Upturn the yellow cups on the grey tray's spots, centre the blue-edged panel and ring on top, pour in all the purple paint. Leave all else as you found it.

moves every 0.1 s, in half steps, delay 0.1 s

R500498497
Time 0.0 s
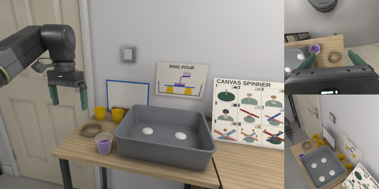C520 R437558375500600500403500526110e419522287

R500496497
R500490497e501492501
R500480497e501482501
R500470497e500472500
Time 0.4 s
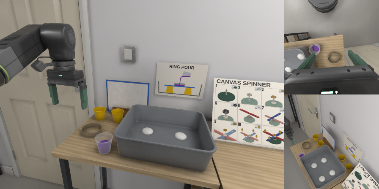C520 R437555375500600500403500526110e419520287

R501464499e501466501
R501456499e500462503
R500448497e500462506
R500446497e500462506
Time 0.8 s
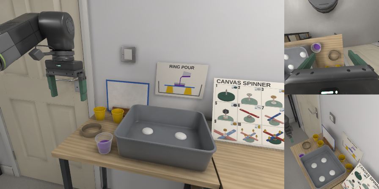C520 R437546375500600500403500526110e419512288

R500454497e500460503
R501458499e501460501
R501458499e501460501
R500456497e500458500
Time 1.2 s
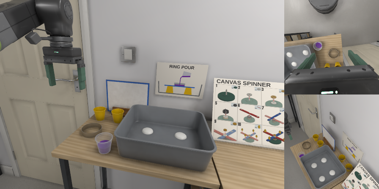C520 R437536375500600500403500526110e419503288

R500456497e500458500
R500454497e500458503
R500458497e501458501
R500458497e501460501
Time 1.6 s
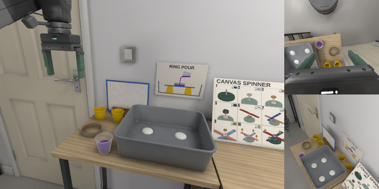C520 R437527375500600500403500526110e419494288

R500458497e500460503
R500456497e500460503
R500458497e500460503
R500456497e500462503
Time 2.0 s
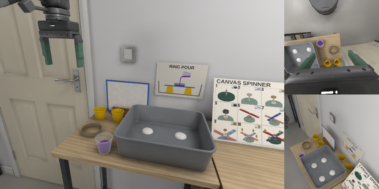C520 R437518375500600500403500526110e419485288

R501460499e500462503
R501460499e501460501
R500458497e500458500
R500454497e500458500
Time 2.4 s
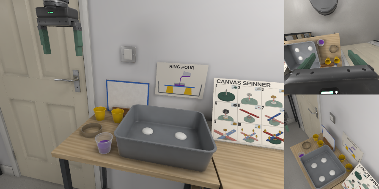C520 R437511375500600500403500526110e419478288

R500454497e500458503
R500454497e500458503
R500456497e501458501
R500458497e500458500
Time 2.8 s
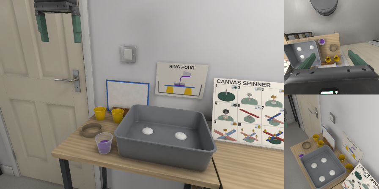C520 R437500375500600500403500526110e419466288

R500460497e500458500
R500464497e501456499
R500472497e500462497
R500482497e500478500
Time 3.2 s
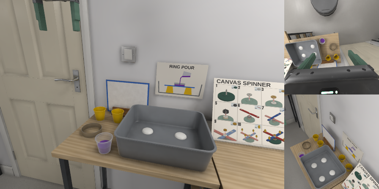C520 R437493375500600500403500526110e419459287

hold
hold
hold
R501496496
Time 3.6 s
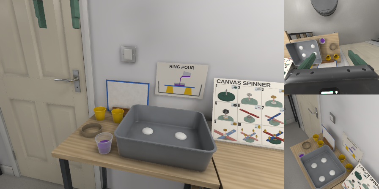C520 R437492375500600500403500526110e419456287

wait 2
B506500500
B517501500
B530502500
B541502500
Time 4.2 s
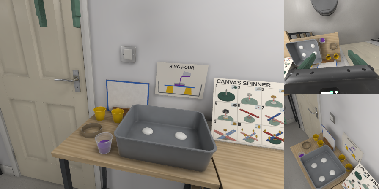C520 R438491379500600500403500526110e420456294

B551502500
B558503500
B563503501
B564503501
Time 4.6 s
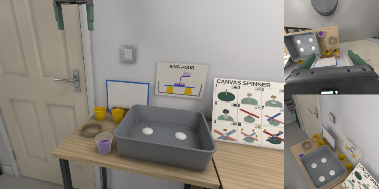C520 R442492398500600500403500526110e424456311

B562503500
B557503500
B551502500
B542502500
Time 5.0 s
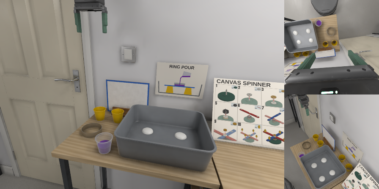C520 R447492425500600500403500526110e429456337

B531501500
B518501500
B507500500
hold
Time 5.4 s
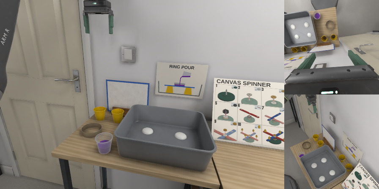C520 R450492439500600500403500526110e432455350

R500498497
hold
hold
hold
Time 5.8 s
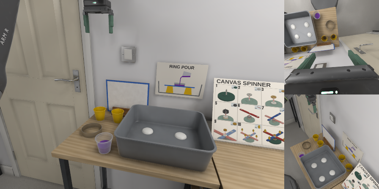C520 R450492439500600500403500526110e432456351

hold
R499522496496492496500
R497550497492482494500
R493572498486474491500
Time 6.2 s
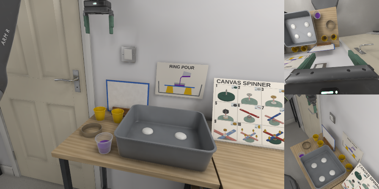C520 R450493438501600499403501524110e432456351

R493582498485468490466
R492588497485466490500
R493586496485466490500
R496582496485466490500
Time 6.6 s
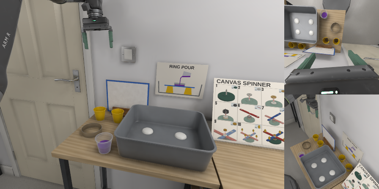C520 R449511439509599489400509501110e429459354

R494582497483466491500
R496580499483466491500
R494580500483466491500
R493578498485466493500
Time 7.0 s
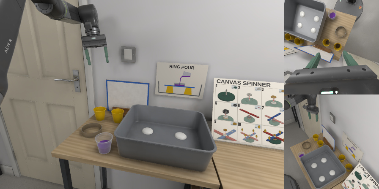C520 R447531439522595479406515471076e425465360

R494578497485466493500
R496576499485466493500
R496576499483466494500
R497574500485466495500
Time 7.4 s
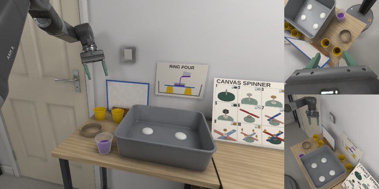C520 R446549439533591475417515446076e421472366

R496574501485466495500
R494574500485466495500
R494574500483466497500
R496572499483466497500
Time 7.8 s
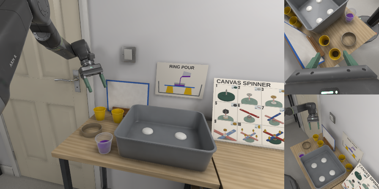C520 R445563440541587473432510427076e418478370

R497568500485468495500
R497554500486474497500
R497538500490482498500
R499518499497490500500
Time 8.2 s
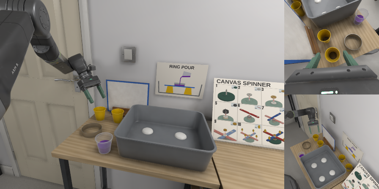C520 R444579440550582473452501412076e414487375

R500506497500496500500
hold
R501498499
hold
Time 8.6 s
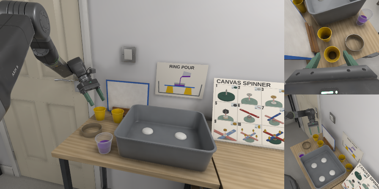C520 R444580440551582474455500411076e414488375

hold
R501496496
R503496494
hold
hold
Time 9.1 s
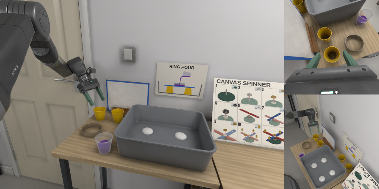C520 R444580440551582474455500411076e414487375

hold
R506514494
R510530493
R511540492
R511542492500500500497
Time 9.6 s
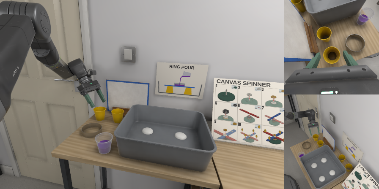C520 R445583439551582474455500411076e414488375

R511538492500500500496
R510528493
R506514494
R503504497500500500497
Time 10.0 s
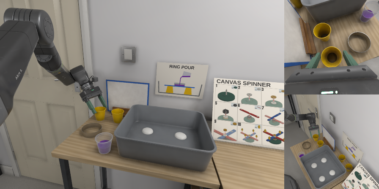C520 R447592438551582474455500411072e415492377

hold
R501498499500500500497
hold
hold
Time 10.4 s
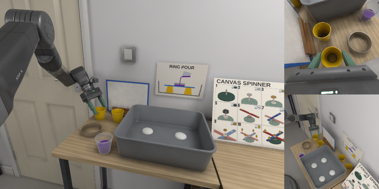C520 R447592438551582474455500411067e415492378

hold
R501494496
R501470496501500501497
R503440497501500501496
R517416492503500503509
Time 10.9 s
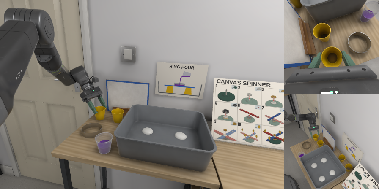C520 R447590438551582474455500411066e415490377

R536410485504500507497
R557420475507500513496
R573434469507500516509
R581444466508500517500
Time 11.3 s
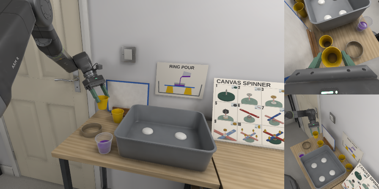C520 R454573435546585477455500411065e421477369

R585450465510500519500
R590460463510500519500
R591470462510500519500
R593480461510502519500
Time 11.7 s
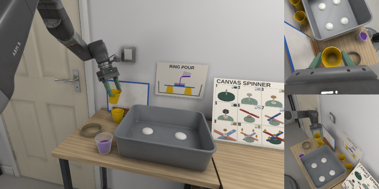C520 R475562427533593484455500411065e437462357

R595488461508500517500
R595498461508500517500
R595508461510500519500
R593518461511500517500
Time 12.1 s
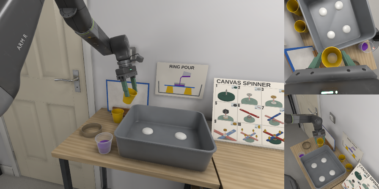C520 R493560420521597489455500411065e447459352

R591528462511500517500
R585540465510500519500
R583550465510500519500
R577556467508500517500
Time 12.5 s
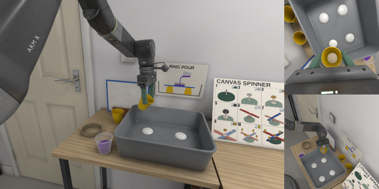C520 R515568411505600497455500411065e465462349

R573560469508500517500
R560564476508500514500
R546566481507500510500
R523560489
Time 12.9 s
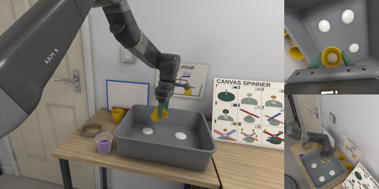C520 R528580406494600503455500411065e476469350

R504548496501500501500
R496526499
hold
hold
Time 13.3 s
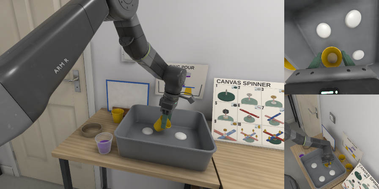C520 R532590405492600504455500411065e481475353

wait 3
R496498499
R494498500
hold
hold
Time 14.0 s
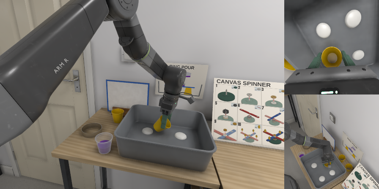C520 R531590405492600504455500411065e481475353

hold
R501510496
R507520493
R514522492
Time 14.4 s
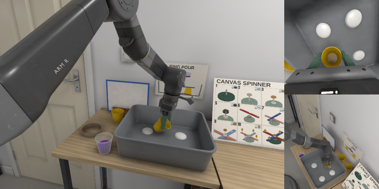C520 R532592404492600504455500411065e482477353

R519518488
R519520488
R517522489
R514524489
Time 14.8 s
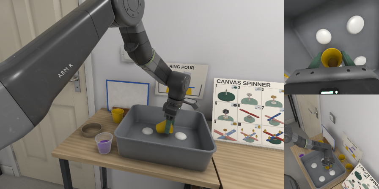C520 R537596402492600504455500411065e486480353

R513522490500500500512
R506514494
hold
hold
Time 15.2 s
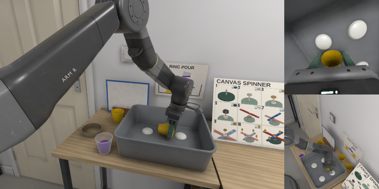C520 R539600401492600504455500411065e488482354

hold
hold
R497498497500500497500
R496498499496500490500
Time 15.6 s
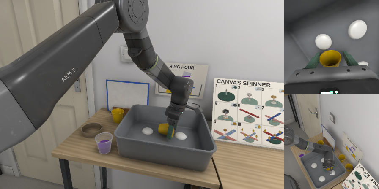C520 R539600401492600504455500411077e487482354

R493498501490500481500
R490498504486500474500
R490498504484500469500
R490498501484500466500
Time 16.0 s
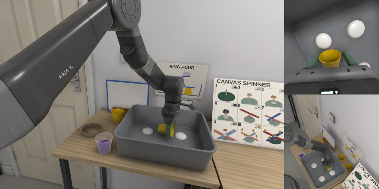C520 R537600402510599495455500411077e481480357

R490496501484500466500
R490496504484500466500
R490498504484500466500
R489500503482500467500
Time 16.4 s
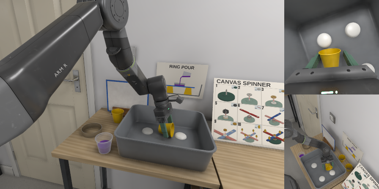C520 R536599403534592483455500411077e473481362

R490498501484500469497
R493496501488500473500
R493498501492500480500
hold
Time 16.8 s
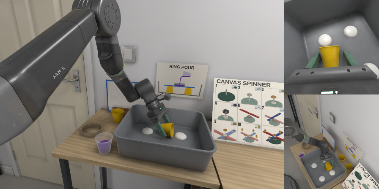C520 R534599403551582474455500411074e468485367

R499498499497500497497
hold
R499498499500500500500
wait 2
R500498503
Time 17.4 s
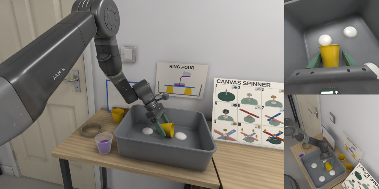C520 R534599403552581473455500411071e468485367

R498498507500500500497
hold
hold
R499498499500500500497
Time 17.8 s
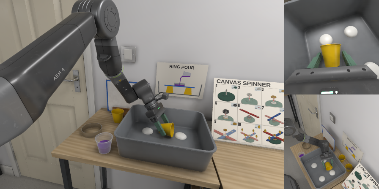C520 R534599404552581473455500411068e468486368

hold
R499500499500500500497
hold
R499498499503500500497
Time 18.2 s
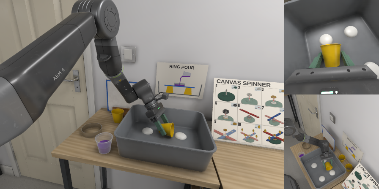C520 R534599404552581473455500411062e468486368

hold
R499498499500500500500
R499496499
R497486500504500507497
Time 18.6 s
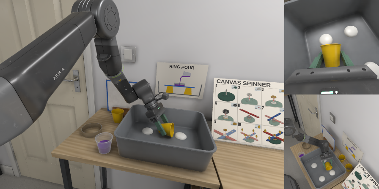C520 R534599404552581474455500411060e468485368

R497476500510500516496
R500476500512500524509
R503484500514500529497
R507490502515500530496
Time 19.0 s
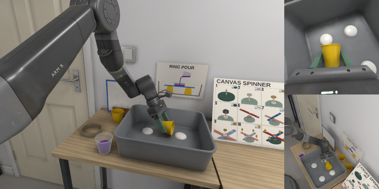C520 R534595405541589479455500411058e470480363

R510494502515500530509
R510496502516500531500
R510496502516500531500
R508494503516500531500
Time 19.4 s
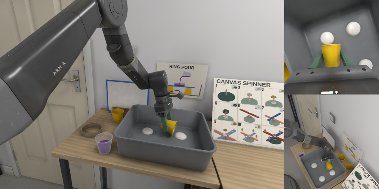C520 R536595405522597489455500411058e475479359

R507494502515500530500
R507494502515500530500
R508494500516500531500
R508494500516500531500
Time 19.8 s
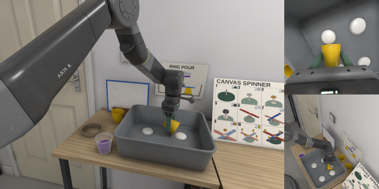C520 R538594406497600502455500411058e485481354

R507492502514500529500
R506492503511500523500
R503494500510500516500
R500496500506500509500
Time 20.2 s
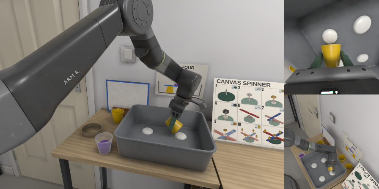C520 R540593407479597511455500411058e491484352

R499496499
hold
hold
R499508499
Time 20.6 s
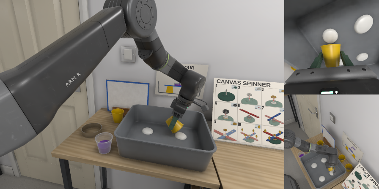C520 R540592407475596513455500411058e492485352

R501518496499500499500
R507516493
R516510490
R517512489
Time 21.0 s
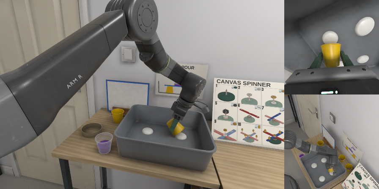C520 R542595406476596512455500411058e494487352

R516516490
R511516492
R510516493500500500523
R506508494
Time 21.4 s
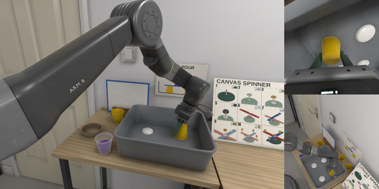C520 R545599404475596512455500411057e496490352

hold
hold
hold
hold
R500468497
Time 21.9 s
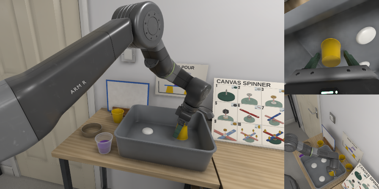C520 R546600404475596512455500411080e497491352

R504436496
R496410499499500496500
R479406504496498490500
R447420518493494481500
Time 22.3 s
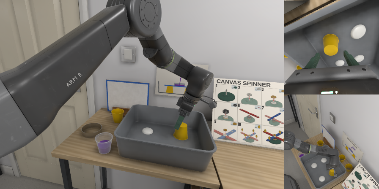C520 R545583404479597511455500411080e492481349

R423442527492492474496
R409458535491492473500
R406466535489492472500
R405476537489492472500
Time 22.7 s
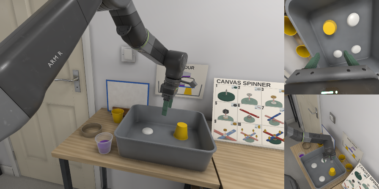C520 R527573411498600503461502408076e473468351

R403482538489492472500
R403490538489492472500
R402496537491492470500
R402502537491492470500
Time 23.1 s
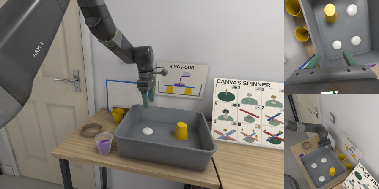C520 R506571419520598496467503406076e455464355

R403506538491492473500
R405516537491492473500
R406522535489490472500
R407528537489490472500
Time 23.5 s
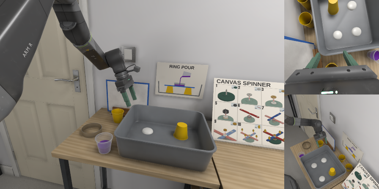C520 R488573427538592491473502404076e443466360

R413532534491492473500
R432528527493494479500
R452518519496496484500
R476508509
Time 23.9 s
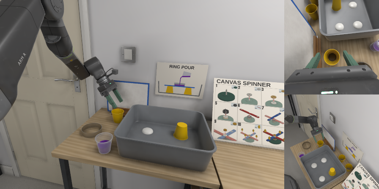C520 R470580434556582488478500402076e427476369

hold
R503498497500500500500
hold
R500502497
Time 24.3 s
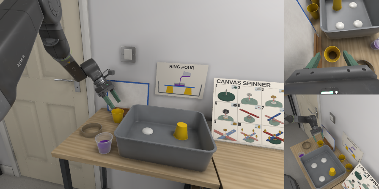C520 R469580435556582488479500402076e426477370

R504516496
R507530496
R510540496
R510544496500500500497
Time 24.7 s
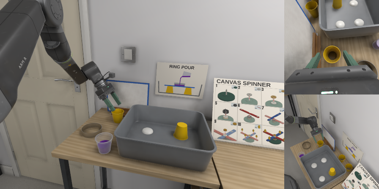C520 R470586434556582488479500402076e427480372

R510540496500500500496
R507530496
R504514496
R501504496
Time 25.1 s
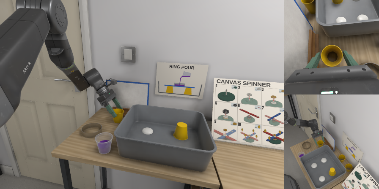C520 R472593434556582488479500402072e428483374

R500500497500498500497
hold
R500498500500500500497
hold
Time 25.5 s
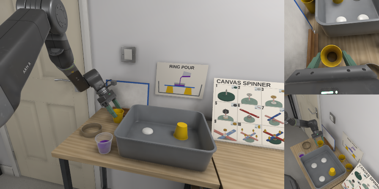C520 R472593434557582488479500402067e428483374

hold
R500498497500500500497
hold
hold
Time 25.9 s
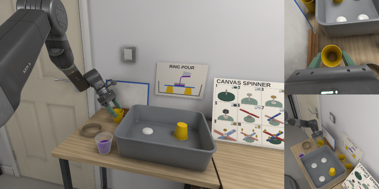C520 R472593434557582488479500402066e428484374

hold
R503498497
R504498496
hold
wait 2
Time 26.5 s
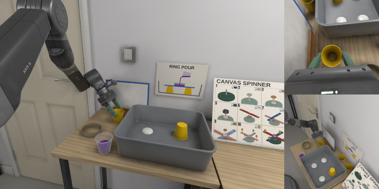C520 R472593434557582488479500402065e428483374

R501470499
R503440497501500501500
R510418487501500504500
R520410475501500510500
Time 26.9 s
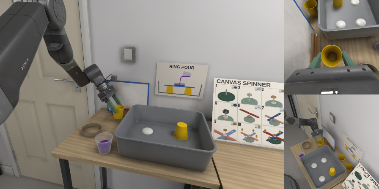C520 R473582433555582488479500402065e429476370

R536416460504500516500
R550428446504500521500
R558440439504500521500
R560448436505500523500
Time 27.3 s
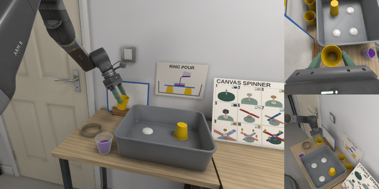C520 R483567423544590491479500402065e437461356

R563460430505500523500
R568472426504502524500
R568486426504502524500
R568498426504500521500
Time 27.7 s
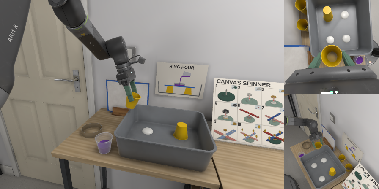C520 R497561408527596494479500402065e447452343

R568510426504500521500
R566522428505500523500
R563538430505500523500
R559550435505500523500
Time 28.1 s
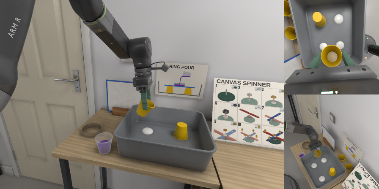C520 R512566392510599498479500402065e459451337

R555560439505500523500
R549566444504500521500
R539568454503500517500
R527566468503500511500
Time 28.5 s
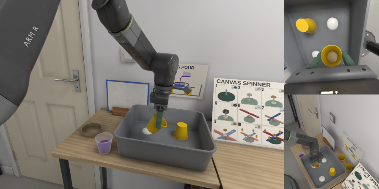C520 R523580381494600501479500402065e473457338

R513558482501500507500
R502548493
R497526497
R497508497
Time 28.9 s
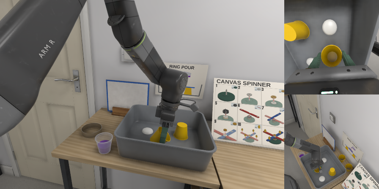C520 R524590379491600502479500402065e479463341

R499498499
hold
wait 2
R497498500
R494498500
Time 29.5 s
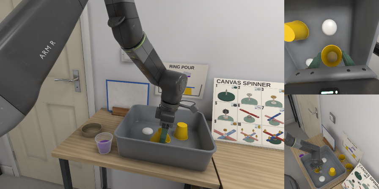C520 R525590379491600502479500402065e479463341

hold
hold
hold
R504508499
R510518496501500499500
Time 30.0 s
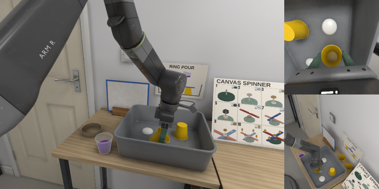C520 R524590379491600502479500402065e479463341

R517520495
R520518492
R521522493
R520522495
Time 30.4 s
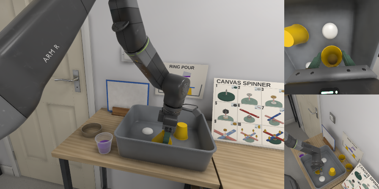C520 R529595378491600502479500402065e483467342

R517524495
R513522493500500500512
R506512497
hold
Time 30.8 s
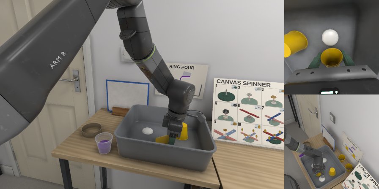C520 R532599377491600502479500402065e486470343

R499498499
hold
hold
R497498500499500499500
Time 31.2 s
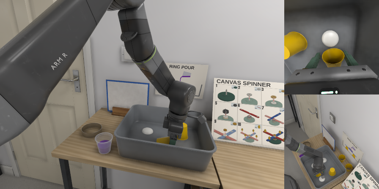C520 R533600377491600502479500402077e487470343

R494498500497500489500
R493498498496500479500
R492498500495500472500
R492498500492500466500
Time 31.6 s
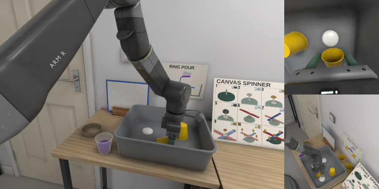C520 R532600377499600500479500402077e484469344

R490496501492500463500
R487496501492500463500
R487498501492500463500
R490498501492500463500
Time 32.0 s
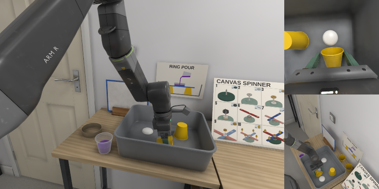C520 R530599377528596494479499402077e474467349

R490498501492500463500
R490498501494500465497
R490498501496500470496
R493496501498500477500
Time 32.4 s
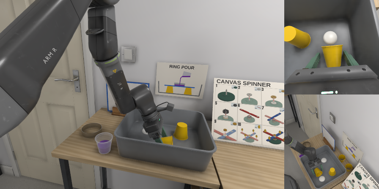C520 R528599378549586489479499402077e472468352

hold
R500498500500500497497
hold
hold
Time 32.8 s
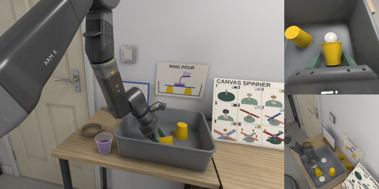C520 R527599378557581488479500402070e471470354

hold
hold
R503500494
R507500490500500500497
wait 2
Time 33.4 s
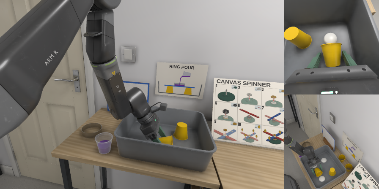C520 R528599377557581488479500402070e472470353

R499498499500500500497
hold
R499498499500500500497
hold
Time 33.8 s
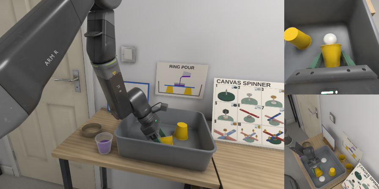C520 R529599377557581488479500402061e472470353

R499498499500500500497
hold
hold
R499496499
R496486499501500507500
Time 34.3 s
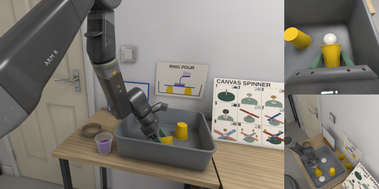C520 R529599377557581488479500402059e472470353

R496476499504500516500
R499476499505500526500
R503484497507500533500
R504492499508500534500
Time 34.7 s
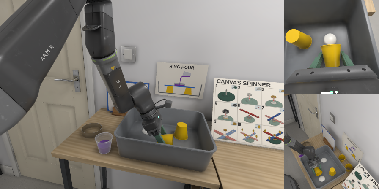C520 R528596377548587489479499402059e471465350

R506496497507500533500
R506496497507500533500
R504496499508500534500
R504496499508500534500
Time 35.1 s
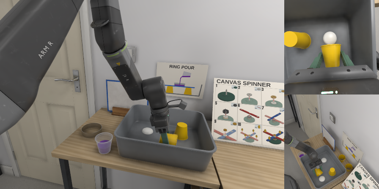C520 R530595377525597494479500402059e474463345

R504494499506500535500
R504494499506500535500
R507494499508500534500
R507494499507500533500
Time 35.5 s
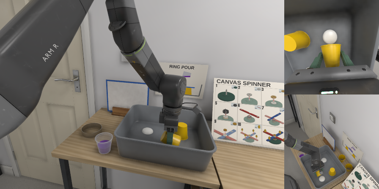C520 R532594377499600500479500402059e481465342

R504492499508500531500
R501494499505500526500
R501494499504500518500
R499496499
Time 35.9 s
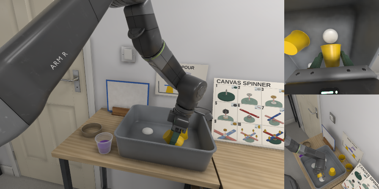C520 R533593377477597505479500402059e490470340

hold
hold
R499498499
hold
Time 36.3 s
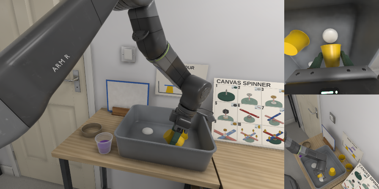C520 R533592377473596506479500402059e491471340

hold
R499500499
R500500497
hold
R497498497
hold
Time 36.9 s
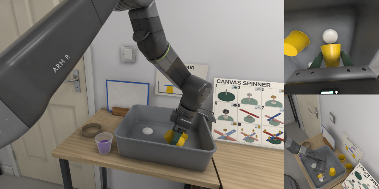C520 R534593377473596506479500402059e491471340

hold
R500508500
R504516499
R510516496
R516512493
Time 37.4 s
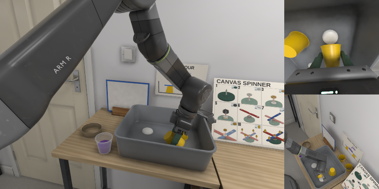C520 R534594377473596506479500402059e492472340

R517512495
R517514495
R513516496
R510514496500500500521
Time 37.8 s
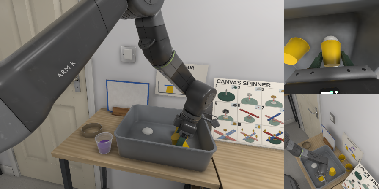C520 R539598376473596506479500402059e496476341

R506508497
hold
hold
hold
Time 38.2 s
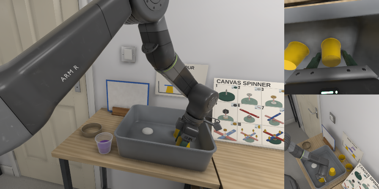C520 R540600375473596506479500402080e497478341

hold
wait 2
R503468497
R507434499
R510408507500506500500
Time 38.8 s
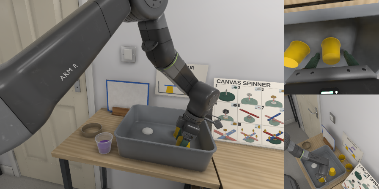C520 R541595375473596506479500402080e496476340

R511404520500514500500
R505420540500526500500
R499442557500534500500
R496458565500538500500
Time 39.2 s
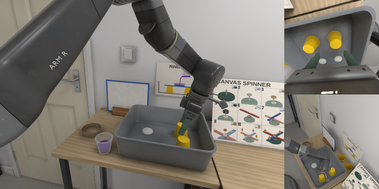C520 R542577383475596510462500407080e491468337

R497464566500540500496
R499472568500540500500
R499478571500540500500
R497486572500538500500
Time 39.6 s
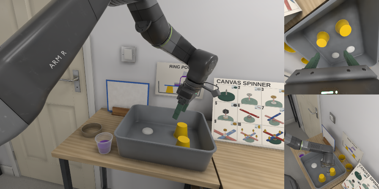C520 R542571396478596516440499420077e488469340

R496490573501538499500
R496496573501540499500
R497500572500540500500
R499508571500538500500
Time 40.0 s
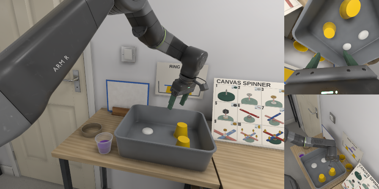C520 R542569413484596521419499441076e486472346

R499512571501538499500
R497518569500540497500
R497522569499540499500
R499528565500538500500
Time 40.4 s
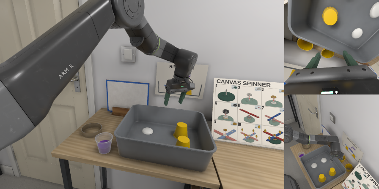C520 R542573428491597524405500467076e485479354

R499532559501536499500
R499526548501530499500
R498516535500522500500
R500506517500512500500
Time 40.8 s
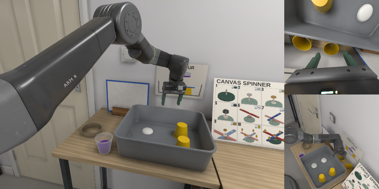C520 R543579440497597526400500491076e483489361

R497502503
hold
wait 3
R497496500
hold
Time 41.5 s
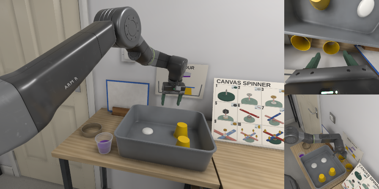C520 R543580442498597526400500495076e483491363

hold
hold
R497514500
R497532503
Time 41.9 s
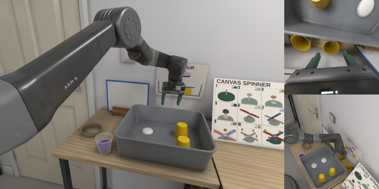C520 R543580442498597526400500495076e483491363

R499544504
R499544504501500499497
R499538504
R497532503
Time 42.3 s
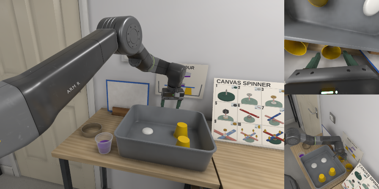C520 R543590443499597526400500495076e484496365

R499516501
R499504499500500500497
hold
R499498499500500500497
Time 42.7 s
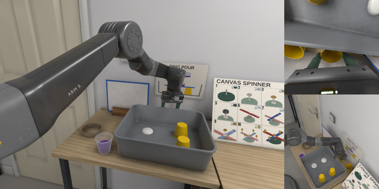C520 R543593443499597526400500495070e485499366

hold
R497498497500500500497
hold
hold
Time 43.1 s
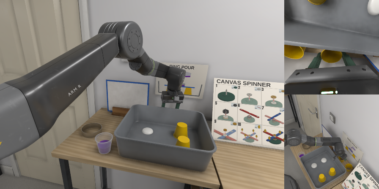C520 R543593443498597526400500495065e485499366

R497498500
R497492500
R497468500
R499438499
R499414496497494497500
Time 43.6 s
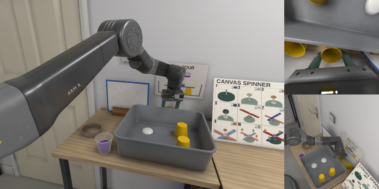C520 R543589444498597526400500495065e484498366

R499402496493486493500
R497408497489476491500
R497424494486470488500
R496442487485468487500
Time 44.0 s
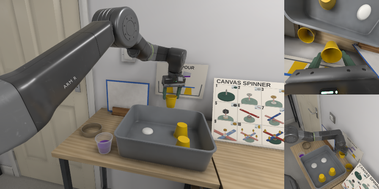C520 R543570443500598520402504481065e482491364

R493452479485468487500
R486468463485468487500
R480486447485466487500
R477494439485466487500
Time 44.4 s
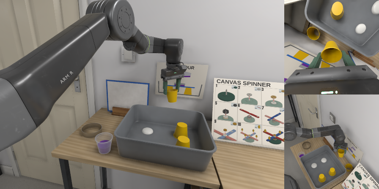C520 R541562437507599510410510457065e479487363

R476496435485468487500
R477498433485468487500
R477498433485468487500
R476502435485468487500
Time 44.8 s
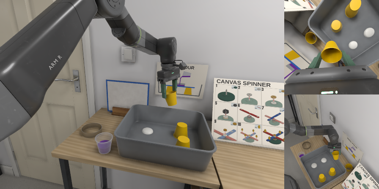C520 R537561423515599501425512435065e473474356

R476506437485468487500
R478516440485468487500
R480526444485468487500
R484538452485468487500
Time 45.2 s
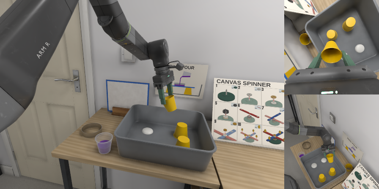C520 R532564410525597495444510418065e467464350

R487544457485468487500
R488550462485468487500
R486552463486468488500
R489558469487472490500
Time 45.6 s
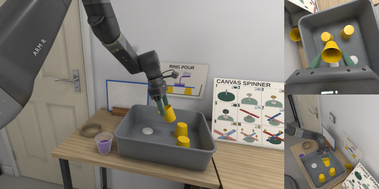C520 R529576401537593492469504405065e464462350

R492562474490478490500
R495560486
R497550494499496499500
R499528499
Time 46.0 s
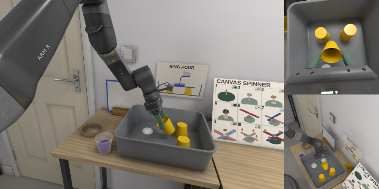C520 R528588398542591491479500402065e466467354

hold
hold
hold
R499498499
R496504499
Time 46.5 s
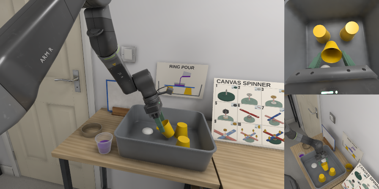C520 R528590397542591491479500402065e466468355

R493514498
R486520503
R479520504
R473518504
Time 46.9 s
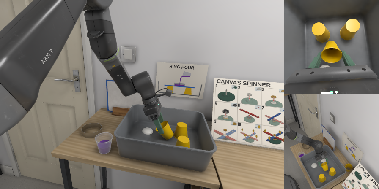C520 R527592398542591491479500402065e466469356

R475520502
R477522502
R480524502
R487518501500500500512
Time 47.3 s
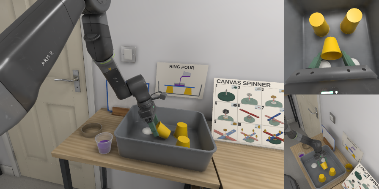C520 R521597399542590491479500402065e464472360

hold
hold
hold
R499498499
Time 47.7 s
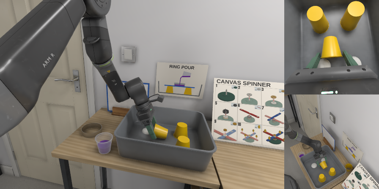C520 R520599399542590491479500402077e463473360

hold
R499500499501500507500
R500500497504502516500
R504500496507502524500
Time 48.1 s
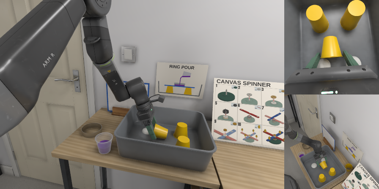C520 R520599399537593492479500402077e465472359

R506500497507500533500
R506500497508500537500
R506500497509500538500
R504498496509500538500
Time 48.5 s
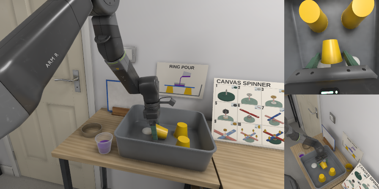C520 R521600399512599498478500402077e472472356

R503498497508500540500
R504498499509498538500
R504498499509498538500
R504498499508500537500
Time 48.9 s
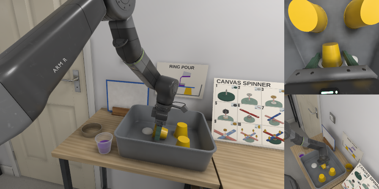C520 R523600399487599503479501402077e479475354

R504498499508500537500
R503498497507500533497
R503496497505500526496
R500496497504500516500
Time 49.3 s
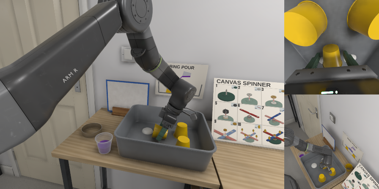C520 R524600398462592508479500402077e489482352

R500498497501500507500
R497498497500500503497
hold
hold
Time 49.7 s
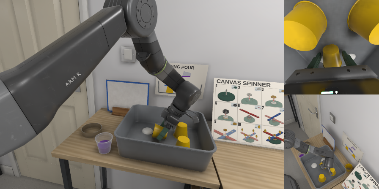C520 R524599398457590509479500402070e493485351

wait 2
R499498499501500499497
R499498499501500499496
hold
R497500500500500500497
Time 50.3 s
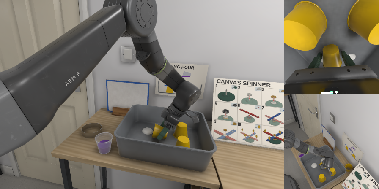C520 R524599398457590510479501402066e492484351

hold
R499498499500500500497
hold
R499498499500500500497
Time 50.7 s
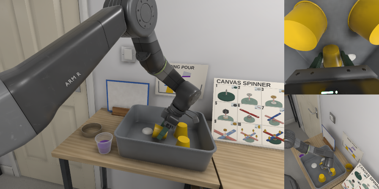C520 R524599398457590510479500402060e493484351

hold
hold
R499492499499500496500
R500480497497500486500
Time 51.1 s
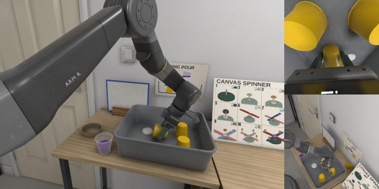C520 R524599398457590509479500402058e493485351

R500474500495500477500
R499478504493500470500
R496488510493500467500
R496492513492500466500
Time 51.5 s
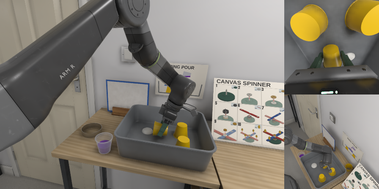C520 R525595399471595506479500402058e486478351

R496494513492500466500
R494494514492500466500
R494496514492500466500
R494494514494500465500
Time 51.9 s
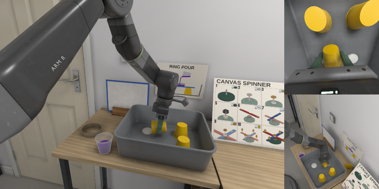C520 R524594402499600500479500402058e475473355

R496494513494500465500
R494492511492500466500
R496492513492500466500
R494492514493500467500
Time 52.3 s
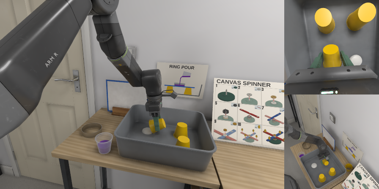C520 R523593405521598495479500402058e468472357

R494494511495500472500
R496494507496500479500
R499496504497500486500
hold
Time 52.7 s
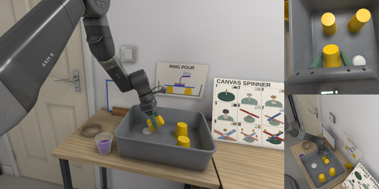C520 R522592408541591491479500402058e462473361

hold
hold
hold
R497508497
R494518500
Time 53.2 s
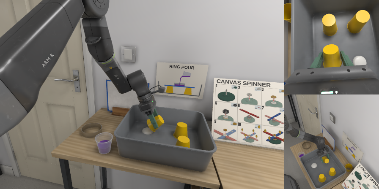C520 R522592408543590491479500402058e462473361

R487518501
R480512502501500499500
R479512501
R480514502
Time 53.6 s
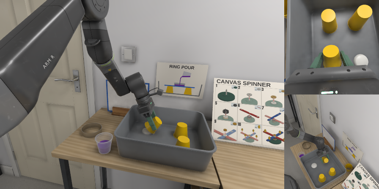C520 R520595408543590491479500402058e461474363

R483518503
R486518500500500500522
R493510498
hold
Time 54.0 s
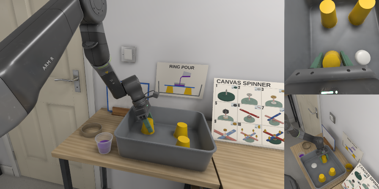C520 R516599409543590491479500402057e460477365

hold
hold
hold
hold
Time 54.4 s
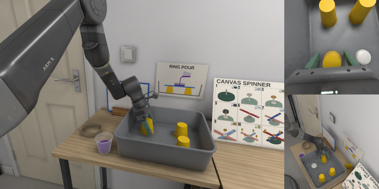C520 R516599409543590491479500402080e460476365

hold
R492470500
R486438503501502501500
R486412505503506503500
R496408510507514504500
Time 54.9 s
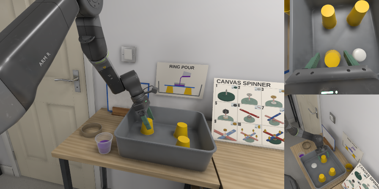C520 R514591410543590491478501402080e458472362

R513428513513522507500
R531454515517528512500
R541468513518532513500
R542472515518532513496
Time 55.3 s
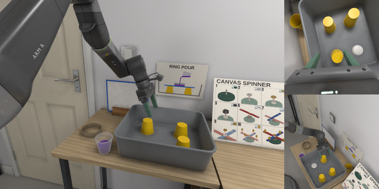C520 R520576413534594494458509410080e460466355

R539474515518532510500
R541478516518532510500
R544480516520532512500
R545484518518534513500
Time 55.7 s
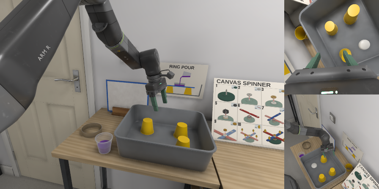C520 R527572417526597499439516422076e464467354

R545488518518532513500
R545492518518532510500
R548494518518532510500
R546498519520532512500
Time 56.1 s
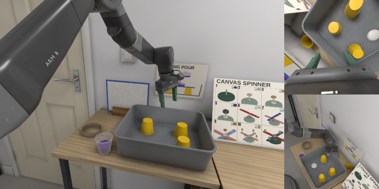C520 R538570421518598507421519442076e472470354

R548500518520532512500
R546502519520532512500
R546504519520532512500
R546508519520532512500
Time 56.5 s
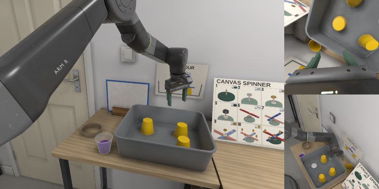C520 R550571426511598519407517469076e482478355

R546512519517532512500
R545514518517532512500
R542518518520532512500
R544520516521532510500
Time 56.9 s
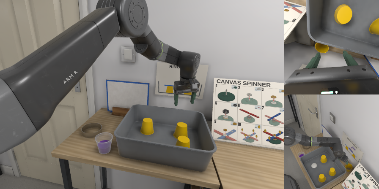C520 R559574430508596528401511491076e487484355

R542520518518532510500
R542520518518530510500
R532518513514524509500
R522512509511518506500
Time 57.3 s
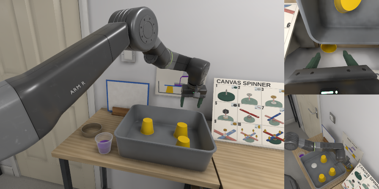C520 R568579434508592539401503515076e494493356

R510502504506510503500
hold
hold
R497498500501500499500
hold
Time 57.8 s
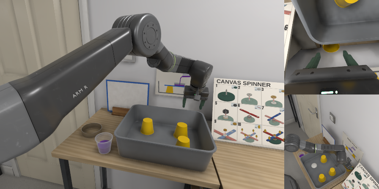C520 R571580435509591541402500521076e496496356

R497498497
hold
R499500499
R499514501
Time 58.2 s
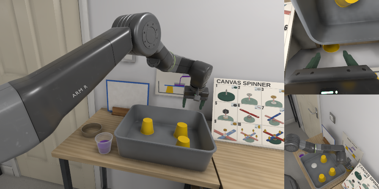C520 R571580435509591542402500521076e496496356

R499530504
R500542508
R500544508500500500497
R500540506500500500496
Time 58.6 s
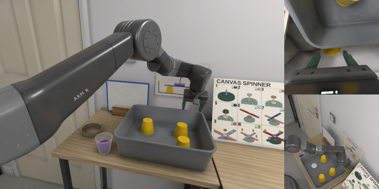C520 R571588436509591541402500521076e497502358

R500528503
R499514501
R497502500500500500497
hold
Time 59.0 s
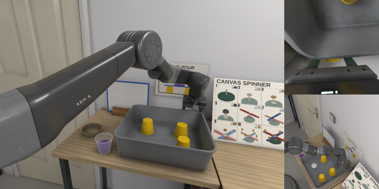C520 R571593437509591541402500521069e498505359

R497498497500500500497
hold
R499498499
hold
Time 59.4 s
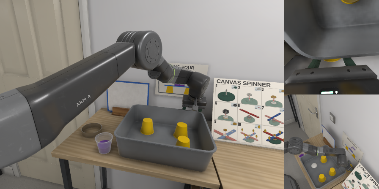C520 R571593437509591541402500521067e498505359

R499498499500500500497
R497498497500500500496
R497492497500500500509
R497468500500500500497
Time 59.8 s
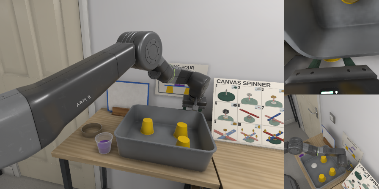C520 R571593437509591541402500521065e498505359

R497438500500498500496
R497412497497490497509
R497402497494482494500
R497412497492474491500
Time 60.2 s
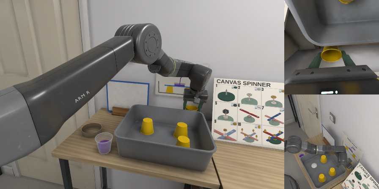C520 R571582437508591541402501518065e497500357

R496428496489468491500
R490444490487466490500
R485454484487466490500
R475466474489466488500
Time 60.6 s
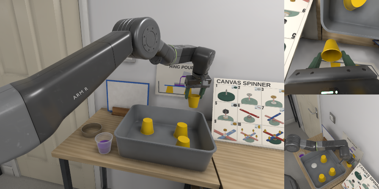C520 R571566436506593535400508496065e496497357

R467480465489464488500
R460490458487464490500
R456498454487466490500
R453500451487466490500
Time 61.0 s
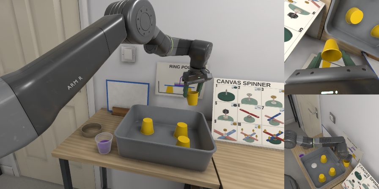C520 R565561429505596528406514469065e491487354

R453498451486466488500
R453496451486466488500
R454498450487464490500
R456498451487464490500
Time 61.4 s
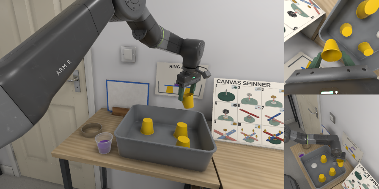C520 R555562419507598521419517444065e484474349

R456500451487466490500
R454502453487466490500
R456504451487466490500
R457510453487466490500
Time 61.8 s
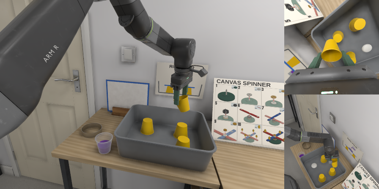C520 R545562408510599513440516421065e476463343

R457516455487464490500
R460522458487464490500
R464528460487466490500
R467534463489466488500
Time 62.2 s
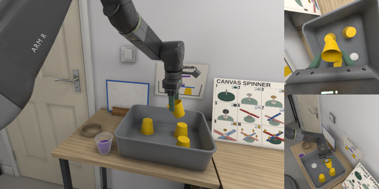C520 R537566399514599508461513409065e472459341

R468540464489466488500
R468542464487466490500
R469544468487466490500
R472550471490470490500
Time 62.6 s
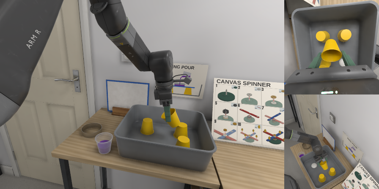C520 R530574392521598503487506401065e468457341

R479556476492476491500
R488556484496486496500
R494548494
R497528497
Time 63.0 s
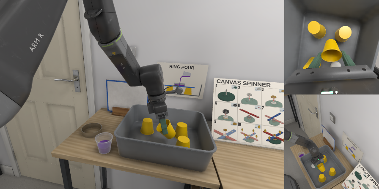C520 R526588387526597502505500400065e469461345

R499508499
R499498499500500500500
hold
R497500500
R493510498
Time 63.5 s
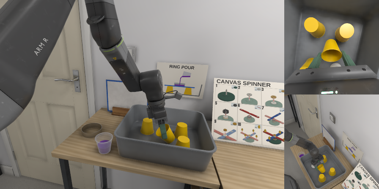C520 R526590387526597502505500400065e469462346

R487518498
R480520500
R475518497
R475522497
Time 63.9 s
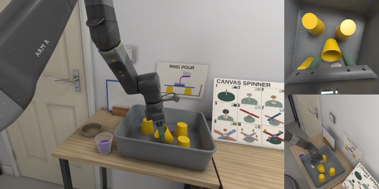C520 R524593387526597502505500400065e469463348

R476522495
R479524495
R482522495500500500512
R489514497
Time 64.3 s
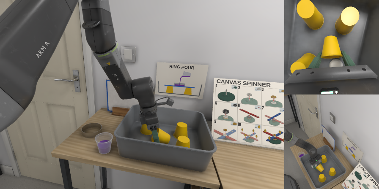C520 R518598387526597502506500400065e468465351

R496504499
hold
hold
hold
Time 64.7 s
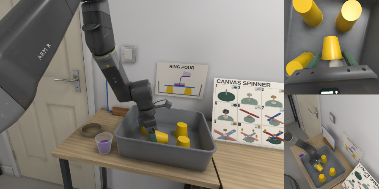C520 R517599387526597502506500400077e468465351

R499498499499502501500
R501498499498502510500
R504500499500500520500
R509500497500500528500
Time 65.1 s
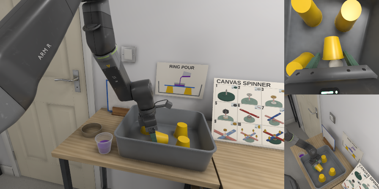C520 R517599387523597501505500400077e468465351

R507498499498500535500
R506498500498500538500
R506498500498498538500
R507498502499498537500
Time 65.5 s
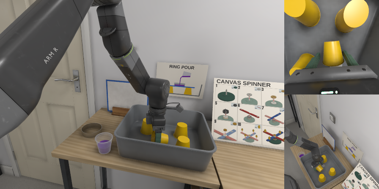C520 R519600386499600500505500400077e476468350

R508498500499500537500
R507498499498502538500
R507498499498500535497
R506498497500500528500
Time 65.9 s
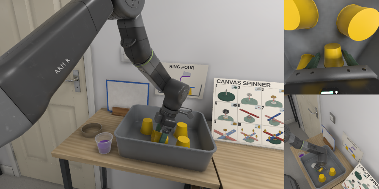C520 R521599387471596499505500400077e486476349

R503498497500500520500
R500496497500500511500
R497498500499500504497
hold
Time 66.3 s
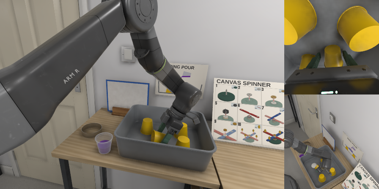C520 R522599387456590498505500400071e492482349

hold
hold
hold
R497498494
R496498490501500499497
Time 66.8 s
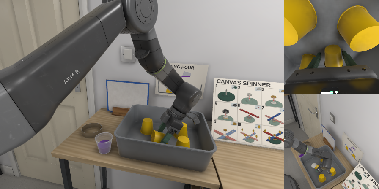C520 R522599387456590498505500400071e492482350

R497498491
hold
R497500497499500499497
hold
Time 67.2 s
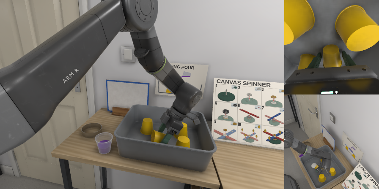C520 R522599386457590498505500400065e492481349

R497498500500500500497
hold
R499498499500500500497
hold
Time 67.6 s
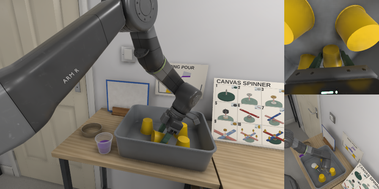C520 R522599386456590498505500400059e492481349

R499498499500500500497
hold
hold
R497496500
R499486499500500492500
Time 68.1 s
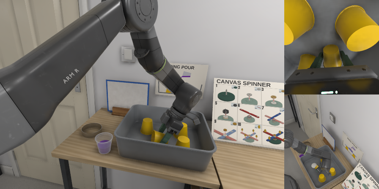C520 R522599386456590498505500400058e492481349

R501476499502500482500
R497476497502500473500
R494482497502500468500
R490490496502500465500
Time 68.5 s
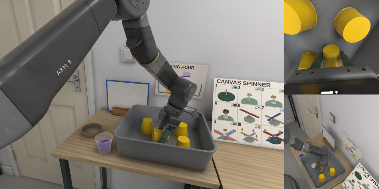C520 R522595385473596499505500400058e485473347

R490494496502500465500
R489496494501500466500
R489494494501500466500
R487494496502500465500
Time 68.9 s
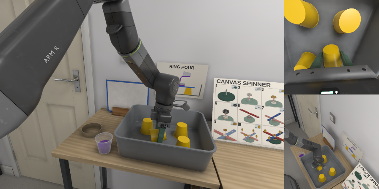C520 R520595384498600500505500400058e475465346

R489494497502500465500
R490494496501500463500
R490492496502500465500
R490492496502500465500
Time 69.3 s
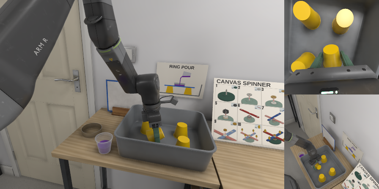C520 R519594384522598500505499400058e468462347

R490492496502500468500
R492494497503500475500
R493496498502500482500
R496496499502500490500
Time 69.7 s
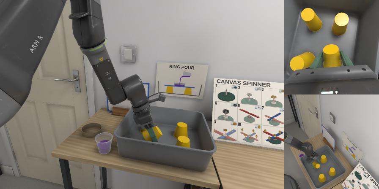C520 R517592383543590502505500400058e464460347

hold
hold
hold
hold
hold
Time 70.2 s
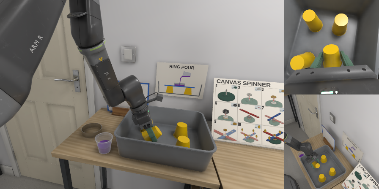C520 R516592383544590502505500400058e464460347

R499510499
R496518499
R489518497
R482512498
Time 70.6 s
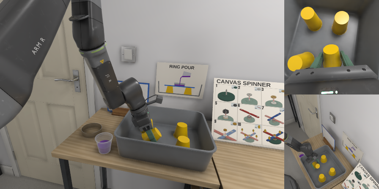C520 R516595383544590502505500400058e465462349

R477514497
R479516498
R483516497
R486516497500500500523
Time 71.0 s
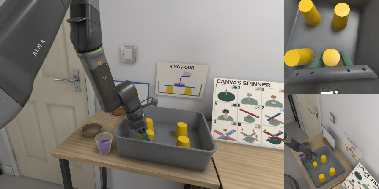C520 R511598383544590502505500400057e464463351

R492510497
R496504499
R499500499
hold
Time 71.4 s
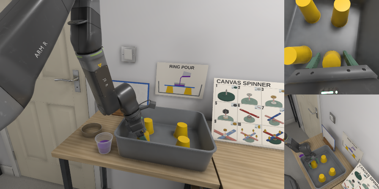C520 R510600383544590502505500400081e464464352

hold
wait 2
R490470498
R483440500
R476416509501500501500
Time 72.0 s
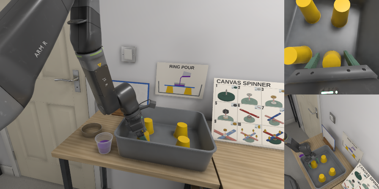C520 R510598383544590502505500400081e463462350

R471410525504502504500
R467418552507504510500
R463436574508506514460
R463446591511508517460
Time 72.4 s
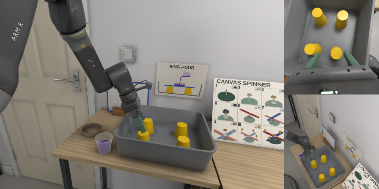C520 R503578391539592505503504400081e450451341

R463450594514508517460
R464450593514508517500
R466450591514508517462
R466450594514506517500
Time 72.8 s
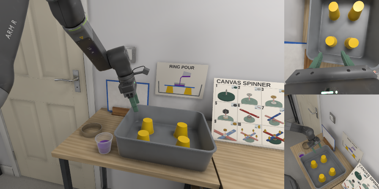C520 R496569409529595511497512401051e447451342

R464450593514506517500
R464448593514506517500
R467448593514508517500
R467450593512508516500
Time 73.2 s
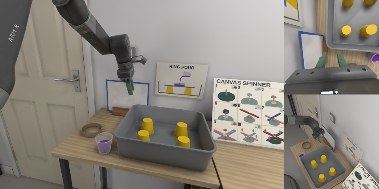C520 R489558430518596519490521403035e445454346

R466452589512506516500
R472460572511504514500
R481470549508504511500
R490484524
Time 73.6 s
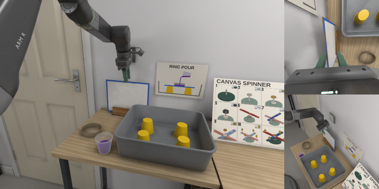C520 R482547450507596527482528406035e445460353

R497494506
hold
hold
hold
hold
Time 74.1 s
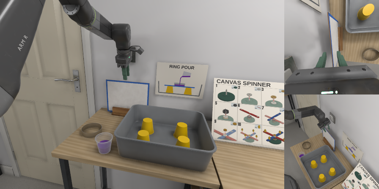C520 R481546452506596528481529406035e445460354

hold
R501498499
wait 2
R500500497
hold
R500506500
R501520504
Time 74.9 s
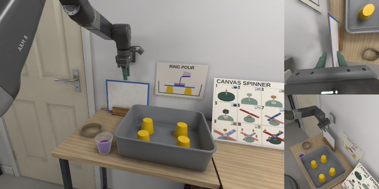C520 R481547452506596528481529406035e445460354

R501534507
R501538510
R501536510
R501530507
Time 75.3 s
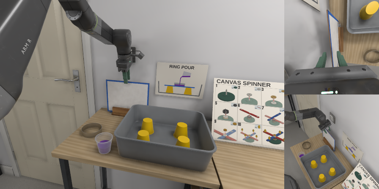C520 R482553454506596528481529406035e446463357

R501520504
R500510500
hold
hold
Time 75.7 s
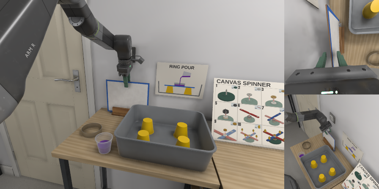C520 R482558456506596528481529406035e446466359

R500496497500500500466
hold
R500498500
hold
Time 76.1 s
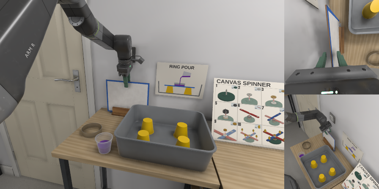C520 R482558455506596528481529406029e446466359

hold
hold
R500500503504500499500
hold
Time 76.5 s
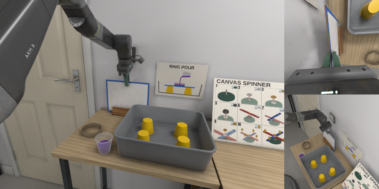C520 R482558455505596526481526405008e446466360

hold
R500490506509500497500
R501480507511500497500
R501470504
R500466500
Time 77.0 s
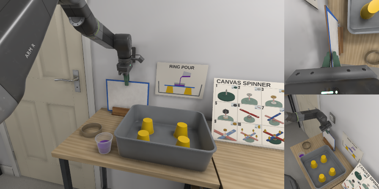C520 R482556455505596526481527406008e446466360

R500468497504500499500
R499474496500500500500
R499478493497500500500
R497480489496500501500
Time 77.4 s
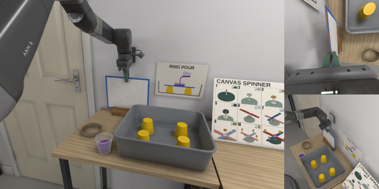C520 R481551453505597523481523405007e446464358

R496478484493500501500
R496478479491500503500
R496470479500500500500
R496464476509500497500
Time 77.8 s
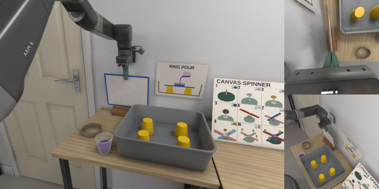C520 R481547449503599515480515403003e446463357

R495456474511500497500
R495458474510500499500
R493454473507500499500
R492450469504500499500
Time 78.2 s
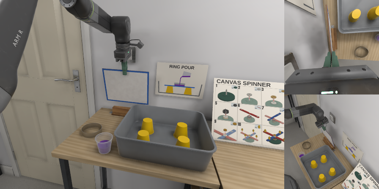C520 R480539444504598521480522404003e444457350

R493456470503500500500
R496468479503500500500
R499484490
R499494496
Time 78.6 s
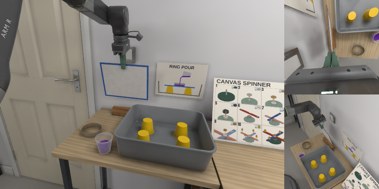C520 R479531439505597523480524405003e443451343

hold
hold
R507494485507508502500
R516492471514516506500
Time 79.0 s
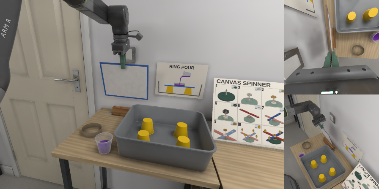C520 R479531439505597524480524405003e443450342

R522490457520524509500
R528490451522528509500
R528490448524528507500
R529490447524528507500
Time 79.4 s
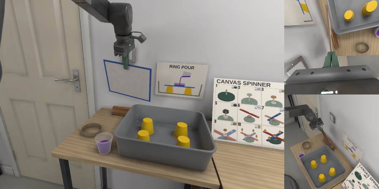C520 R484530430505593538462536415003e443444331

R528490448522528509500
R529490450522528509500
R529490450522528509500
R528492451522528512500
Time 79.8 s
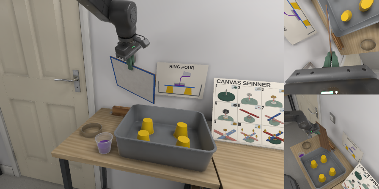C520 R490528420508585552443547433003e443438318

R526494452522528515500
R525496457521528516500
R519500462520526517500
R518502466519526520500
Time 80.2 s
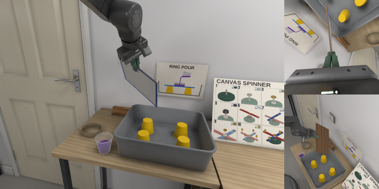C520 R496528409511576564423548457003e443435307

R516504468519524523500
R517504469519524523500
R516504471519524523500
R516504471519524523500
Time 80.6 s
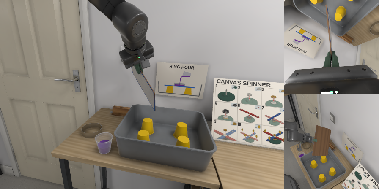C520 R500529403512568573410538479003e444434303

R515504469518522524500
R516504471518522524500
R516504471519524523500
R517504469519524523500
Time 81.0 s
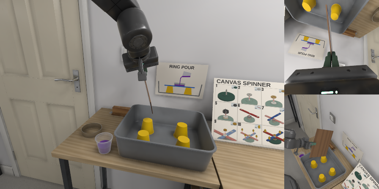C520 R504530397513560579403524498003e445434301

R516506471518522524500
R517506475517522526500
R516508479516520529500
R514508480516518529500
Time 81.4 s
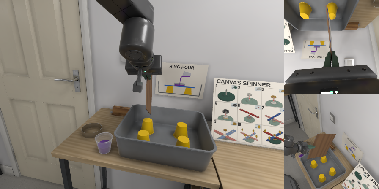C520 R508532392517553583402505517003e447434299

R516508482516518529500
R514510483515516530500
R513512485515516533500
R513510485515516533500
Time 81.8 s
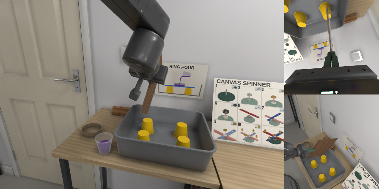C520 R511534388516547587406480528003e452435299

R513510485516516531500
R514510483515516530500
R516510485515516530500
R514510486516516531500
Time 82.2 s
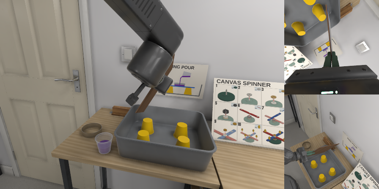C520 R515537385517540590420452536003e460437300

R513510485516516531500
R513514485514516531500
R513518485514514531500
R512526486515514533500
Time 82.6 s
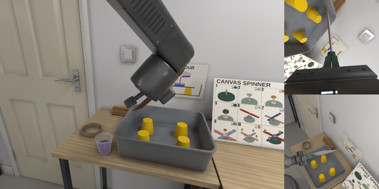C520 R518540382519535592436433539003e464438301

R510534487514514534500
R509542489512512533500
R509546489512512533500
R507548490512512536500
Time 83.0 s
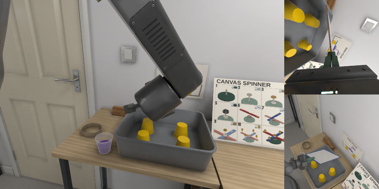C520 R521548379519531593459416537003e475443303

R507550490512510536500
R507550490511510534500
R507550490512512533500
R504546490512512533500
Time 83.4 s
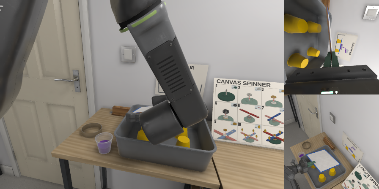C520 R523559377519529594486406532003e488451306

R503538492509508527500
R503526494507506519500
R501512496
hold
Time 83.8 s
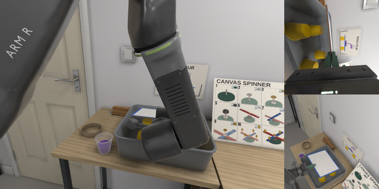C520 R524567376520527594505404526003e498459308

hold
R497496500501500501500
hold
hold
R499498499501500499500
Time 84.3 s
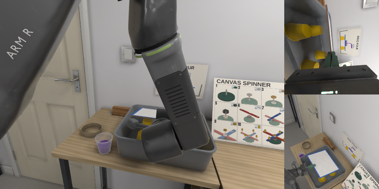C520 R524567376520527594506404526003e498459308

hold
R497506497
R496522493
R497532489
R497534489
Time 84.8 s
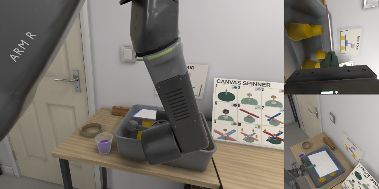C520 R524569375520526594505404526003e500461308

R497530491
R497524494
R497516497500500500514
hold
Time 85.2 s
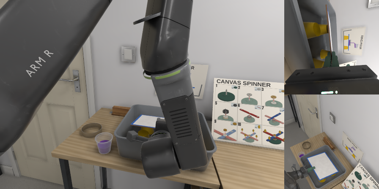C520 R524576374520526594506404526003e506467309

R497500500
hold
hold
hold
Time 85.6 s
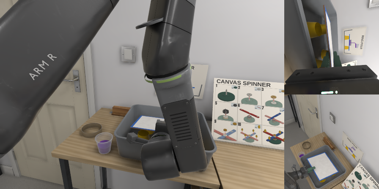C520 R524577374520526594506404526017e507468309

R497498500493498501515
R497496503482498504500
R498496507472500505516
R500500508467500507500
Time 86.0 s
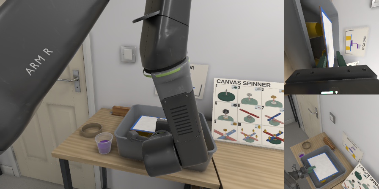C520 R524577374519533593507405532032e504464309

R498510507465500506500
R500518506463500508500
R499526504463500508500
R500534506462502506500
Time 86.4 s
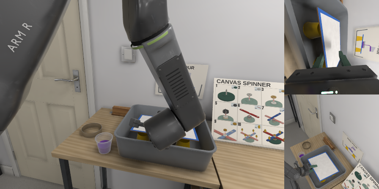C520 R524579376516556581511417555048e492456313

R500532506466502505500
R501520507474500505500
R500512506480500505500
R498510507482500504500
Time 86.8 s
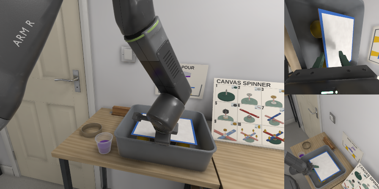C520 R525585377513574566515433573048e485454320

R498512507479500504500
R498520507472502505500
R500518508473502504500
R500510506483500503500
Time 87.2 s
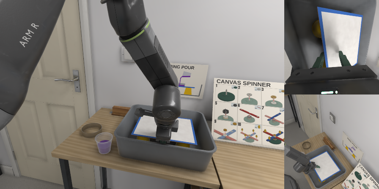C520 R525589379510586550518449584048e480456329

R499504496490500501500
R496500487494502500500
R493500481494500500500
R492500477496500501500
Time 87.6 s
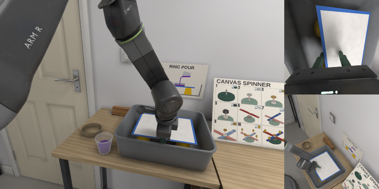C520 R525590379510589544518455587048e479456330

R493500479496500501500
R493500484
R494502491
hold
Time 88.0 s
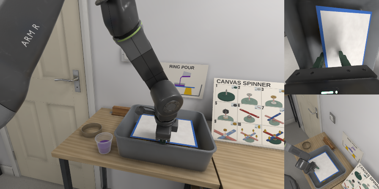C520 R524590375509590542518457588048e479455329

hold
R499500499
hold
R497486491
R493462479
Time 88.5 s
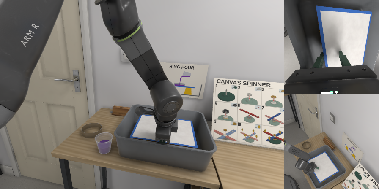C520 R524590375509590542518457588048e479455329

R478440477497500500500
R451432489493500501500
R428438514490500501500
R415452533489500503500
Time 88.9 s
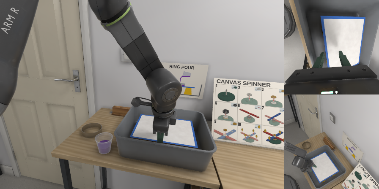C520 R517578372508592539519460590048e466445322

R406464541487500504540
R403472544486500503540
R402478545486500503540
R402486545487500504540
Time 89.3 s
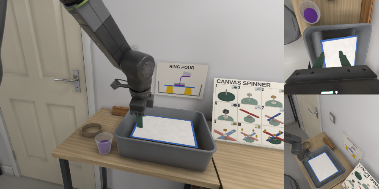C520 R497570381507595529519470593048e451441323

R402494545487500504540
R400504546487500504540
R403514546487500504522
R404524545487500504500
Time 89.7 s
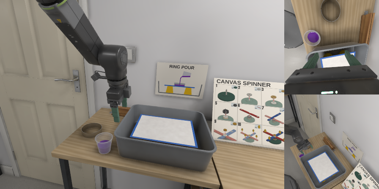C520 R476570391505598519520480596088e442443329

R409538541484500504500
R414550538484500504500
R420560535487500504500
R424566534487500504500
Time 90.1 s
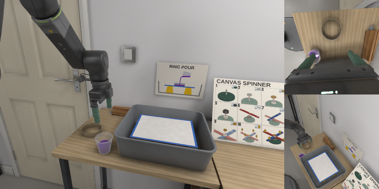C520 R459578399503600509520491598110e436448339

R434562527490500504500
R450548520491500503500
R470526512
R489510505
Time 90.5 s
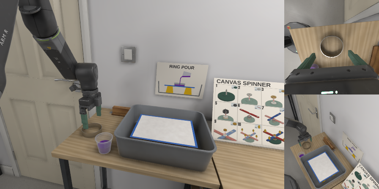C520 R444591406501600500520500598110e429458353

R499500499
hold
hold
hold
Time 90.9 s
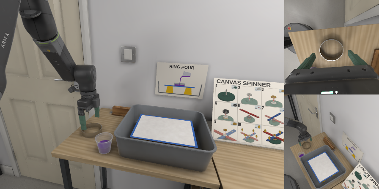C520 R444592406500600500520500598110e428458354

R501514499
R501530499
R501538499
R503538497
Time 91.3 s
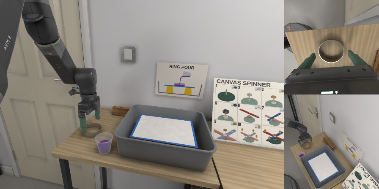C520 R444597407500600500520500598110e429462357

R503534497
R501528496
R500514497
R500504497499500501500
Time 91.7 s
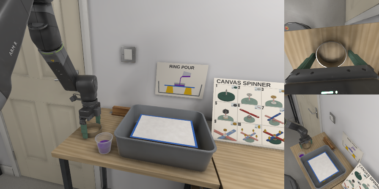C520 R444603406500600500520500598110e429465361

hold
R501498499500500500479
hold
hold
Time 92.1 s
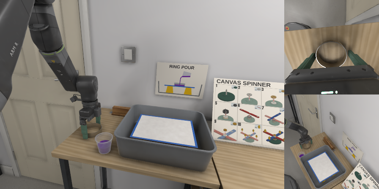C520 R444603406500600500520500598110e429466361

hold
hold
R500500497
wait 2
R500472497
R501444499
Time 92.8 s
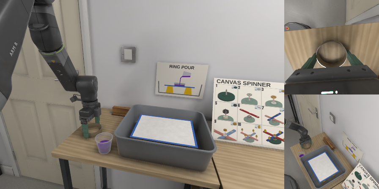C520 R444603406500600500520500598094e429464359

R510418496
R523408495500504500500
R548414492500508500500
R571430487500510500500
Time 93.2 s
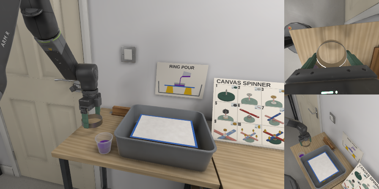C520 R446588406500600500521500598094e430456351

R585442484500512500500
R589450483500512500500
R595462483500514500500
R596472482500514500500
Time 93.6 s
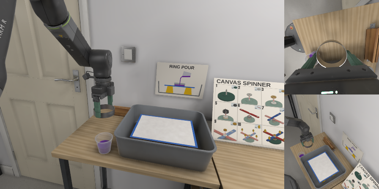C520 R466574403499600500530500595094e441450342

R599482482500512500500
R601490480499512499500
R602496482500512497500
R602500482501514499500
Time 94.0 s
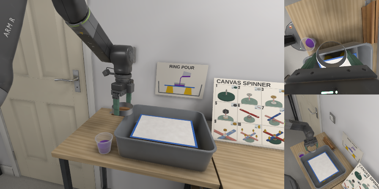C520 R488571399499600500540501592094e452451340

R599506482500514500500
R599510482500512500500
R599512482500512497500
R598516480500512497500
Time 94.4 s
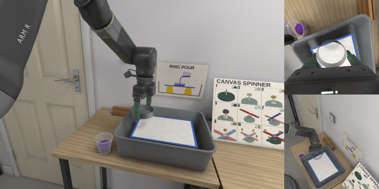C520 R510573395499600500548500588094e464456342

R587524483500512500500
R571532487500510500500
R540538492
R511538497
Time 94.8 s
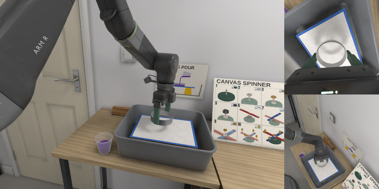C520 R526578393499600500555501584094e473461343

R497524500
R496506499
hold
hold
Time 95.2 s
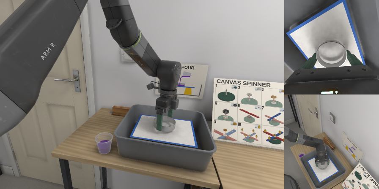C520 R528583393500600500555500583094e475464345

hold
hold
R497498500
R494498500
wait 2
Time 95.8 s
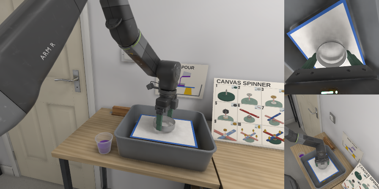C520 R527583393500600500555500583094e475464346

hold
R499502499
R499506499
R497508497
R497508497500500500516
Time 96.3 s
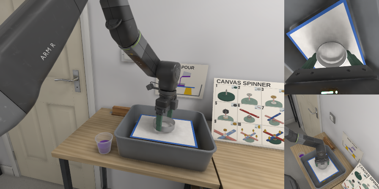C520 R527584393500600500555500583094e475465346

hold
R497500500
hold
hold
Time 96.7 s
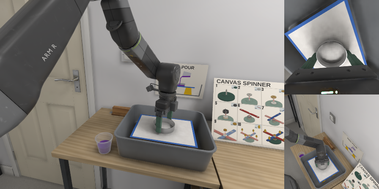C520 R527586393500600500555500583110e476465346

hold
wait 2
R499472499
R494444497
R476430493499498493500
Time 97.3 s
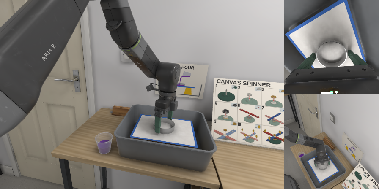C520 R527582393500600500555500583110e474462344

R452434488493496487500
R430456485490494481500
R413484479489492477466
R403498477488490476500
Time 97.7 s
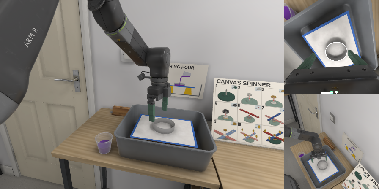C520 R516571390510599495552499585110e460453339

R403498477488490476500
R404498479489490474500
R406498477488490473500
R404504479486492474500
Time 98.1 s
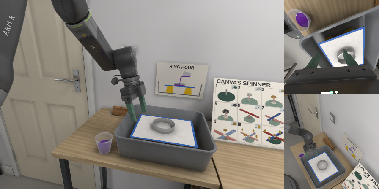C520 R498571386527596489546497589076e449449338

R406510477488492476500
R410522479488490476500
R413534479488490476500
R420546480488492476500
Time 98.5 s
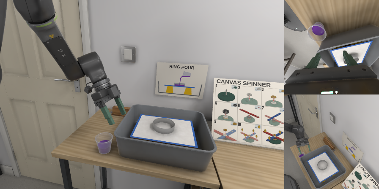C520 R478573382546587483539498592076e434448340

R428550483489492477500
R445542486492494483500
R461530488493496487500
R482516493
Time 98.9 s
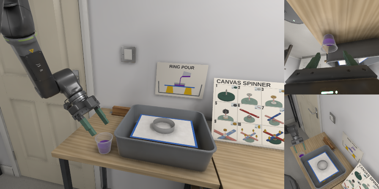C520 R461584378562575479533499594076e418458352

R494504497
hold
hold
hold
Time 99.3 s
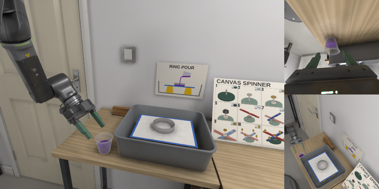C520 R460585378564574478532500595076e417459353

hold
R503500497
hold
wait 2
R511518495
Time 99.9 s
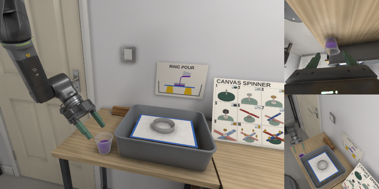C520 R460585378563574478532500595076e418459353

R524538491
R528550489
R528550489500498500497
R526546489500498500496
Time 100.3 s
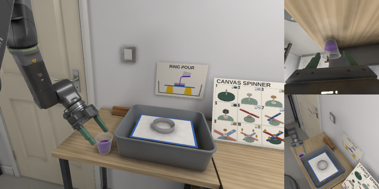C520 R464592377563574478532500595076e420463358

R521538490
R513522493
R504506496500500500497
hold
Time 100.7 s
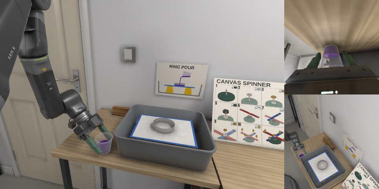C520 R468600375564574479532500595069e423469364

R499498499501500501497
hold
R501498499500500500497
hold
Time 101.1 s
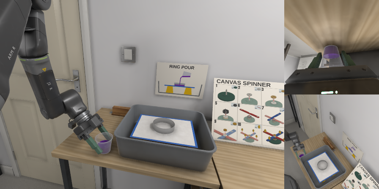C520 R468600375563575479532500595063e423469364

R500500497500500500497
R500500497
R500500497500500500497
hold
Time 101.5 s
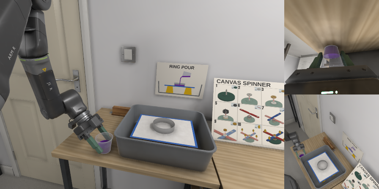C520 R468600375563574479532500595061e423469364

R501494499
R501470499
R501440499
R503412500500500500497
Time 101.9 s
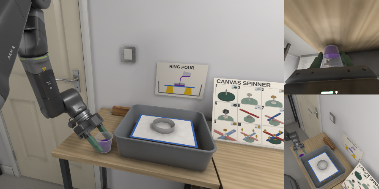C520 R468598375563574479532500595059e424467362

R510398504501502501496
R528402517503506503508
R548414529503510506500
R566432542503514506500
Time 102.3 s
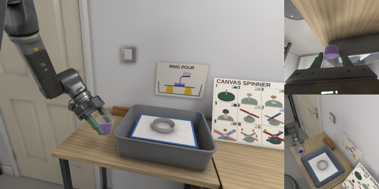C520 R471578377562576479533500594057e426453347

R576450549504516507500
R582472557504514507500
R587488558504514507500
R587504558504514507500
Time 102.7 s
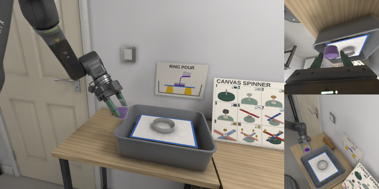C520 R489567389554580473545500589058e439454347

R585514557506514509500
R581522552508512511500
R571524542511510517500
R548514521517506523500
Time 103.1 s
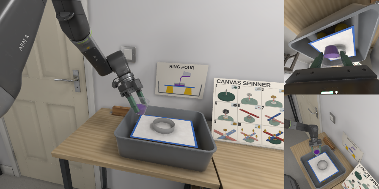C520 R505570400545585472553500585058e449461354

R524504502521502527500
R509496494518500524500
R503498494511500517500
R500500497506500509500
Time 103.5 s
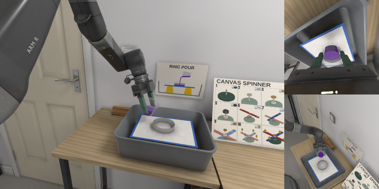C520 R512572402528594482555500583058e456461351

R499498499
hold
hold
hold
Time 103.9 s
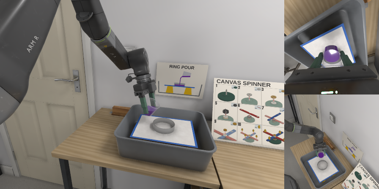C520 R512572402525596484555500583058e457460350

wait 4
R499500499506500509500
R500500497510500516500
R504500493517500523500
R506500492519500529500
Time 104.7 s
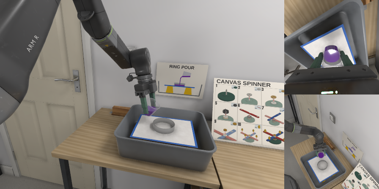C520 R512572402517598489555500583058e460459348

R507498493519500531500
R506498494521500530500
R504496496518500527500
R500496497515500524500
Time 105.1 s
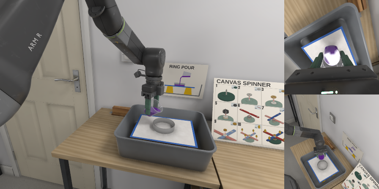C520 R514573401497600502555500583058e466458344

R499496499515500521500
R499496499515500521500
R500496497515500521500
R500496497515500521500
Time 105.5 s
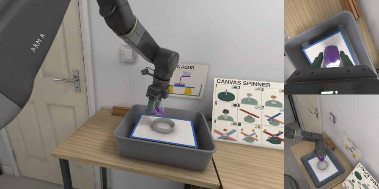C520 R514572401480597513555500583058e472459342

R500496497514500523500
R501494496514500523500
R501494496515500521500
R501492496515500521500
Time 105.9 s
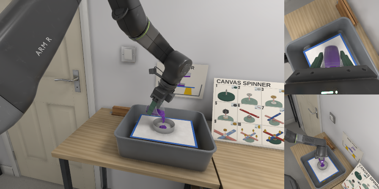C520 R515571401463590525555500583058e480462339

R501494496515500521500
R501494496512500521500
R501492496512500521500
R501490496515500521500
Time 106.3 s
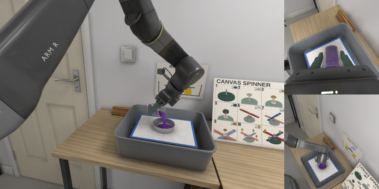C520 R516570400451581533555500583058e485464338

R503490494515500521500
R504488493515500521500
R503488494515500521500
R503488494514500523500
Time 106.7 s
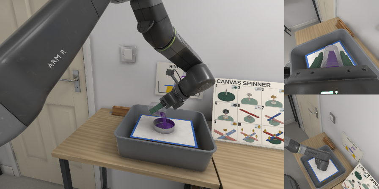C520 R517568399438566542555500583058e493469335

R506486494517500526500
R509484492519500529500
R509482492519500529500
R507480490519500529500
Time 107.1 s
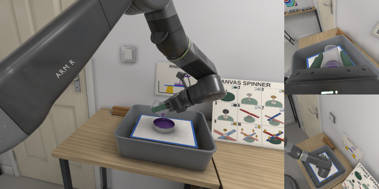C520 R519566398428550548555500583058e499474334

R507480490519500529500
R509482492518500527500
hold
R500496497504500504500
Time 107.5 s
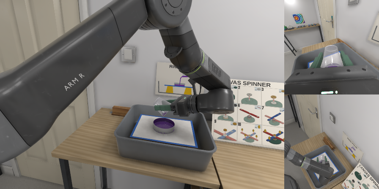C520 R521562397420527553555500583058e507482332

R496496499
hold
hold
hold
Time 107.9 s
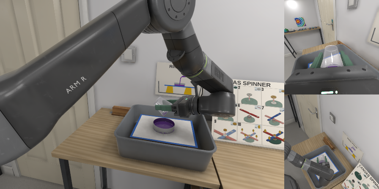C520 R521562396419524554555500583058e507483332

hold
hold
hold
hold
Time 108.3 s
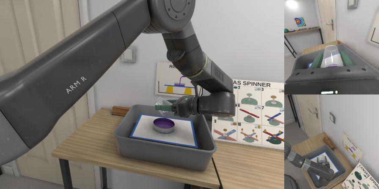C520 R521562397419524554555500583058e507483332

hold
hold
hold
R496498499
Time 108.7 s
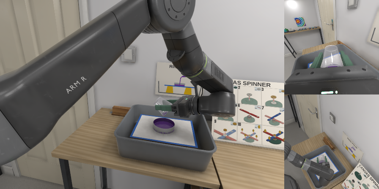C520 R521562397419524554555500583058e507483332

R494498500
hold
hold
hold
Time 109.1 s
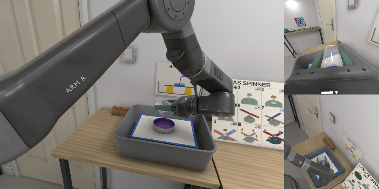C520 R521562397419524554555500583058e507482332

hold
hold
hold
hold
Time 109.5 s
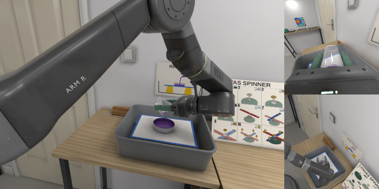C520 R521562397419524554555500583058e507482332

hold
hold
hold
hold
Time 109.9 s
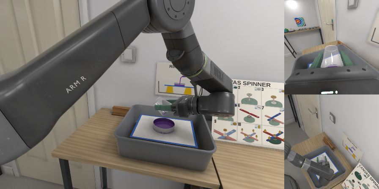C520 R521562397419524554555500583058e507482332

hold
hold
hold
hold
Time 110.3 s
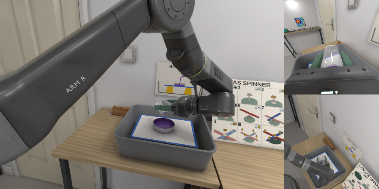C520 R521562397419524554555500583058e507482332

hold
hold
hold
hold
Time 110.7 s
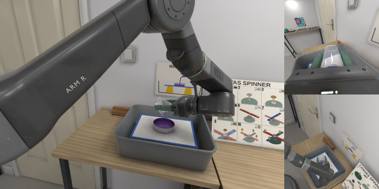C520 R521562397419524554555500583058e507482332

R494504500494500491500
R491510503489500483500
R486514505483500474500
R486518505479500470500
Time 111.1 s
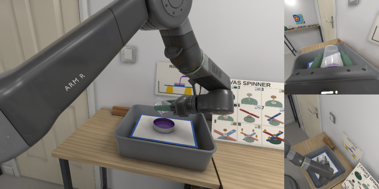C520 R520563397421531553555500583058e505480333

R489516505477500467500
R489516505477500467500
R489514505479500467500
R487512504479500467500
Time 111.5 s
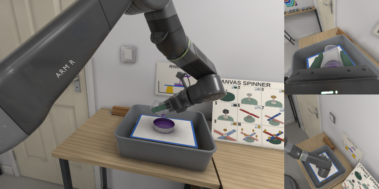C520 R518567399431556546555501583058e497472335

R490510504479500467500
R490508504479500467500
R490508504479500467500
R490508504478500466500
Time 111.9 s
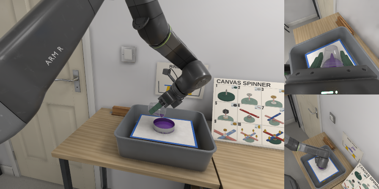C520 R516570400447577535555500583058e487465337

R491506503477500467500
R493504501478500469500
R494504500479500467500
R496502499479500467500
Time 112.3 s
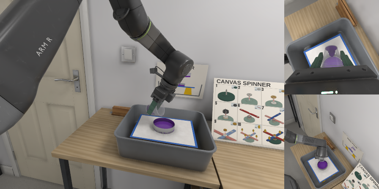C520 R515572401470594519555500583058e474460341

R493500498479500467500
R487498496479500467500
R465488481481496466500
R438478465482492467500
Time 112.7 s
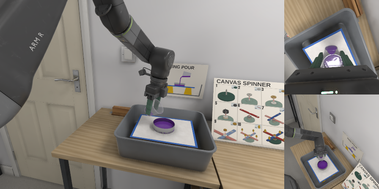C520 R513572401491599506555500583058e467458343

R419476453482490467500
R410480450482488467500
R409486449484488466500
R408494448485488467500
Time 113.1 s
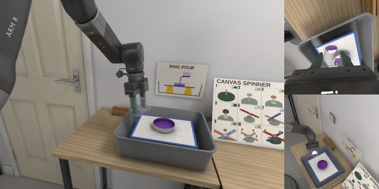C520 R495567391519598492548498588058e446447336

R408506448484490469500
R410516450484490469500
R417528455484490469500
R427542456484488469500
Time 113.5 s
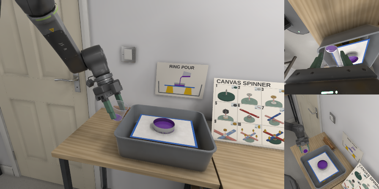C520 R478569381541590484541497591058e435445335

R455564471485490470500
R482584487488492476500
R497592494492496486500
R500586497497498494500
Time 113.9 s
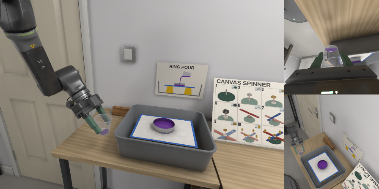C520 R468582375561576479533500594058e424455349

R501566499
R501548499
R500532497
R500520497500500500529
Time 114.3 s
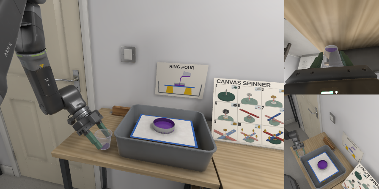C520 R468597375563574478532500595058e423467361

R501510499
hold
hold
hold
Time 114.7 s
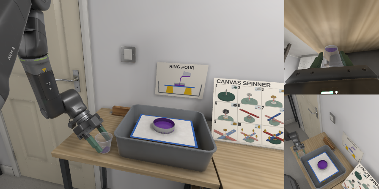C520 R468600375563574478532500595063e423469364

hold
hold
hold
hold
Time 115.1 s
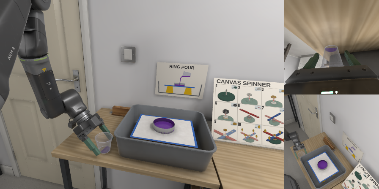C520 R468600375563574478532500595087e423469364

hold
R503500497
hold
hold
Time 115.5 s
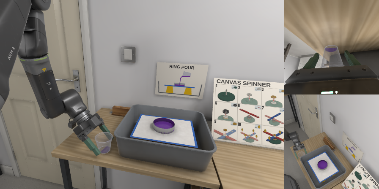C520 R468600375563574478532500595087e423469364

hold
R490476501
R477454505
R467432509
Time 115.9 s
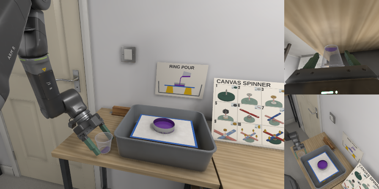C520 R467599375563574478532501595087e423468363

R463420511
R467412509
R474408508
R483408505500500500500
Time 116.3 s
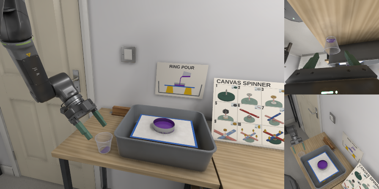C520 R460582378563574478532500595087e418457350

R487412501
R492430500
R494452500
R497474500
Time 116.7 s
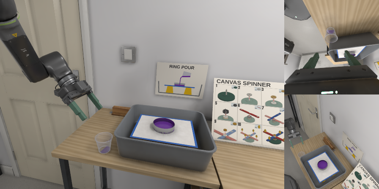C520 R457564379563575479532500595087e418447337

hold
hold
hold
hold
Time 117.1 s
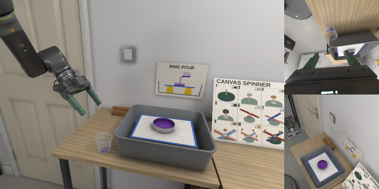C520 R456561379563574478532500595087e419446335

hold
hold
hold
hold
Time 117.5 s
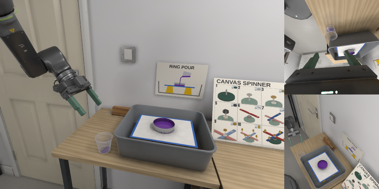C520 R456561379563574478532500595087e419446335

hold
hold
hold
hold
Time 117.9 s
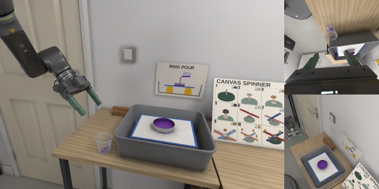C520 R456561379563574478532500595087e419446335

hold
hold
hold
hold
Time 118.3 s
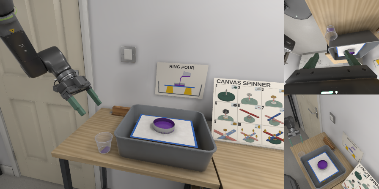C520 R456561379563574478532500595087e419446335

hold
hold
hold
hold
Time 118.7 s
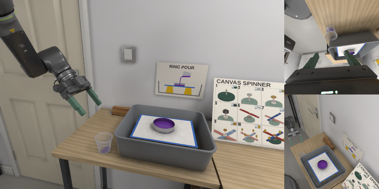C520 R456561379563574478532500595087e419446335

done
